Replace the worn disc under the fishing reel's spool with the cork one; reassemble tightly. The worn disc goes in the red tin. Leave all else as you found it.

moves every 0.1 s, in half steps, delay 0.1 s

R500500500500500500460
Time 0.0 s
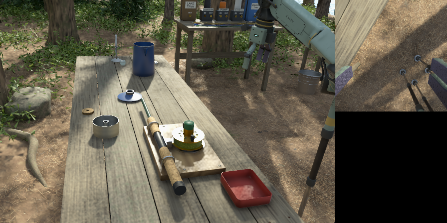C525 R585578528494599509567497574120e631557454

R487502488497508503460e509494498
R466506466495522507460e519492494
R448512445491536511460e515506490
R435516430488546513460e515508490
R427516423485552513460e508514491
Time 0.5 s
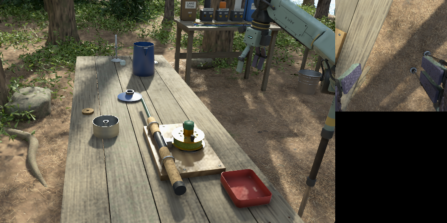C525 R577580520490599506580504560094e633557453

R425514422483552514467e509508492
R423516421480552514500e508504494
R425516422480550514500e502508496
R425516422481550511500e493522495
R425516422479550510500e486526496
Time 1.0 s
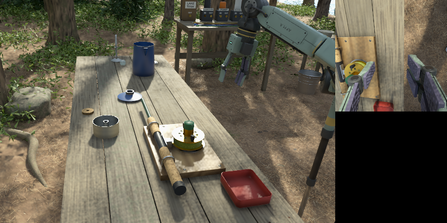C525 R557584500480598498597520515056e635560451

R424514423477550509500
R425514424477550509500
R424516423475550508500
R424516423474550509500
R432514432475546508500
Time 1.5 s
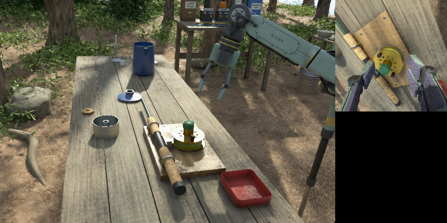C525 R537589479471595490591524466056e631565450

R444512443478536505500
R462506461485524505500
hold
hold
hold
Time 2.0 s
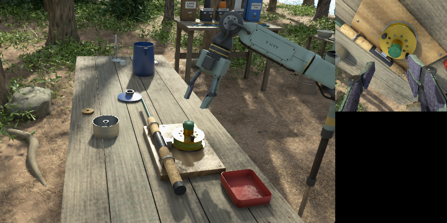C525 R527591468465592485579521443056e628567451

hold
R492514497501512486494
R486528493502526472500
R481542490506538461500
R481546487508546457500
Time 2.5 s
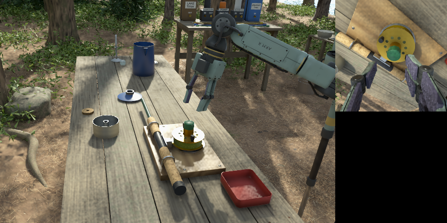C525 R525595467476597490573512433050e624567454

R484550490507552462500
R486554493505556472500
R493552495503552485500e473510521
R499542498500542494500e498506501
R502522499500524500500
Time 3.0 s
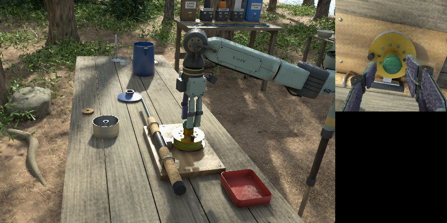C525 R521608465500600500537500407050e608570465

hold
hold
hold
R502500499500500500492
hold
hold
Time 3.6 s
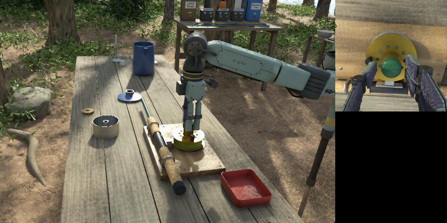C525 R521610465500600500530500405047e609571464

hold
R500498500500500500460
R500498500500500500460
R500500500500500500461
hold
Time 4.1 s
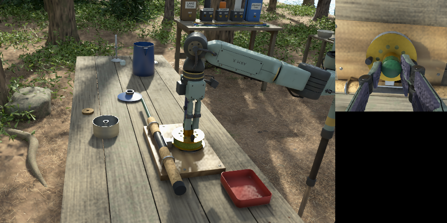C525 R521610465500600500530500405032e609571464

hold
hold
R500500500500476500500
R500500500500434500500
R500500500500402500500
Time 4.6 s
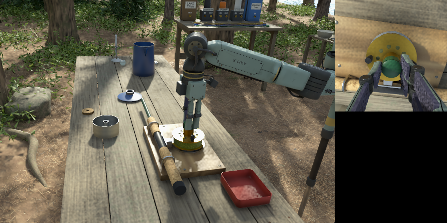C525 R521610465500600500542500409032e609571464

R500500500500390500500
R500500500500390500500
R500500500500390500500
R500500500500390500500
R501500502500392500500
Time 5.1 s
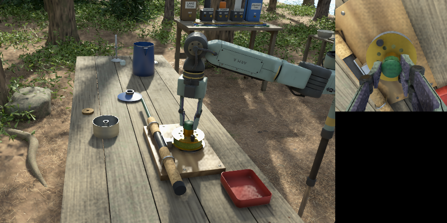C525 R521610465500600500599500484032e609570464

R501500502500390500500
R501500502500392500500
R501500502500392500500
R501500502500390500500
R501500502500392500500
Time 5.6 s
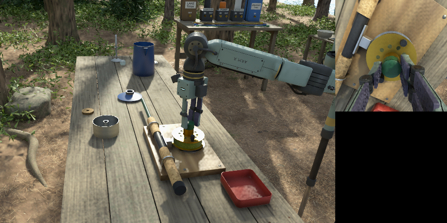C525 R522609465500600500566500575032e610568464

R501500502500392500500
R500500500500390500500
R498500501500392500500
R498500501500390500500
R498500501500390500500
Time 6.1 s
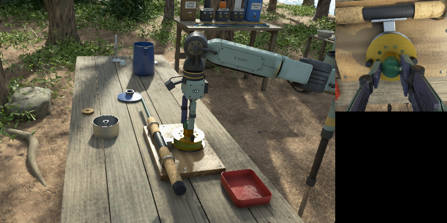C525 R522609465500600500473500596032e610567465

R498500501500390500500
R500500500501392502500
R500500500500390500500
R498500501500390500500
R498500501500390500500e503500500
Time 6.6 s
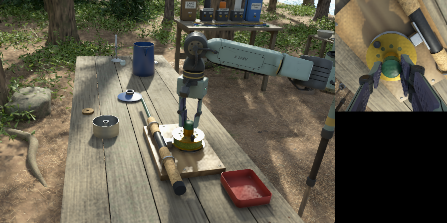C525 R522609465500600500404500529032e610565465

R500500500500392500500
R500500500500390500500
R500500500500390500500
R500500500498390501500
R500500500500392500500
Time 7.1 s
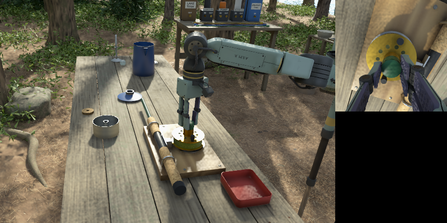C525 R522609465500600500424500435032e610563465

R500500500500414500500
R500500500500456500500
hold
hold
R500500500500502500510
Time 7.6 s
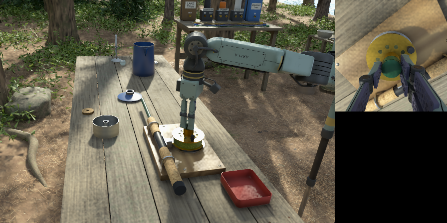C525 R522609465500600500464500407032e611562466

hold
R500500500500500500500
hold
R500500500500508500500
R500500500500546500500
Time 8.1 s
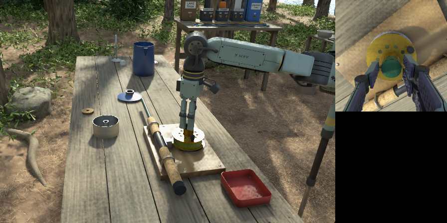C525 R522609465500600500463500407042e611562466

R500500500500588500500
R500500500500610500500
R500500500500614500500
R500500500500614500500
R500500500498614501500
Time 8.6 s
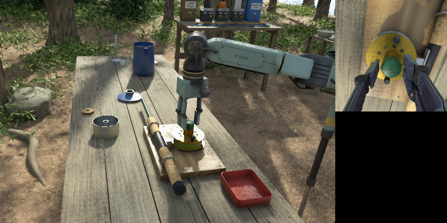C525 R522609465500600500406500466042e610563465

R500500500498612501500
R500500500500614500500
R500500500500614500500
R500500500500614500500
R500502500500616500500
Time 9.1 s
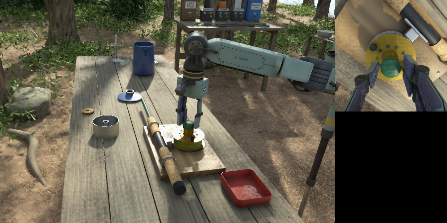C525 R522609465500600500423500564042e610565465

R499502498500614500500
R500500500500612500500
R500500500500614500500
R500500500500616500500
R500500500498614501500
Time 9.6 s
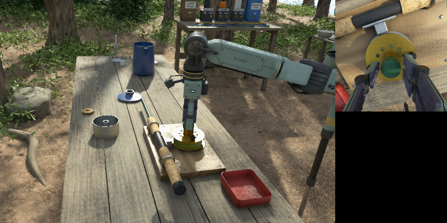C525 R522610465500600500517500599042e610567464

R500500500498616501500
R500500500500612500500
R500502500499614498500
R500502500499614498500
R500500500500616500500
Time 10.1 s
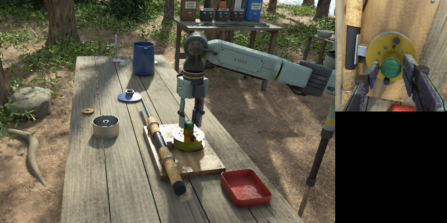C525 R522610465500600500594500534042e610569464

R500500500500612500500
R500500500500612500500
R500500500500608500500
R500500500500568500500
R500500500500528500500
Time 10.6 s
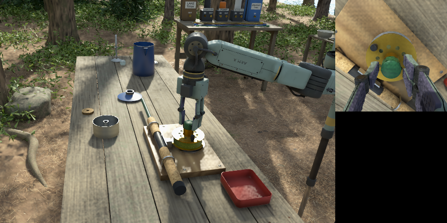C525 R522610465500600500581500441042e609570464

hold
R500500500500498500460
R500500500500498500460
R500500500500500500460
R500500500500500500463
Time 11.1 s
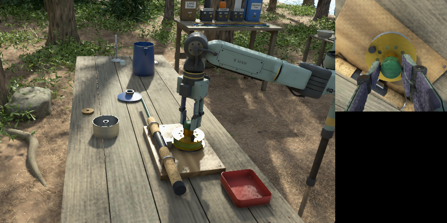C525 R522610465500600500578500437033e609570464

hold
hold
R500500500500492500500
R500500500500454500500
R500500500500412500500
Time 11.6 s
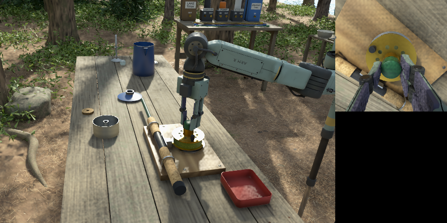C525 R522610465500600500581500442032e609570464

R500500500500392500500
R500500500500386500500
R500500500500386500500
R500500500500386500500
R500500500500384500500
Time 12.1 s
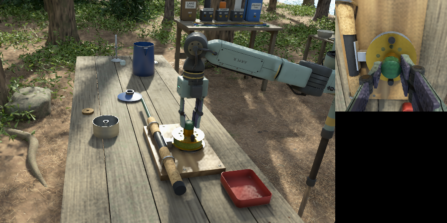C525 R522610465500600500593500536032e610569464

R500500500500386500500
R500500500500386500500
R500500500500386500500e500502500
R500500500500384500500
R500500500500384500500
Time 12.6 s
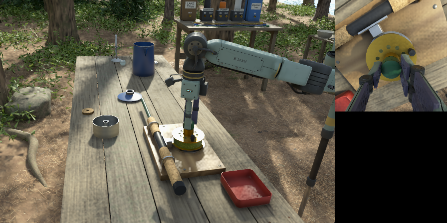C525 R521610465500600500516500599032e610568465

R500500500500384500500
R500500500500386500500
R500498500500386500500
R500498500500386500500
R501498502500384500500
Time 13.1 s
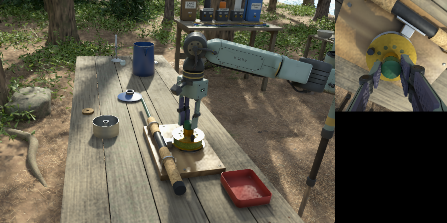C525 R521610465500600500422500563032e610566465

R500498500500386500500
R500498500498388501500
R500498500498386501500
R500498500500384500500
R500498500500384500500
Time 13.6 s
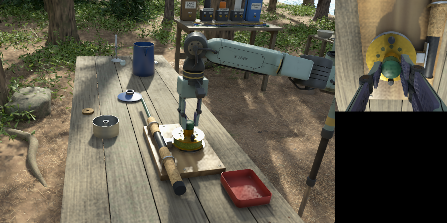C525 R522609465500600500407500464032e610564465

R500498500500386500500
R500498500500394500500
R500498500500432500500
hold
hold
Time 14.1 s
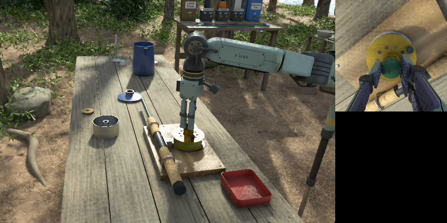C525 R522609465500600500463500407032e611562466

hold
R500498500500500500510
hold
R500500500
hold
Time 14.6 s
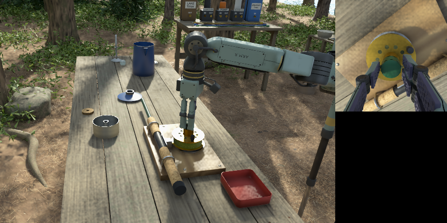C525 R522609465500600500464500407042e611562466

R500502500500526500500
R500500500500570500500
R500500500500600500500
R500500500500612500500
R500500500500612500500
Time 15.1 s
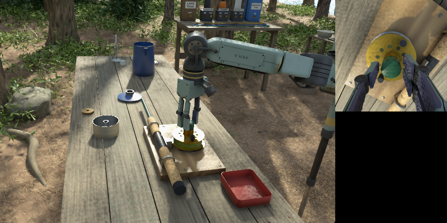C525 R522609465500600500421500439042e610563466

R500500500500614500500
R500500500500614500500
R500500500500616500500
R500500500500614500500
R500500500500614500500
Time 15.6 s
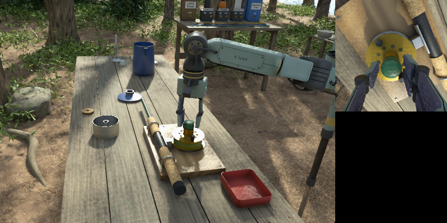C525 R522609465500600500407500538042e610565465

R500500500500614500500
R500500500500614500500
R500500500500612500500
R500500500500614500500
R500500500500614500500
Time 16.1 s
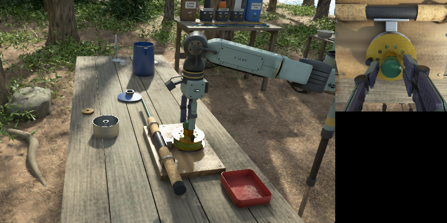C525 R522609465500600500486500599042e610567465

R500500500500614500500
R500500500500612500500
R500500500500614500500
R500500500500614500500
R500500500500612500500
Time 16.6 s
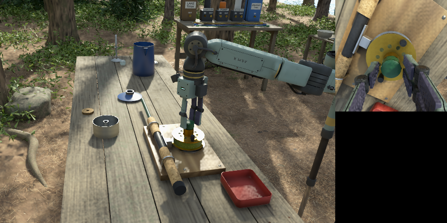C525 R522609465500600500579500561042e610568464

R500500500500614500500
R500500500500616500500
R500500500500616500500
R500498500500616500500
R500498500500590500500
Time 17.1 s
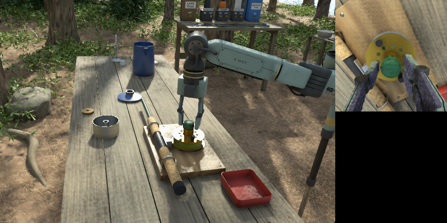C525 R522609465500600500593500462042e609569464

R498500501500542500500
hold
R500500500
R502500499500500500460
R500500500500500500460
R500500500500500500460
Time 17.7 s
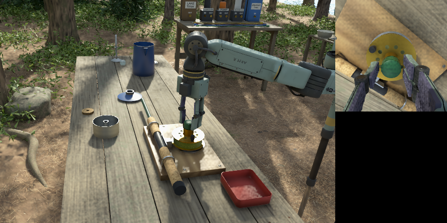C525 R522609465500600500578500437042e609570464

R500500500500500500462
hold
hold
hold
hold
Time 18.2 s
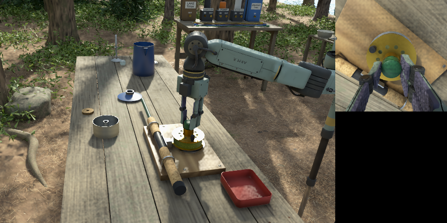C525 R522609465500600500578500437032e609570464

R500500500500474500500
R500500500500430500500
R500500500500398500500
R500500500500388500500
R500500500500386500500
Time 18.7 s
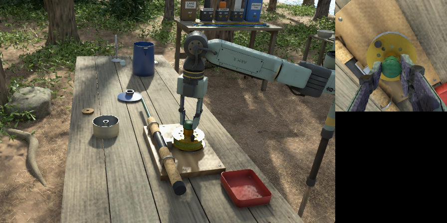C525 R521609465500600500597500475032e609569464

R502500499500386500500
R502500499500384500500
R500500500500388500500
R501500502500386500500e500500500
R501500502500384500500
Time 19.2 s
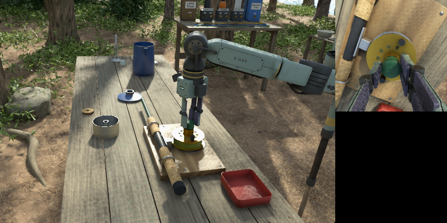C525 R521609465500600500571500571032e610568464

R501500502500386500500
R501500502500388500500
R501500502500388500500
R501500502500386500500
R501500502500384500500
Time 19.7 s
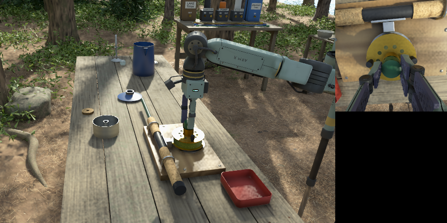C525 R522609465500600500474500597032e610567465

R501500502500384500500
R501500502500384500500
R498500501500386500500
R498500501500386500500
R498500501500386500500
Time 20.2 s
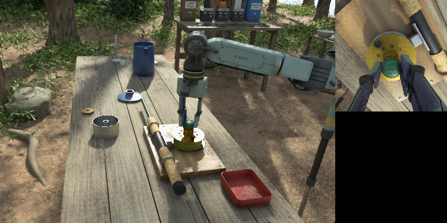C525 R522609465500600500403500526032e610565465

R498498501500386500500
R498498501500386500500
R498498501500384500500
R500498500498386501500
R500498500498410501500
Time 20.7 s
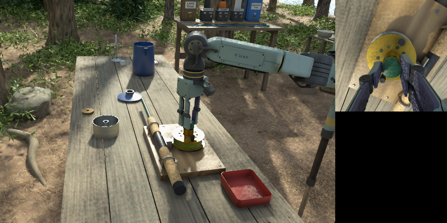C525 R522609465500600500429500429032e611562466

R500500500500456500500
hold
hold
R500500500500500500510
hold
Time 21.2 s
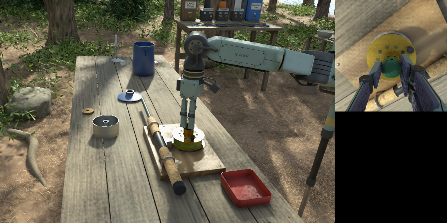C525 R522609465500600500464500407032e611561466

hold
hold
R500500500500508500500
R500500500500548500500
R500500500500590500500
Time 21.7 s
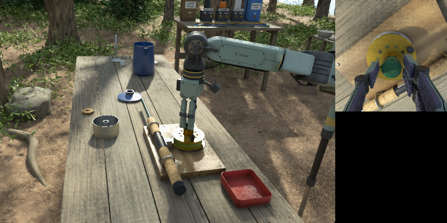C525 R522609465500600500462500408042e611561466

R500500500500608500500
R499500498500612500500
R499500498500616500500
R500500500500616500500
R501500502500614500500
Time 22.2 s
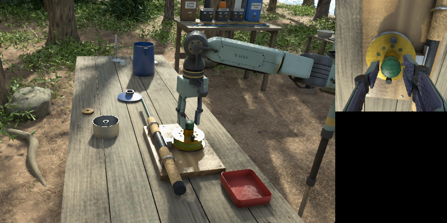C525 R522609465500600500403500476042e610563466

R500500500500614500500
R500502500500612500500
R500500500500614500500
R500500500500614500500
R500500500500614500500
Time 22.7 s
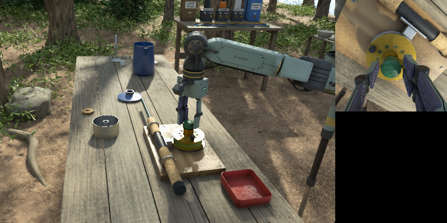C525 R522609465500600500431500572042e610565465

R500502500500614500500
R500500500500614500500
R500500500500614500500
R498500501500614500500
R500500500500612500500
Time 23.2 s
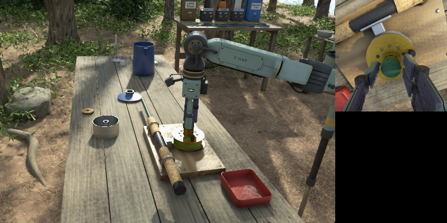C525 R522609465500600500528500596042e610567465

R500500500500616500500
R500500500500616500500
R500502500500616500500
R500502500500612500500
R500500500500612500500
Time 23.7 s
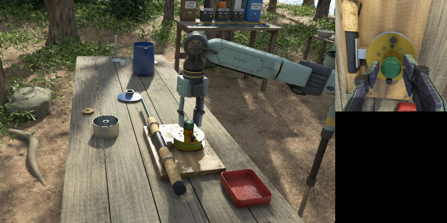C525 R522609465500600500597500524042e609569464

R500500500500614500500
R500500500500608500500
R500500500500568500500
R500500500500524500500
hold
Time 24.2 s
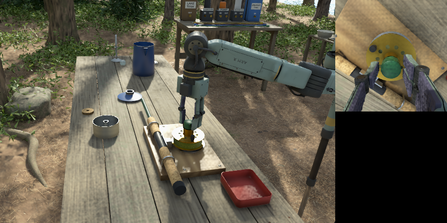C525 R522609465500600500579500438042e609570464

R500500500500500500460
R500500500500500500460
R500500500500500500460
hold
hold
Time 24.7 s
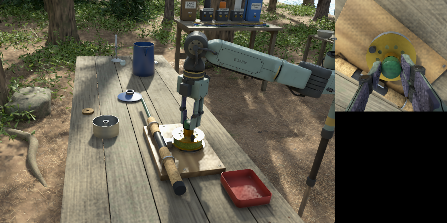C525 R522609465500600500577500437033e609570464

hold
R500500500500492500500
R500500500500454500500
R500498500500412500500
R500498500500390500500
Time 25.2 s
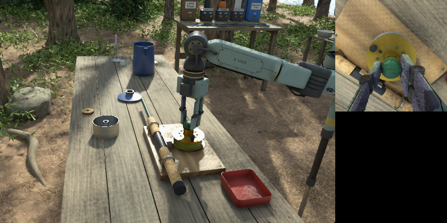C525 R522609465500600500585500448032e609569464

R500498500500384500500
R500498500500384500500e500504500
R500498500500386500500
R500498500500384500500
R502498499500386500500
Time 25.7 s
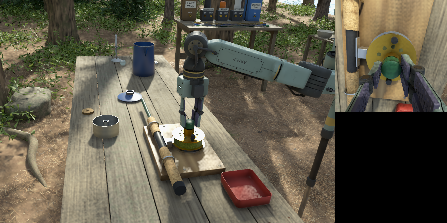C525 R521609465500600500589500546032e609569464

R502498499500386500500
R502498499500384500500
R500498500500386500500
R501498502500384500500
R501498502500388500500
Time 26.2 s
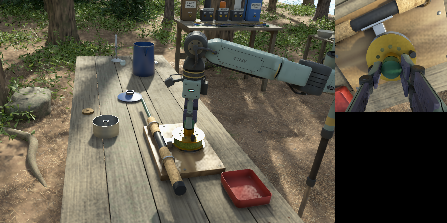C525 R521609465500600500504500600032e609568465

R501498502500384500500
R501498502500384500500
R501498502500384500500
R501498502500386500500
R501498502500386500500
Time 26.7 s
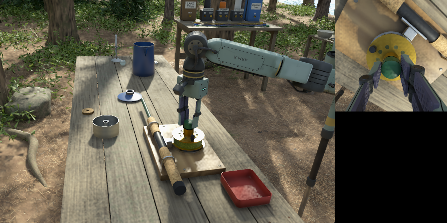C525 R522609465500600500416500554032e610566465

R501498502500386500500
R501498502500386500500
R498498501500386500500
R498498501500384500500
R498498501500386500500
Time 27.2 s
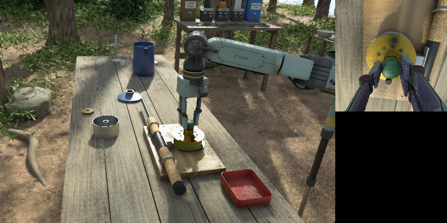C525 R522609465501600500411500454032e610564465

R498498501500394500500
R498498501498432501500
hold
R498498501500496500500
hold
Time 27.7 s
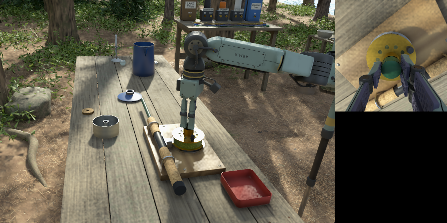C525 R522609465501600500463500407032e611562466

hold
R500498500501500502510
hold
hold
hold
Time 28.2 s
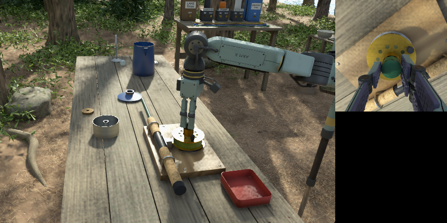C525 R522609465500600500464500407037e611562466

R500502500500508500500
R500502500500546500500
R500500500498588501500
R499500498498610501500
R500500500499612498500
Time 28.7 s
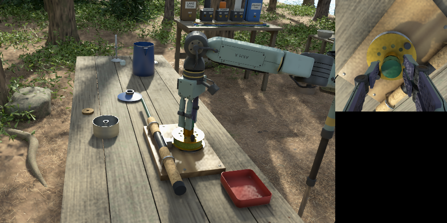C525 R522609465500600500436500423042e611563465

R500500500499612498500
R500500500500612500500
R500500500500612500500
R500500500500610500500
R500500500500610500500
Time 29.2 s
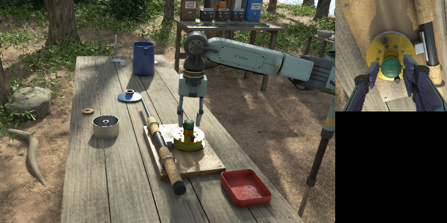C525 R522609465500600500401500516042e610565465

R500500500500614500500
R500500500500612500500
R500500500500612500500
R500500500500612500500
R500500500500612500500
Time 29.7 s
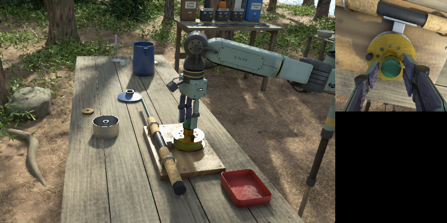C525 R522609465500600500463500593042e610567465

R500500500500612500500
R500500500500612500500
R500500500500610500500
R500500500500612500500
R500500500500612500500
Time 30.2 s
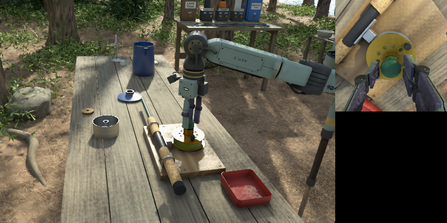C525 R522609465500600500560500580042e609568465

R500500500500614500500
R500500500500614500500
R500500500500614500500
R500500500500614500500
R500500500500604500500
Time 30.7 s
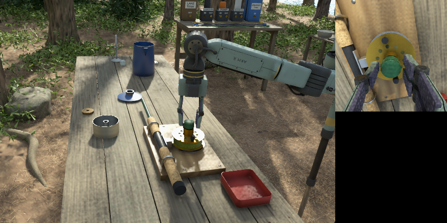C525 R522609465500600500599500489042e609569464

R500500500500568500500
hold
hold
R500500500500500500460
R500500500500500500460
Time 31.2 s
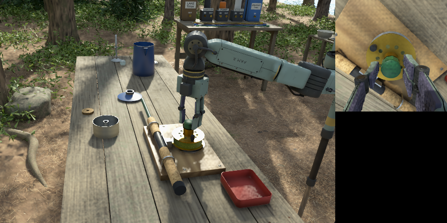C525 R522609465500600500582500442042e609570464

R500500500500498500460
R500500500500498500462
hold
hold
R500500500500494500500
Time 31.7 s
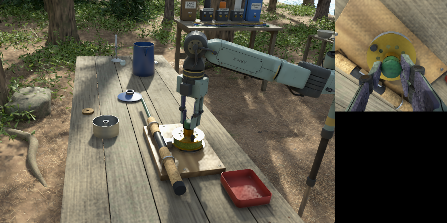C525 R521609465500600500582500443032e609570464

R500500500500454500500
R500500500500412500500
R500500500500392500500
R500498500500390500500
R500498500500388500500
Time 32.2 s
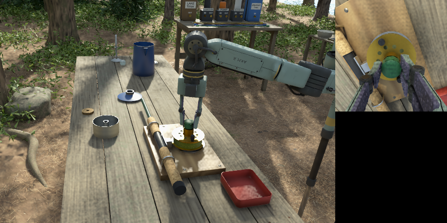C525 R521609465500600500600500492032e609569464

R500498500500388500500
R500498500500386500500
R500498500500388500500
R501498502500386500500
R501496502500386500500e500500500
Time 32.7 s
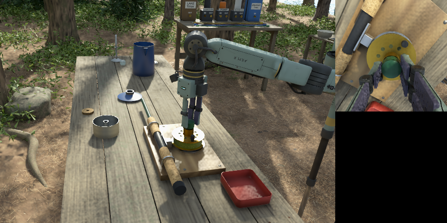C525 R521609465500600500559500581032e610568465

R501496502500388500500
R501496502500388500500
R501496502500388500500
R501496502500386500500
R501496502500388500500
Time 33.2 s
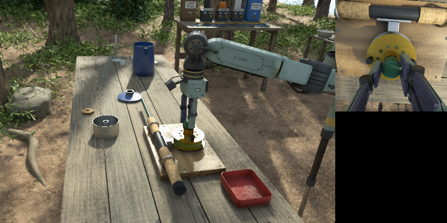C525 R522609465500600500460500592032e610567465

R500494500500388500500
R498494501500386500500
R498494501500386500500
R498494501500388500500
R498494501500386500500
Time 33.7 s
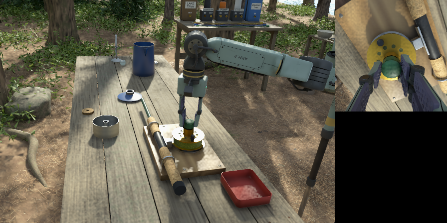C525 R522608465500600500401500513032e610565465

R498494501500386500500
R498492501500386500500
R498492501498388501500
R500492500498396501500
R500498500500434500500
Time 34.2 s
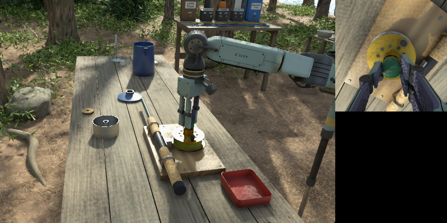C525 R522608465500600500438500421032e610562466

hold
hold
R500502500500500500500
hold
R502498499
R502480496500502500500
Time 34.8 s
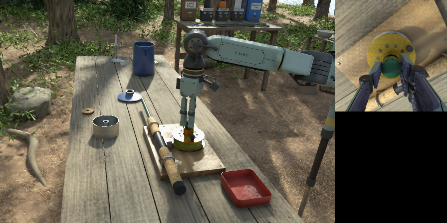C525 R521608465500600500464500407032e610561467

R502464493500506500500
R507466484500516500500
R512480471500528500500
R516494463500534500500
R516500460500536500500
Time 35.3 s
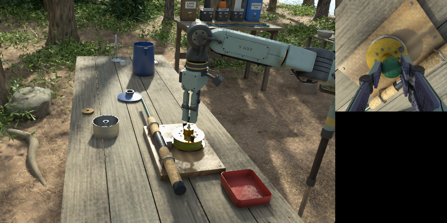C525 R523601461500600500450500413032e611559467

R516502460500538500500
R517502459500538500500
R516502460500538500500
R515502459500538500500
R516504460500538500500
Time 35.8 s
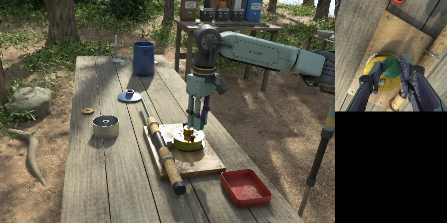C525 R528602450500600500423500436032e615560463

R516508460500536500500
R514520461500536500500
R513538466498532501500
R509562479497520500500
R505578490499510498500
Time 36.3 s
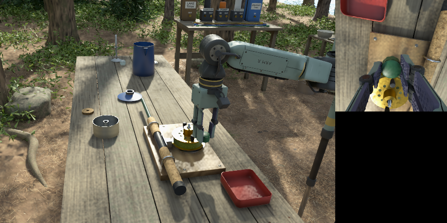C525 R531608440500600500407500463032e618563459

R500580497
R502570499
R500548500
R500528500
R500514500
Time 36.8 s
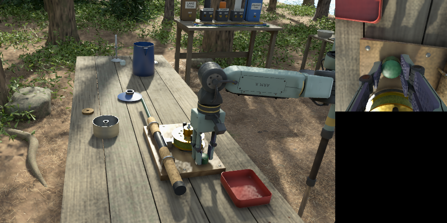C525 R532625439500600500406500465032e620571455

hold
hold
R500506500500500500513
hold
hold
hold
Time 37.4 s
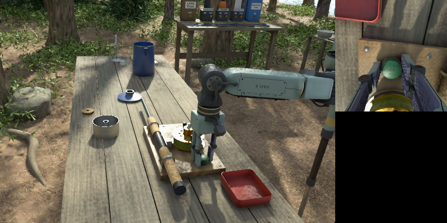C525 R532626440500600500406500465036e621572454

hold
hold
R500482500
R500450500
R500420503
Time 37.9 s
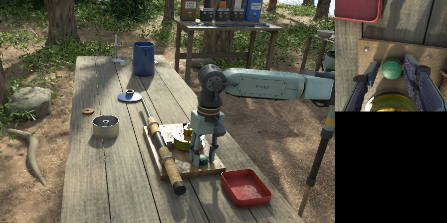C525 R532625439500600500406500465045e621572455

R498404504500502500500
R495412515496508501500
R488436532488518502500
R478462558477534501500
R468484580467548499500
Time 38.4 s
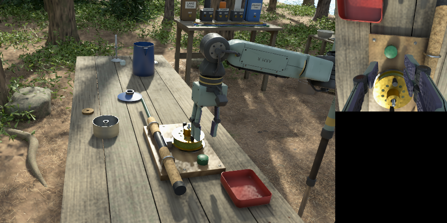C525 R531604443499600496404498471045e619562459

R466498589463554497500
R468510585465550496500
R475526566472540495500
R484546543483524496500e481518506
R493556519492512497500e489526496
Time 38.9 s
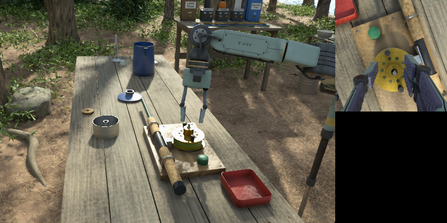C525 R523605464494595468401498514045e615556466

R497550508
R498532501498500501460
R500514500501500502460
R502504499500500500460
R500500500500500500461
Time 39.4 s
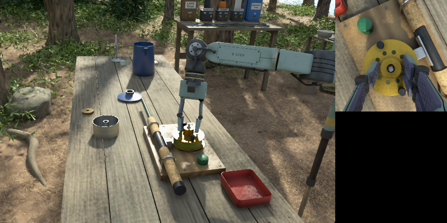C525 R522615466493593465402500519038e613560465

hold
hold
hold
hold
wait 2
R500472500
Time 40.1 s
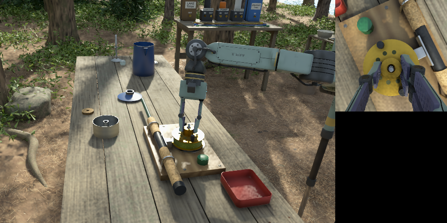C525 R522615466493593464402500519033e613560465

R500444500
R500424500
R500420503
R500424506500502500500
R498432513500504500500
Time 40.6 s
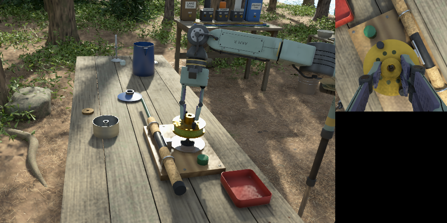C525 R522602466493593465402500520032e614555467

R495458531500510500500
R491482555502516499500
R487504580502524499500
R482514599502530499500
R481520611500534500500
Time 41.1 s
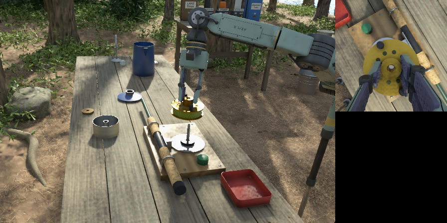C525 R520593477489594467405500531032e612551472

R481522611501536502500
R481522611501536502500e466532516
R481522608500534500500e460536521
R482530602500532500500
R484540590498528501500
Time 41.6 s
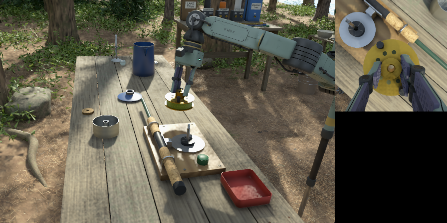C525 R515598506479594472419500559032e604556477

R489560564498520501500
R494576542500514500500
R495578522
R498566507501502502500
R501548502
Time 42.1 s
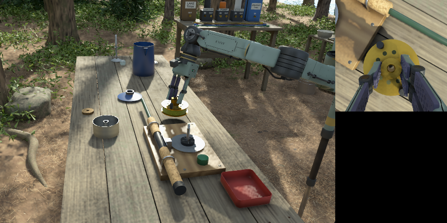C525 R512615522475593475431501572032e598563481

R502530499
R502512499
hold
hold
R500506500500500500512
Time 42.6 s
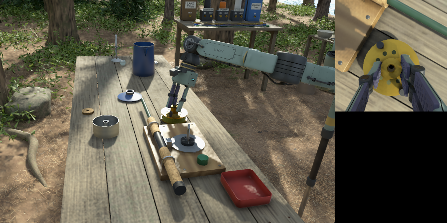C525 R512622522474593475431500572032e597566480

hold
hold
hold
R500494500
R500470500
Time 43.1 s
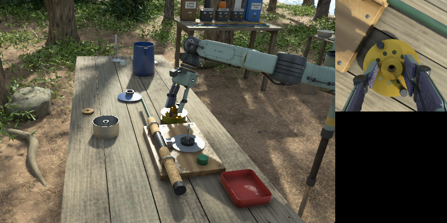C525 R512623522474593475431500572045e597566480

R502444496
R504428486503500497500
R505424469505500496517
R509442445506500492500
R512460424509500489500
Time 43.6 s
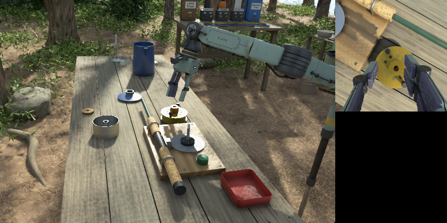C525 R513607518476594477431500572048e600560479

R514480409511500488500
R517492399512500487500
R517498396514500486500
R517500396514500486500
R517500396512500487500
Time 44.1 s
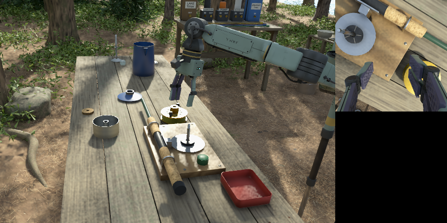C525 R517603493487599488431500572062e607561470

R517500396511500485500
R516508410511500488500
R513524423509500489500
R510546441506500492500
R504564465503500495500
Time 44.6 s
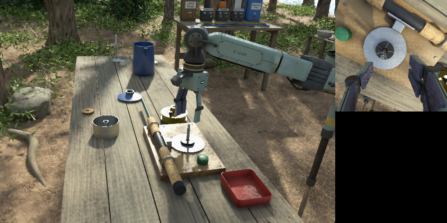C525 R521606468498600499431500573062e610565465

R501574483
R500572494
R502558499
R500540500
R498520501
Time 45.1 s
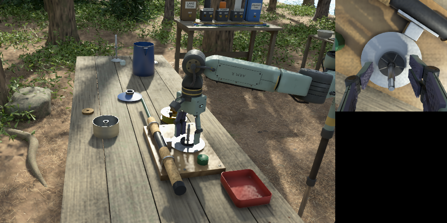C525 R522623465500600500431500573062e611574461

hold
hold
R500500500500500500460
R500500500500500500460
R500500500500500500460
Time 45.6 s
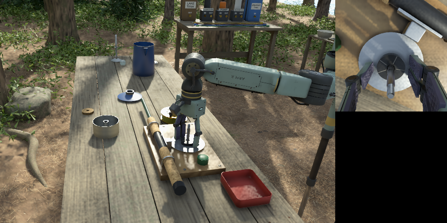C525 R521625465500600500431500573058e611575461

R500500500500500500460
R500500500500500500460
R500500500500500500490
R500500500500500500490
R500500500500500500490
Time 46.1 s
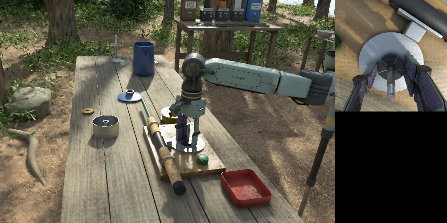C525 R522625465500600500431500573046e611575461

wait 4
R500472500
R500442500
R501422502
R500422500
R503426495
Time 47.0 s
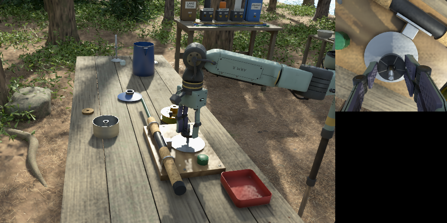C525 R522615465500600500431500573046e610570463

R511436488498500501500
R524454469495500507500e530484480
R538478446492500509500
R553496423491498511500
R564504411488500513500
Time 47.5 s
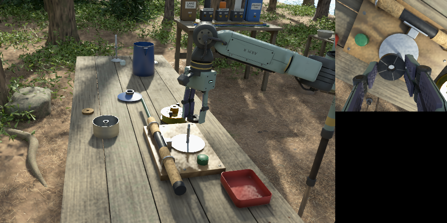C525 R526601459496600496431500573046e616564461

R569506405486500514500
R570508406488500513500
R569508405486500512500
R569506405486500514500
R568506408486500514500
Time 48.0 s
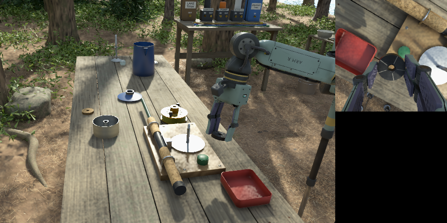C525 R544603435484597485431500573046e641564446

R565510413488500513500
R553522429489500509500
R537536448492500506500
R521554469495500504500
R510560487497500503500
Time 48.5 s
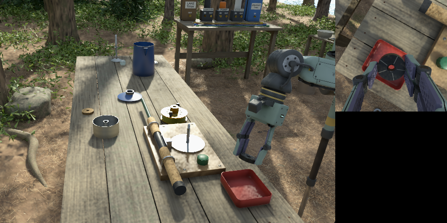C525 R559607414473593475431500573046e663569440

R503540497
R500514500
hold
hold
R501522504
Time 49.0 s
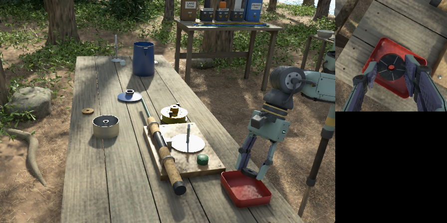C525 R560616412472592473431500573046e665573439

R502544506
R501554504
R501550502
R501540502
R500526500
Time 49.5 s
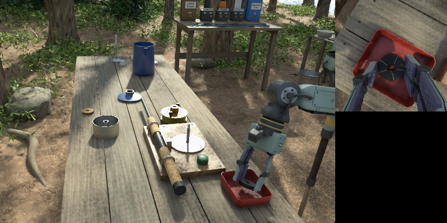C525 R560627413472592473431500573046e667578438

R500512500
hold
R500502500
hold
R500502500500500500510
hold
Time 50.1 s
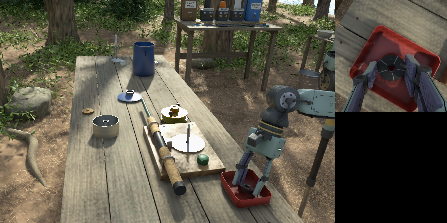C525 R560629413472592473431500573046e667579438

hold
hold
R500494500
R500472500
R498442501
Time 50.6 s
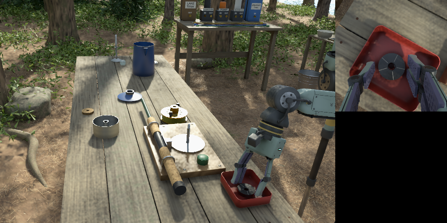C525 R560628413472592473431500573056e667579438

R495418504
R491408511
R480416525501500502500
R468434540504500502508
R454460557504500502500
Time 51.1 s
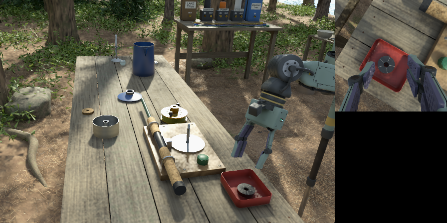C525 R557607417472592474431499573056e664569440

R443478569504500502500
R435492581505500503500e442498510
R435500581505500503500
R434502585505502503500
R435502584504502505500
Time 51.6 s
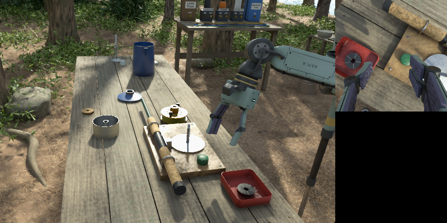C525 R542603436470593478431495573064e650566443

R435502584505500506500
R435502581507500505500
R434502583507502505500
R437502583505502506500
R448502568505500506500
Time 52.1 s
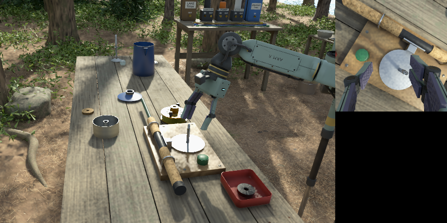C525 R524604459466592483433488573064e633566449

R457500555
R475500532
hold
R502500499501500502500
hold
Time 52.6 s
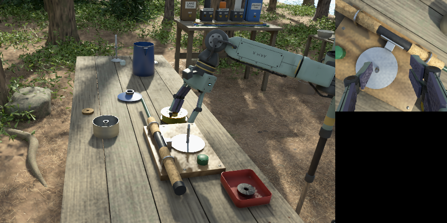C525 R517604468464592485433485572064e624566454

hold
B504497500
B510492500
B518486500
B526481500
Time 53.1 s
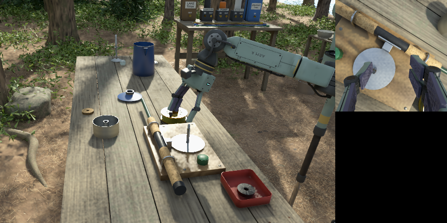C525 R515604470463592486433484572064e623566455

B533475500
B540470500
B545466500
B549463500
B552461500
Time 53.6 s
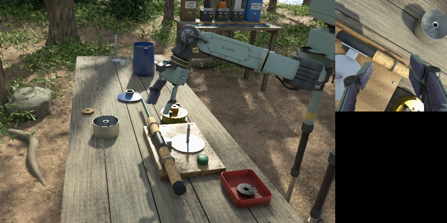C525 R494604484463592486433485572064e604566467

B555459500
B556458500
B557457500
B556458500
B555458500
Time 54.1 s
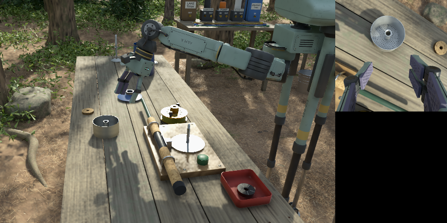C525 R463604505463592486433485572064e574566487

B551462500
B547465500
B543467500
B538471500
B532476500
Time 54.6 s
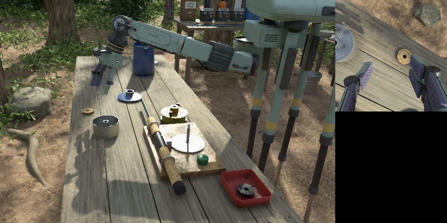C525 R436604523464592486433485572064e546566506

B525482500
B516488500
B509493500
hold
hold
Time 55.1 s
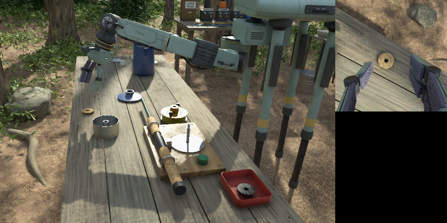C525 R426604529464592485433485572064e534566514

hold
hold
hold
R496516498503500492500
R495534497507500481500
R490550495511500472500
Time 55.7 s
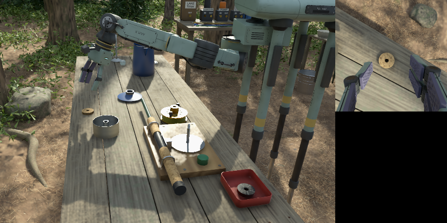C525 R426605529465593486432485572064e533566515

R488556495512500468500
R488560495512500468500
R488560495512500468500
R492566497509500474500
R496566498504500483500
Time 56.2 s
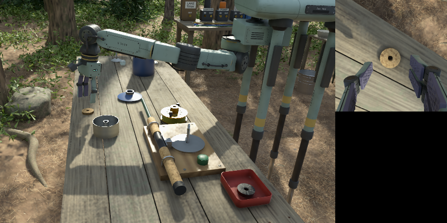C525 R423620528492600498430496571064e517573525

R499554498502500493500
R499536498
R499518498
hold
hold
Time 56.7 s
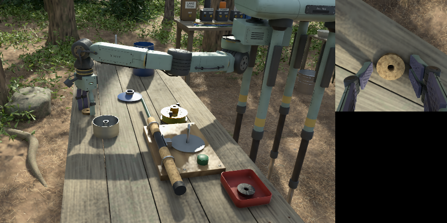C525 R423632527500600500430500571064e513579529

R500500500500500500460
R500500500500500500460
R500500500500500500460
R500500500500500500460
R500500500500500500460
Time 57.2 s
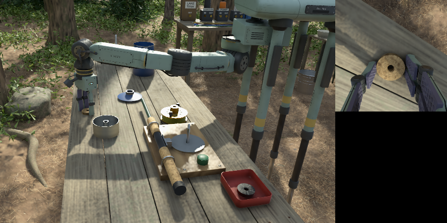C525 R423632527500600500430500571046e513579529

R500500500500500500490
R500500500500500500490
R500500500500500500490
hold
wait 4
R500468500
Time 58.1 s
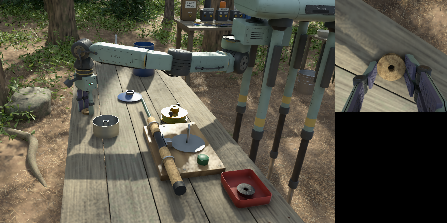C525 R423632527500600500430500571045e513579529

R502434499
R509408495498500501500
R519402492497500505500
R536412480493500511500
R555432466490500513500
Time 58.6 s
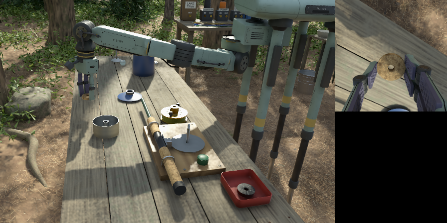C525 R425612526497600498430499572045e514571529

R576456454487500519500
R589476448485500523500
R596490447485500523500
R598496445487500522500e637506439
R598500443487500516500
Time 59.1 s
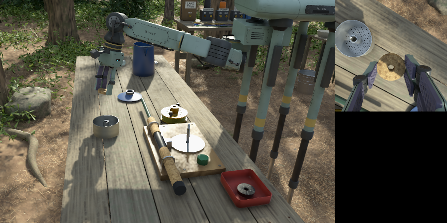C525 R447604514478596485431495572045e544563510

R595498442489500509500
R594498441491500502500
R596498440493498498500
R596498440495498494500
R596498440496498493500
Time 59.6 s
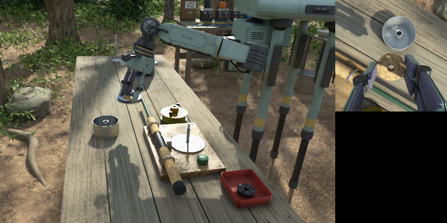C525 R472603498472593476431498572045e575565502

R594496438499500490500
R594496438505500488500
R594496438511500485500
R594496438514498483500
R593498437518498482500
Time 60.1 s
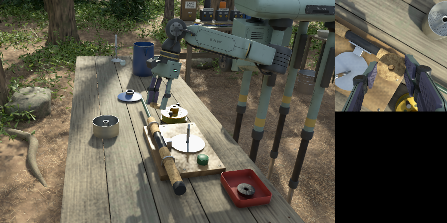C525 R498602482482596480431501572045e594566503

R589498438522500479500
R584498441522500479500
R571500450518500482500
R551512464512500487500e502482506
R529524478506500492500e505486506
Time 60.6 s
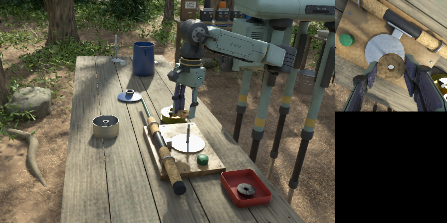C525 R519602467498600498431500572045e599566504

R511518491
hold
hold
hold
R498510501
R497522503
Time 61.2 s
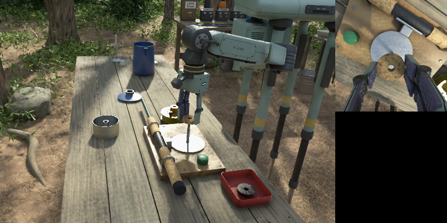C525 R522605465500600500430500572045e600564505

R498530501
R500532500
R500542500
R500552500
R498556501
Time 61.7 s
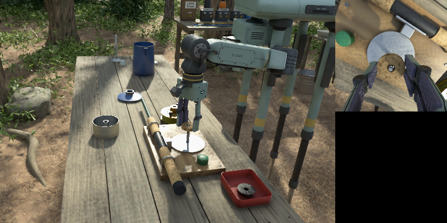C525 R521613465500600499430501572046e601568504

R500554500
R500544500
R500530500
hold
R500504500
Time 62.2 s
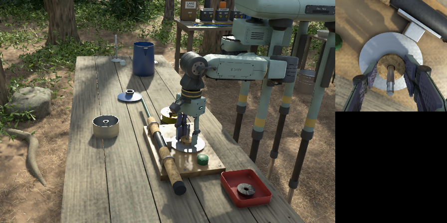C525 R521625465500600499431501572045e603574503

hold
hold
R500502500500500500512
hold
hold
R498500501
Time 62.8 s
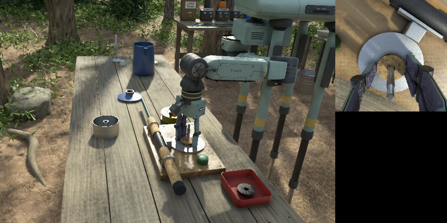C525 R521625465500600500431500572054e603574503

hold
hold
R500484500
R502456499
R500426500
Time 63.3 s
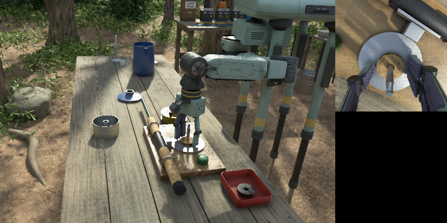C525 R521623465500600500431500572058e603574503

R500408503
R499412511
R496434527498500504500
R493458548495500507488
R491480573492500506500
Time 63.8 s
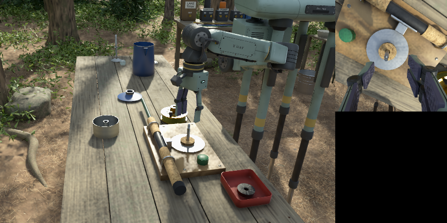C525 R521603469498600498431500572058e602564506

R488494594489500509500
R487502605489500512500
R487504608490502513500
R487502608492502512500
R486502607492500512500
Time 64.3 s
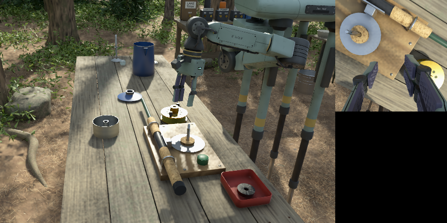C525 R518602495488599488431501572046e612561510

R486504610491500511500
R489506598491500511500e504494505
R489508588492502509500e498494501
R490516566497502508500
R494530542498500504500
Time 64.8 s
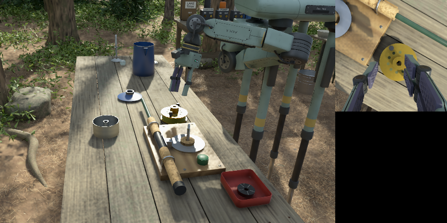C525 R515603521479596479431501573046e615558513

R497530518500500503500
R498518507
hold
hold
hold
hold
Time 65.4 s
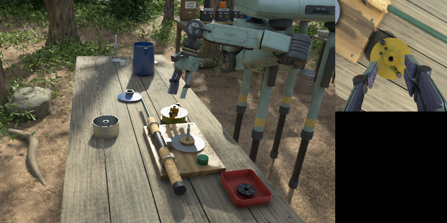C525 R514608525478595479431500573046e614559512

hold
R500500497
hold
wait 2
R493520495
R487540488
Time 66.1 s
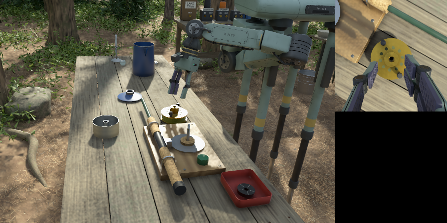C525 R514608524478595479431500573046e614559512

R488554489
R493552495
R499544498
R500530500
R500516500
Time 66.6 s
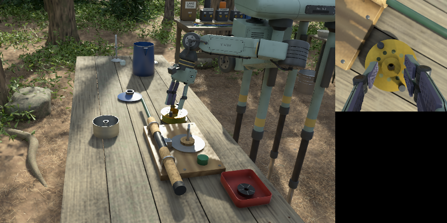C525 R512620522478595479431500573046e612563510

hold
hold
R500500500500500500460
R500500500500500500460
R500500500500500500460
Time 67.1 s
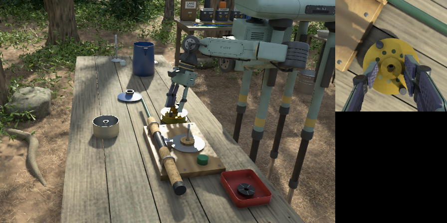C525 R512622522478595479431500573043e612564509

R500500500500500500460
hold
hold
hold
hold
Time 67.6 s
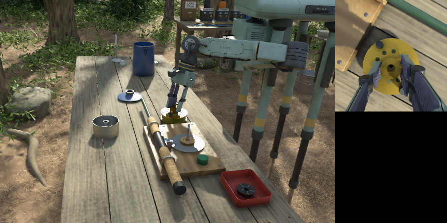C525 R512622522478595479431500573033e612564509

R500468500
R502434499
R502406493500498500500
R503396485500494500500
R504406462500488500500e493498498
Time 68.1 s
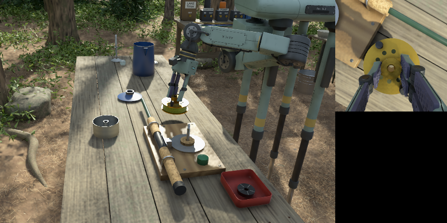C525 R512608521478595479431500572032e613559511

R511430438500482500500e495514491
R514456412502474499500
R518474395502466499500
R519486389500464500500
R519490387497464500500
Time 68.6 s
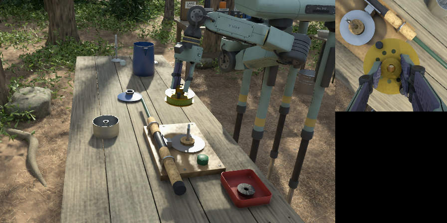C525 R516594501484596476416499555032e613558511

R520492388497466500500
R520494388497464500500
R518496398496468501500
R516498410496472501500
R511510438496480501500
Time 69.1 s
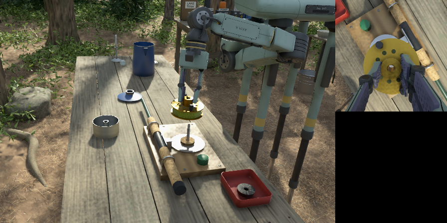C525 R521592473492595472404500527032e611557511

R506522466497490500500
R501520486
hold
hold
hold
hold
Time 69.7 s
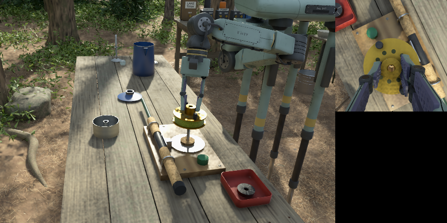C525 R522595466494595470402500521032e610558510

R501510502
R500522503
R500528500
R500530500
R500534500
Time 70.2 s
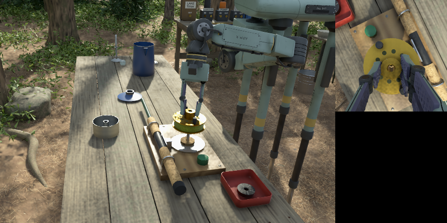C525 R522600466494595470402500521032e610560510

R501542502
R501550502
R500552500
R500542500
R500526500
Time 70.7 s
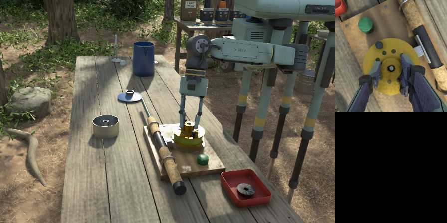C525 R522613466494595470402500521032e612565509

R500512500
hold
hold
R500504500500498500512
hold
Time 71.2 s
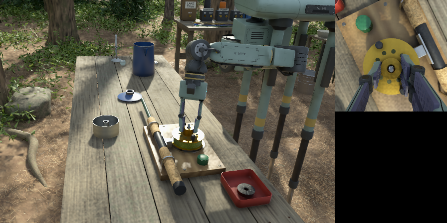C525 R522615466494595470402500521033e612566508

hold
hold
R500482500
R500456500
R503442492501494502500
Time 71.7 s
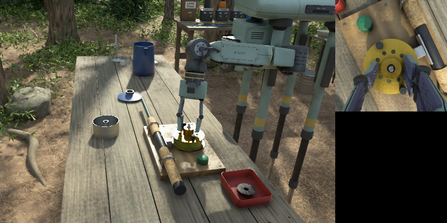C525 R522613466494595469402500520045e612566508

R510446478504486505500
R522466455508470509505
R533484427513452515500
R538498415516444515500
R538504415514444514500
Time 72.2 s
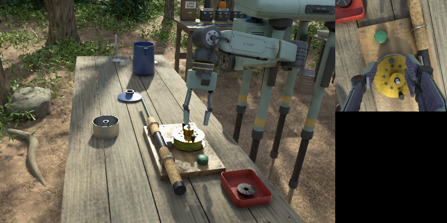C525 R527603454494597475401491492050e611563509

R529514436509456511500
R517530459505472506500
R507532481501488502500
R500518494500496500500
hold
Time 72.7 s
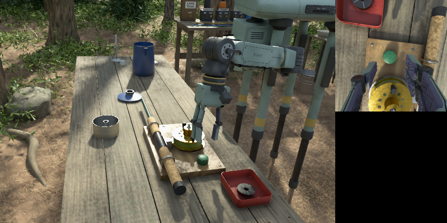C525 R532608442494598480407487465050e608566507

hold
hold
R500506497504492499500
R500512494510484499500
R498518494516476500500
R496522493517472499500
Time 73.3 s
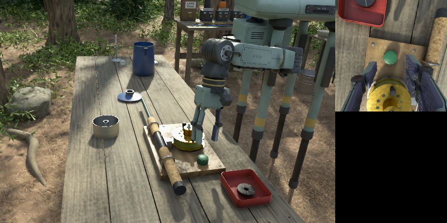C525 R533610442495598483410489459049e606567506

R498526491519472497500
R498532491519472497500
R498544494513480497500
R499552498507488496500
R499548498
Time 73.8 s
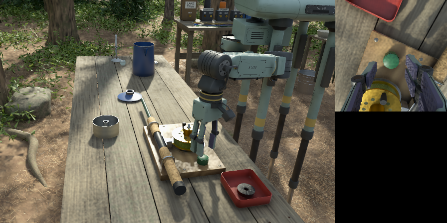C525 R532618440499600498422498438049e597571502

R502534499500498500500
R500516500
R500506500
hold
R500500500500500500460
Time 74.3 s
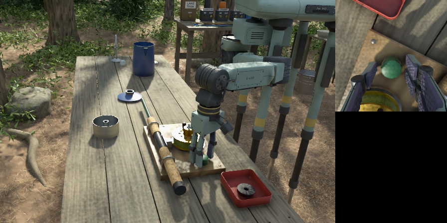C525 R532625440500600500424500436049e597574502

R500500500500500500460
R500500500500500500460
R500500500500500500460
R500500500500500500465
hold
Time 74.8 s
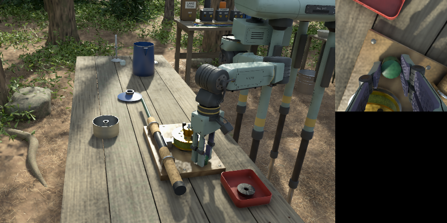C525 R532626440500600500424500436032e597574502

hold
hold
hold
hold
R500470500
R500440500
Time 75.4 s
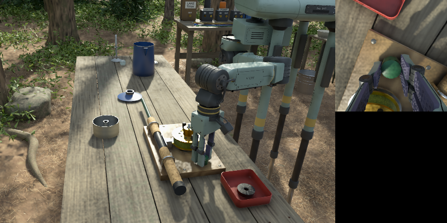C525 R532625440500600500424500436032e597574502

R500414500
R500410503500498500500
R495422512500488500500
R490442525500478500500
R488468532502470499500e502488506
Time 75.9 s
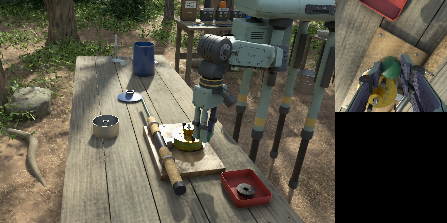C525 R531605441500600499427499431032e594565503

R486484536502466499500
R484496540501464502500
R484498540501466502500
R486498539500466500500
R486498539500464500500
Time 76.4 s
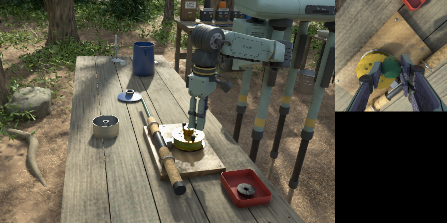C525 R527601451500600500452500412032e596562505

R486500539501464502500
R484500537501464502500
R484500537502466499500
R486502536502466499500
R488514529501474502500
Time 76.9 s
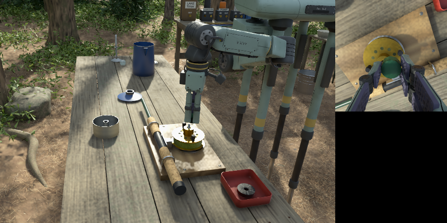C525 R523601462500600500483500401032e599559507

R493522519501482502500
R496518511
hold
R500500500500500500500
hold
hold
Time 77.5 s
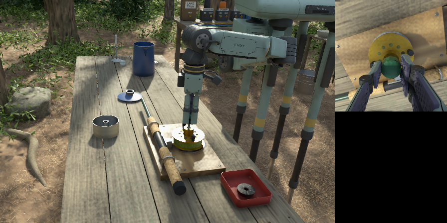C525 R522604465500600500494500400032e600559507

R499508498
R499518498
R499524498
R502520499
R502514499
hold
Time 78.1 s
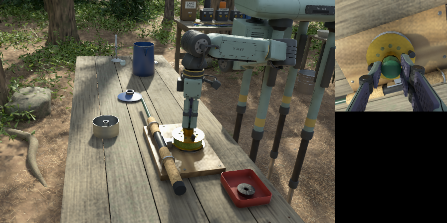C525 R522608465500600500494500400032e601561506

hold
R500504497500544500500
R500504497500588500500
R500504497500608500500
R500504497500610500500
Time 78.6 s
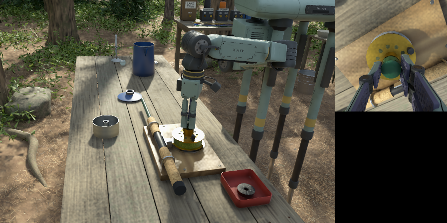C525 R522609465500600500464500407032e601563506

R500504497500608500500
R500504497500610500500
R500504497500608500500
R500504497500608500500e503504500
R500504497498610501500
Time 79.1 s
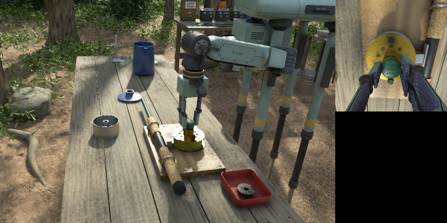C525 R522609465500600500402500479032e600567504

R500504497498612501500
R500504497500610500500
R500504497500610500500e501496502
R500504497500612500500e505486506
R500504497500610500500
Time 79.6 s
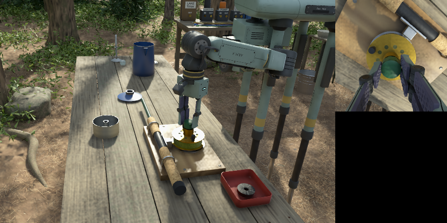C525 R522609465500600500430500571032e600568504

R500504497500610500500
R500504497500610500500e504500502
R500504497500612500500e504490505
R500504497500610500500
R500504497500608500500
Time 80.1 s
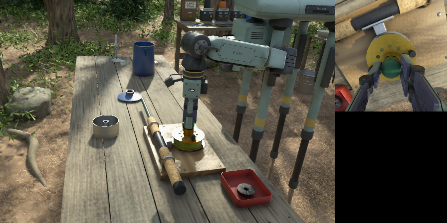C525 R521609465500600500522500598032e600567504

R500504497500612500500e500510497
R500504497500610500500e503492503
R500504497500612500500
R500504497500610500500
R500504497500610500500e502508499
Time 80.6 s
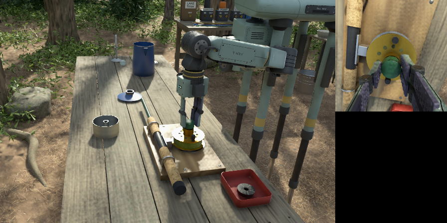C525 R522609465500600500594500535032e600567504

R500504497500610500500e504488505
R500504497500608500500
R500504497500612500500
R500504497500606500500
R500504497500566500500
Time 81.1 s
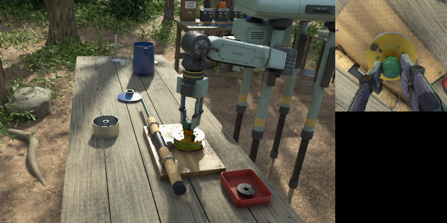C525 R522609465500600500580500440032e600568504

R500504497500526500500
hold
hold
R500504497500500500510
hold
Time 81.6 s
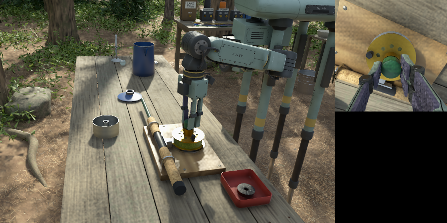C525 R522609465500600500559500419032e600569503

hold
hold
R500500500500492500500
R500500500500454500500
R500500500500412500500
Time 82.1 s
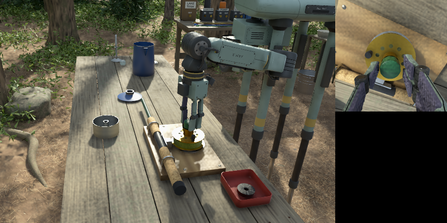C525 R522609465500600500561500421042e600570503

R500500500500390500500
R500500500500386500500e502474509
R500498500500386500500
R500498500500386500500
R500500500500384500500
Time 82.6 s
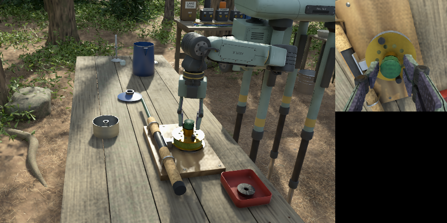C525 R522609465500600500600500501042e601565505

R500500500500384500500
R500500500500386500500
R500498500500388500500
R500498500498388501500e500490503
R500498500498386501500e503500500
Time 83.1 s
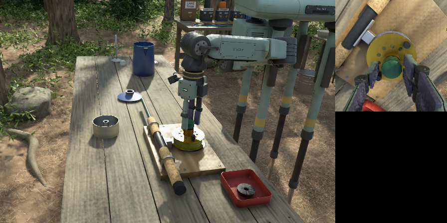C525 R521609465500600500548500587042e600559507

R500500500500386500500
R500500500500388500500e502504499
R500500500500386500500
R500502500501386502500e501498502
R500498500500386500500e502506499
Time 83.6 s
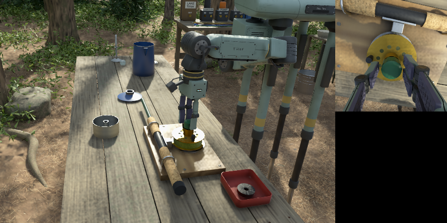C525 R521609465500600500448500586042e601558507

R500498500500386500500
R500500500500388500500e500494503
R501500502500386500500e502504499
R500500500500386500500
R500500500500384500500e500502500
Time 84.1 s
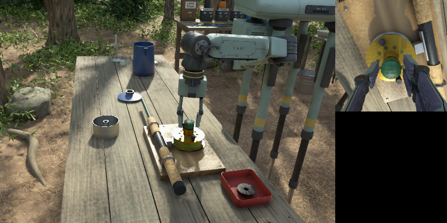C525 R522609465500600500400500499042e601559507

R500498500500388500500e502506499
R500500500500396500500
R500500500500434500500
R500500500500474500500
hold
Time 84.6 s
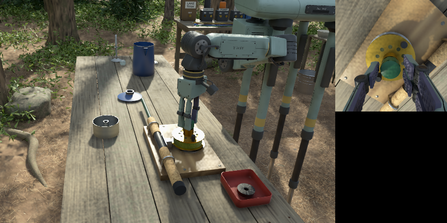C525 R522609465500600500440500420042e600557508

R500500500500500500460
R500500500500500500460
R500500500500500500460
hold
hold
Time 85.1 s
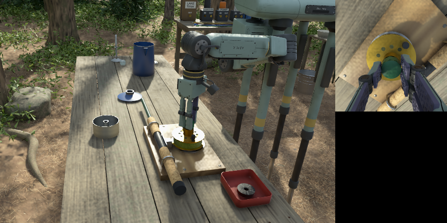C525 R522609465500600500441500419033e600557508

hold
R499500498498508501500
R499500498498546501500
R499500498500588500500
R499500498500610500500
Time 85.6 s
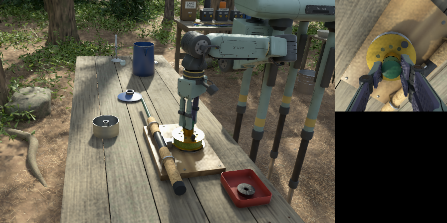C525 R522609465500600500431500428032e601558507

R499500498498616501500
R499500498500616500500
R499500498500616500500
R500500500500614500500
R500500500500614500500
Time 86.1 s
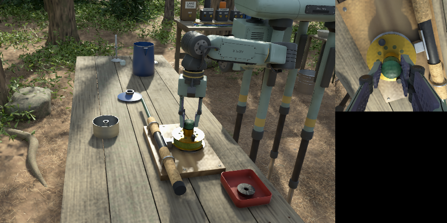C525 R522609465500600500402500522032e601564505

R500500500500616500500
R500500500500616500500
R502500499500614500500e500498500
R502500499500612500500
R502500499500614500500
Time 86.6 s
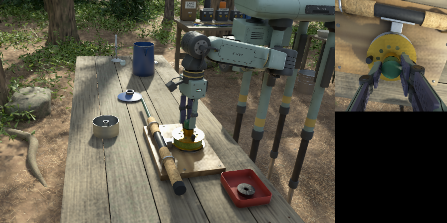C525 R521609465500600500470500595032e601567504

R502500499500616500500e499506498
R502500499500616500500e501488504
R502500499499614498500
R502500499499614498500
R503500497499614498500e502506499
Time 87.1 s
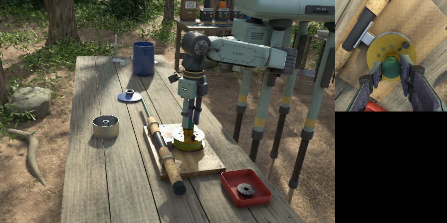C525 R521609465500600500568500574032e601567504

R502500496500614500500e500488503
R502502496500614500500
R502502496499614498500
R500502497497614500500
R500502497498614501500
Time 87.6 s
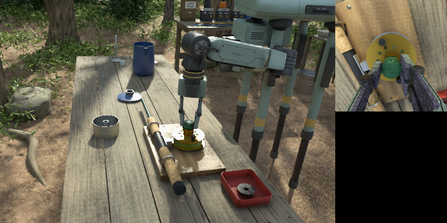C525 R521609465500600501598500479032e600569504

R500502497498608501500
R500502497497568500500
R499500496500526500500
R499500496500504500500
hold
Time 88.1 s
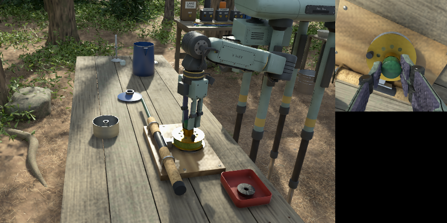C525 R522609465500600501559501419032e600572503

R500500497498498501510
hold
R500502497
hold
R500500500500492500500
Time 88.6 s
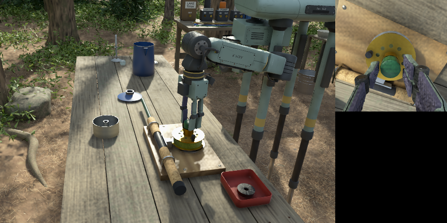C525 R522609465500600500559500420042e600572503

R500500500500454500500
R500500500500412500500
R500500500500390500500
R500498500500386500500
R500500500500386500500e504476507
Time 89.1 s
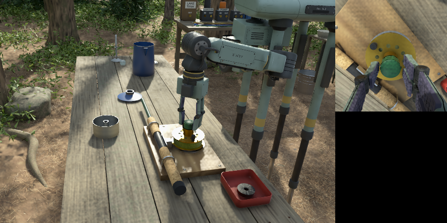C525 R522609465500600500592500461042e600570504

R500500500500388500500
R498500501500386500500
R500500500500386500500
R500500500500386500500
R502500499500384500500
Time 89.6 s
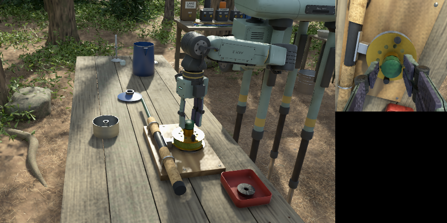C525 R521609465500600500580500560042e601564505

R500498500498388501500
R500500500498386501500
R500500500501388502500
R500500500501386502500e501498502
R500498500500384500500
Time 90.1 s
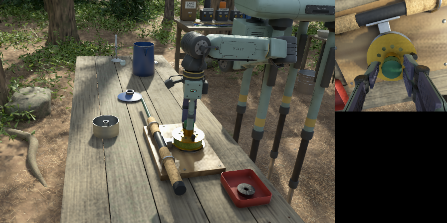C525 R522609465500600500489500599042e601558507

R500500500500386500500e502504499
R500500500500388500500e500506497
R500502500500384500500
R500500500500384500500e498498501
R500498500500386500500e502506499
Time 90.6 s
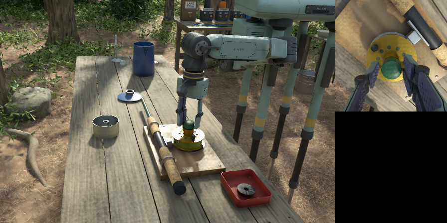C525 R522609465500600500408500539042e601558507

R500500500500388500500
R500500500500386500500e502502499
R501500502500386500500
R500502500500392500500e500496503
R500498500500430500500
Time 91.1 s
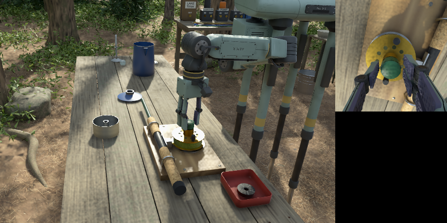C525 R522609465500600500419500441042e601558507

hold
R500500500500496500500
R500500500500500500460
R500500500500500500460
R500500500500500500460
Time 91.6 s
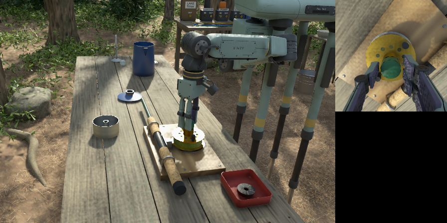C525 R522609465500600500442500419042e601557508

R500500500500500500462
hold
hold
R499500498498508501500
R499500498498548501500
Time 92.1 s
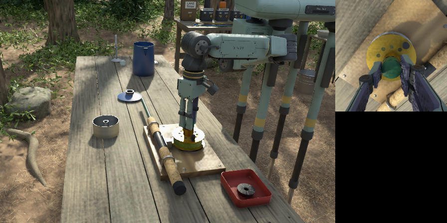C525 R522609465500600500442500419032e601557508

R499500498500590500500
R499500498500612500500
R499500498500612500500
R499500498500614500500
R499500498500616500500
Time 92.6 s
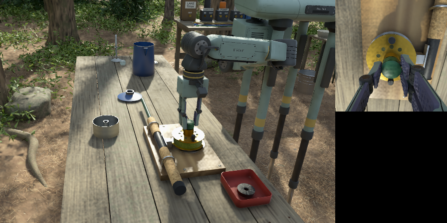C525 R522609465500600500402500479032e601562506

R500502500500616500500
R500502500500616500500
R500502500500616500500
R500502500500616500500
R502502499500616500500e500498500
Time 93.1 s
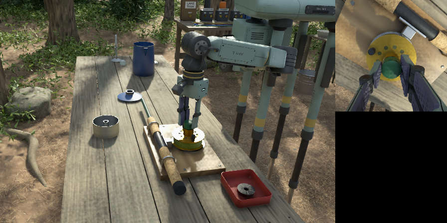C525 R521609465500600500433500574032e601567504

R502502499500614500500
R502502499500614500500
R502502499500614500500
R502502499500616500500e503490503
R502502499500612500500
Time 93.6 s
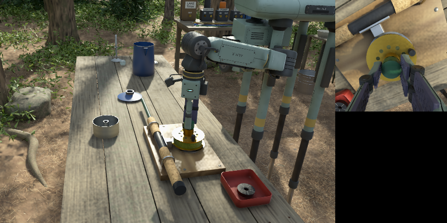C525 R521609465500600500532500595032e600569504

R503502497499612498500
R503502497499616498500
R502502496500614500500e501488504
R502502496500612500500
R502502496497614500500
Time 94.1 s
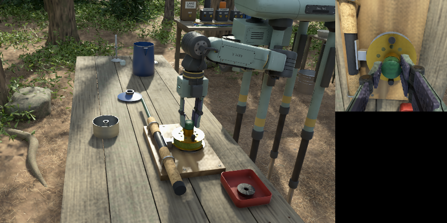C525 R521609465500600501598500520032e600568504

R502502496497614500500
R500502497498612501500
R500502497500608500500
R499502496500566500500
R499502496498526501500
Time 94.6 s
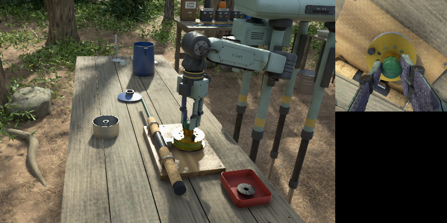C525 R522609465500600500568500427032e600571503

hold
hold
R499502496498498501510
hold
hold
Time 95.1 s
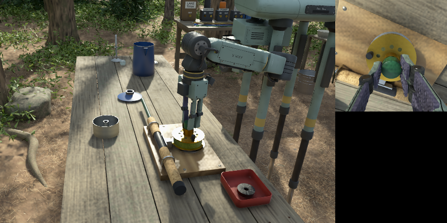C525 R522609465500600500559500419033e600572503

hold
R501498502500492500500
R500500500500454500500
R500500500500412500500e502480506
R500500500500390500500
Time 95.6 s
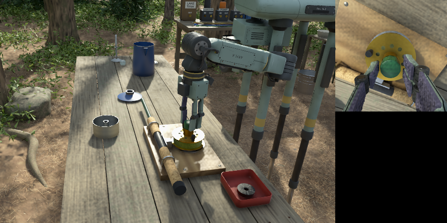C525 R522609465500600500569500428042e600571503

R500498500500388500500
R500500500500388500500
R500500500501386502500
R500500500501386502500
R500498500500384500500
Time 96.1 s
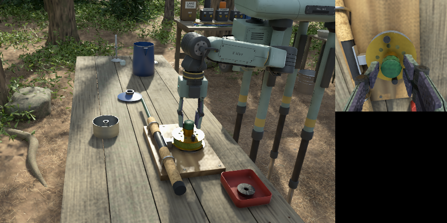C525 R522610465500600500598500521042e601566505

R500500500500386500500
R500500500500384500500
R500500500500386500500
R500500500500386500500
R500500500498386501500e501488504
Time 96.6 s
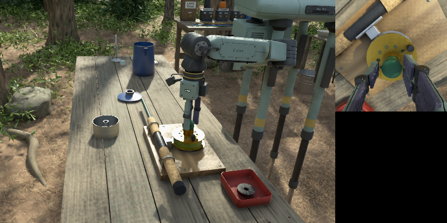C525 R522609465500600500529500596042e601560507

R500500500500386500500e500498500
R500500500500386500500
R500500500500388500500e502504499
R501500502500388500500
R500502500501384502500e503494503
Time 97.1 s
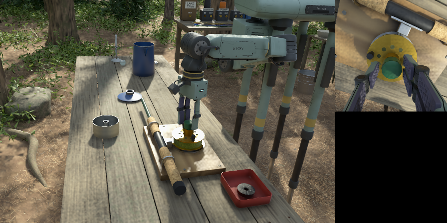C525 R522609465500600500433500574042e600558507

R500498500500384500500e503504500
R500500500500386500500
R500502500500386500500e501498502
R500498500500384500500e502504499
R500500500500388500500
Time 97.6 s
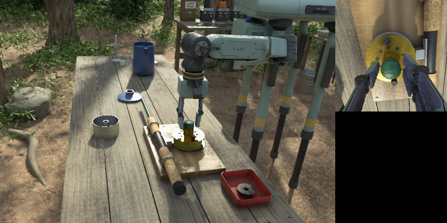C525 R522609465500600500403500477042e601558508

R500500500500386500500e499504498
R500498500500384500500e500506497
R500502500500394500500
R500500500500434500500
R500500500500474500500
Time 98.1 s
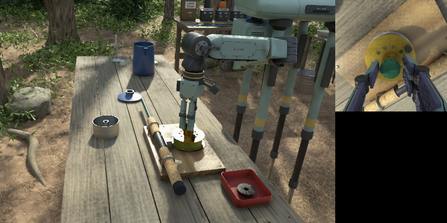C525 R522609465500600500468500405042e601558507

hold
R500500500500500500460
R500500500500500500460
R500500500500500500460
R500500500500500500462
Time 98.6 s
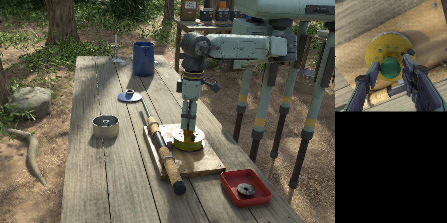C525 R522609465500600500480500402037e601557508

hold
hold
R500500497500508500500
R500500497500548500500
R500500497498590501500
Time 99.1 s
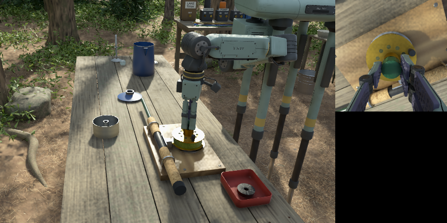C525 R522609465500600500478500402032e601557508

R499500498498610501500
R499500498500616500500
R499500498500616500500
R499500498500614500500
R499500498500614500500
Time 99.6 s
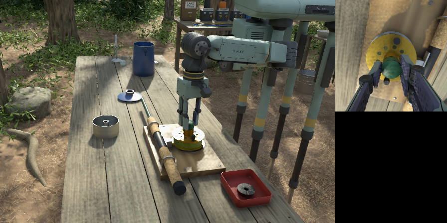C525 R522609465500600500408500461032e601563506

R499500498500616500500
R499500498500616500500
R499500498500616500500
R500500500500614500500e501500502
R500500500500616500500
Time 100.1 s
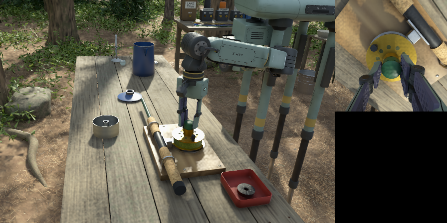C525 R522610465500600500419500559032e600568504

R502500499500616500500
R502500499500616500500e500508497
R502500499500614500500e503488503
R502500499500614500500
R502500499500614500500
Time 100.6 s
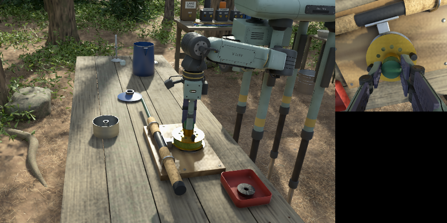C525 R521610465500600500511500599032e601568504

R502500499500614500500e499506498
R502500499500616500500e501488504
R502500499500616500500
R500500497500614500500
R500500497500614500500e502508499
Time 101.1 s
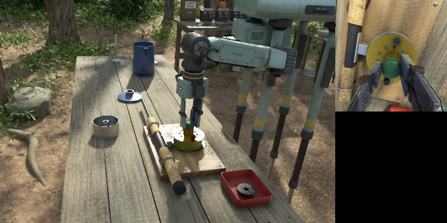C525 R521610465500600500592500540032e601568504

R500500497498614501500e503488503
R500500497498614501500
R500500497498614501500
R500500497498608501500
R500500497498570501500
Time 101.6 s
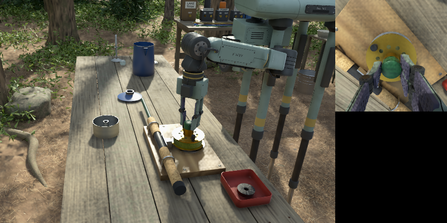C525 R522610465500600501581500442032e600569504

hold
R500500497498504501500
hold
hold
R500500497500498500510
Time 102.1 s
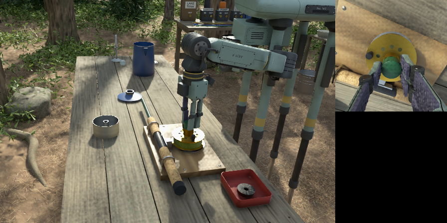C525 R522610465500600500559500419032e600570503

hold
hold
hold
R500500500498492501500
R500500500498454501500
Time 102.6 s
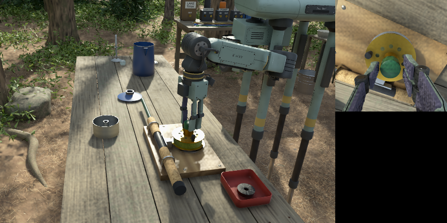C525 R522610465500600500559500419042e600570503

R500500500500414500500
R500500500502392499500
R499500498500386500500e501476507
R500500500500386500500
R501500502500386500500
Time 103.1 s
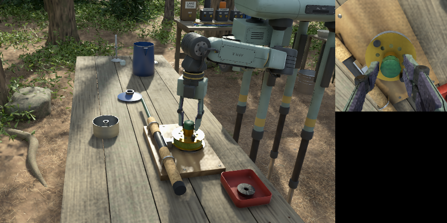C525 R521610465500600500598500479042e601567504

R500498500500386500500
R500500500500386500500
R500500500498386501500
R500500500500386500500
R500498500500388500500
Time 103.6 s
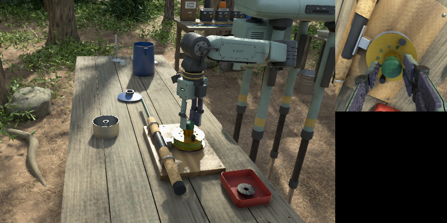C525 R522610465500600500567500574042e601561506

R500500500500390500500e500494503
R500500500498388501500
R500500500500388503500e503496503
R500498500500388500500e502508499
R502500499500388500500
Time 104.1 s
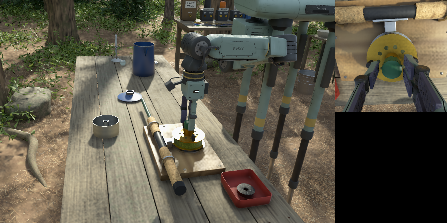C525 R521610465500600500471500596042e601558508

R500500500500388500500e499500498
R500498500500388500500e500506497
R500500500501388502500
R500500500500388500500e501498502
R500500500500388500500e499502498
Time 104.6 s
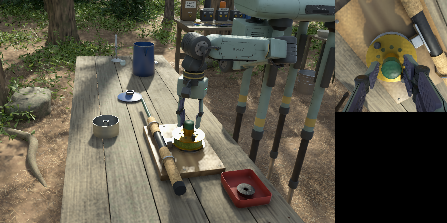C525 R522610465500600500403500523042e601558507

R498502501500386500500
R500500500500388500500e502504499
R500498500500396500500
R500500500500434500500e502504499
R500498500500474500500
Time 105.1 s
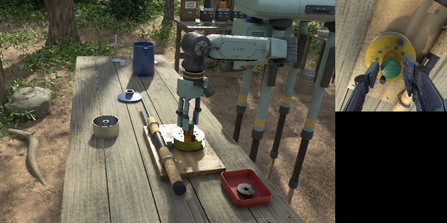C525 R522610465500600500428500430042e601559507

hold
R500500500500500500460
R500500500500502500460
R500500500500502500460
R500500500500500500500
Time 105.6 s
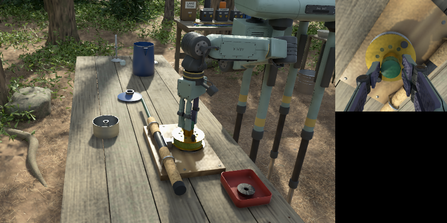C525 R522609465500600500437500423035e601559507

hold
hold
R499500498500508500500
R499500498500546500500
R499500498500588500500
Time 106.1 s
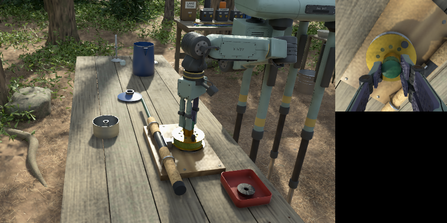C525 R522609465500600500435500424032e601559507

R499500498500612500500
R499500498500618500500
R499500498500618500500
R499500498500614500500
R500500500500616500500
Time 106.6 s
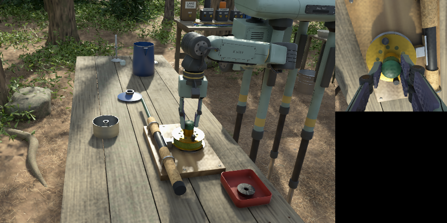C525 R522609465500600500400500506032e601564505

R500500500500614500500
R500500500500614500500
R502500499500614500500e499504498
R502500499500614500500e503494503
R502500499500612500500
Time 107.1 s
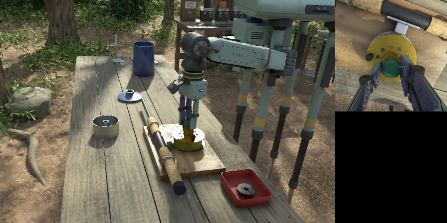C525 R521609465500600500457500590032e600568504

R502500499500612500500
R502500499500616500500e500500500
R502500499500616500500e500488503
R502502499500612500500
R502502499500614500500
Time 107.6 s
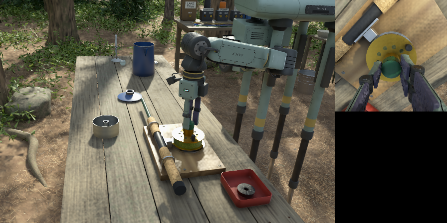C525 R521610465500600500556500583032e601568504

R500502497500610500500e500500500
R502500496500596500500e502484506
R502500496500576500500
R502500496498568501500
R500500497497568500500
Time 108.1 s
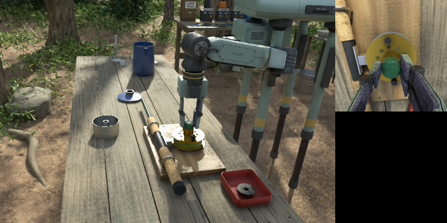C525 R522610465500600501600500508032e601567504

R500500497497568500500
R502500499499568498500
R502500499500568500500
R502502499500566500500
R500502497500566500500
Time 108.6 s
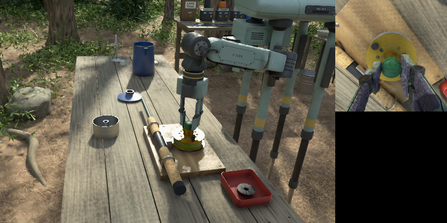C525 R522610465500600500587500451033e600570504

R502502499499562498500
R502500499499542498500
hold
hold
hold
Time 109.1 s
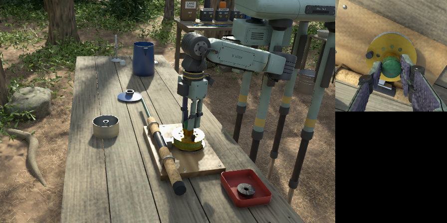C525 R522610465500600500560500420032e600572503

R500500497500502500512
hold
hold
hold
hold
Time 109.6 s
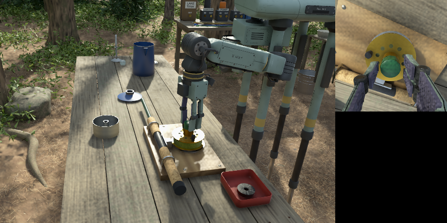C525 R522610465500600500559500419044e600572503

hold
R500486500498500501540
R501458502498498501540
R505438509496492501540
R510432521491482505540
R515440530485474507540
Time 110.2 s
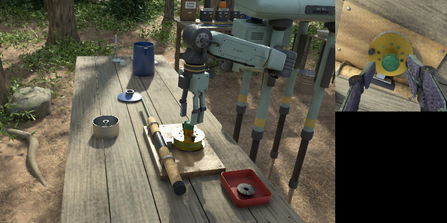C525 R522602466499600499561499421058e600568504

R516452534483470511540
R516460537483470511540
R516464537485470513536
R514464535486470514500
R517464535486470514500
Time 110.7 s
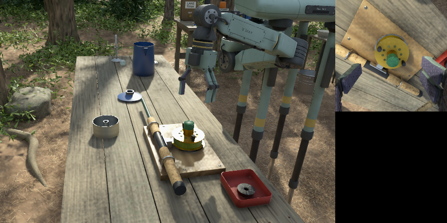C525 R526589474492598483580496440102e611561510

R514468532488474513500e530502514
R512472527490478513500e518522500
R509482516495486510500e509524495
R504492507498494504500e502512496
hold
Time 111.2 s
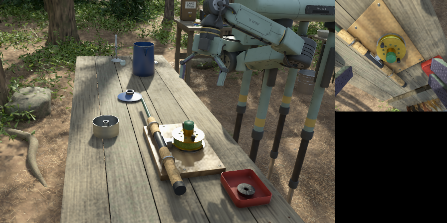C525 R529581482486594470591501459120e619562513

hold
hold
hold
hold
hold
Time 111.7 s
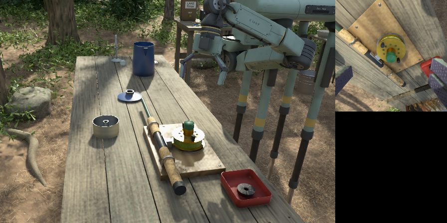C525 R530581482486594470592501460120e619562513

hold
hold
hold
hold
hold
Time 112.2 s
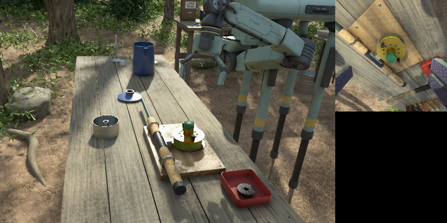C525 R530581482486594470592501460120e619562513

done
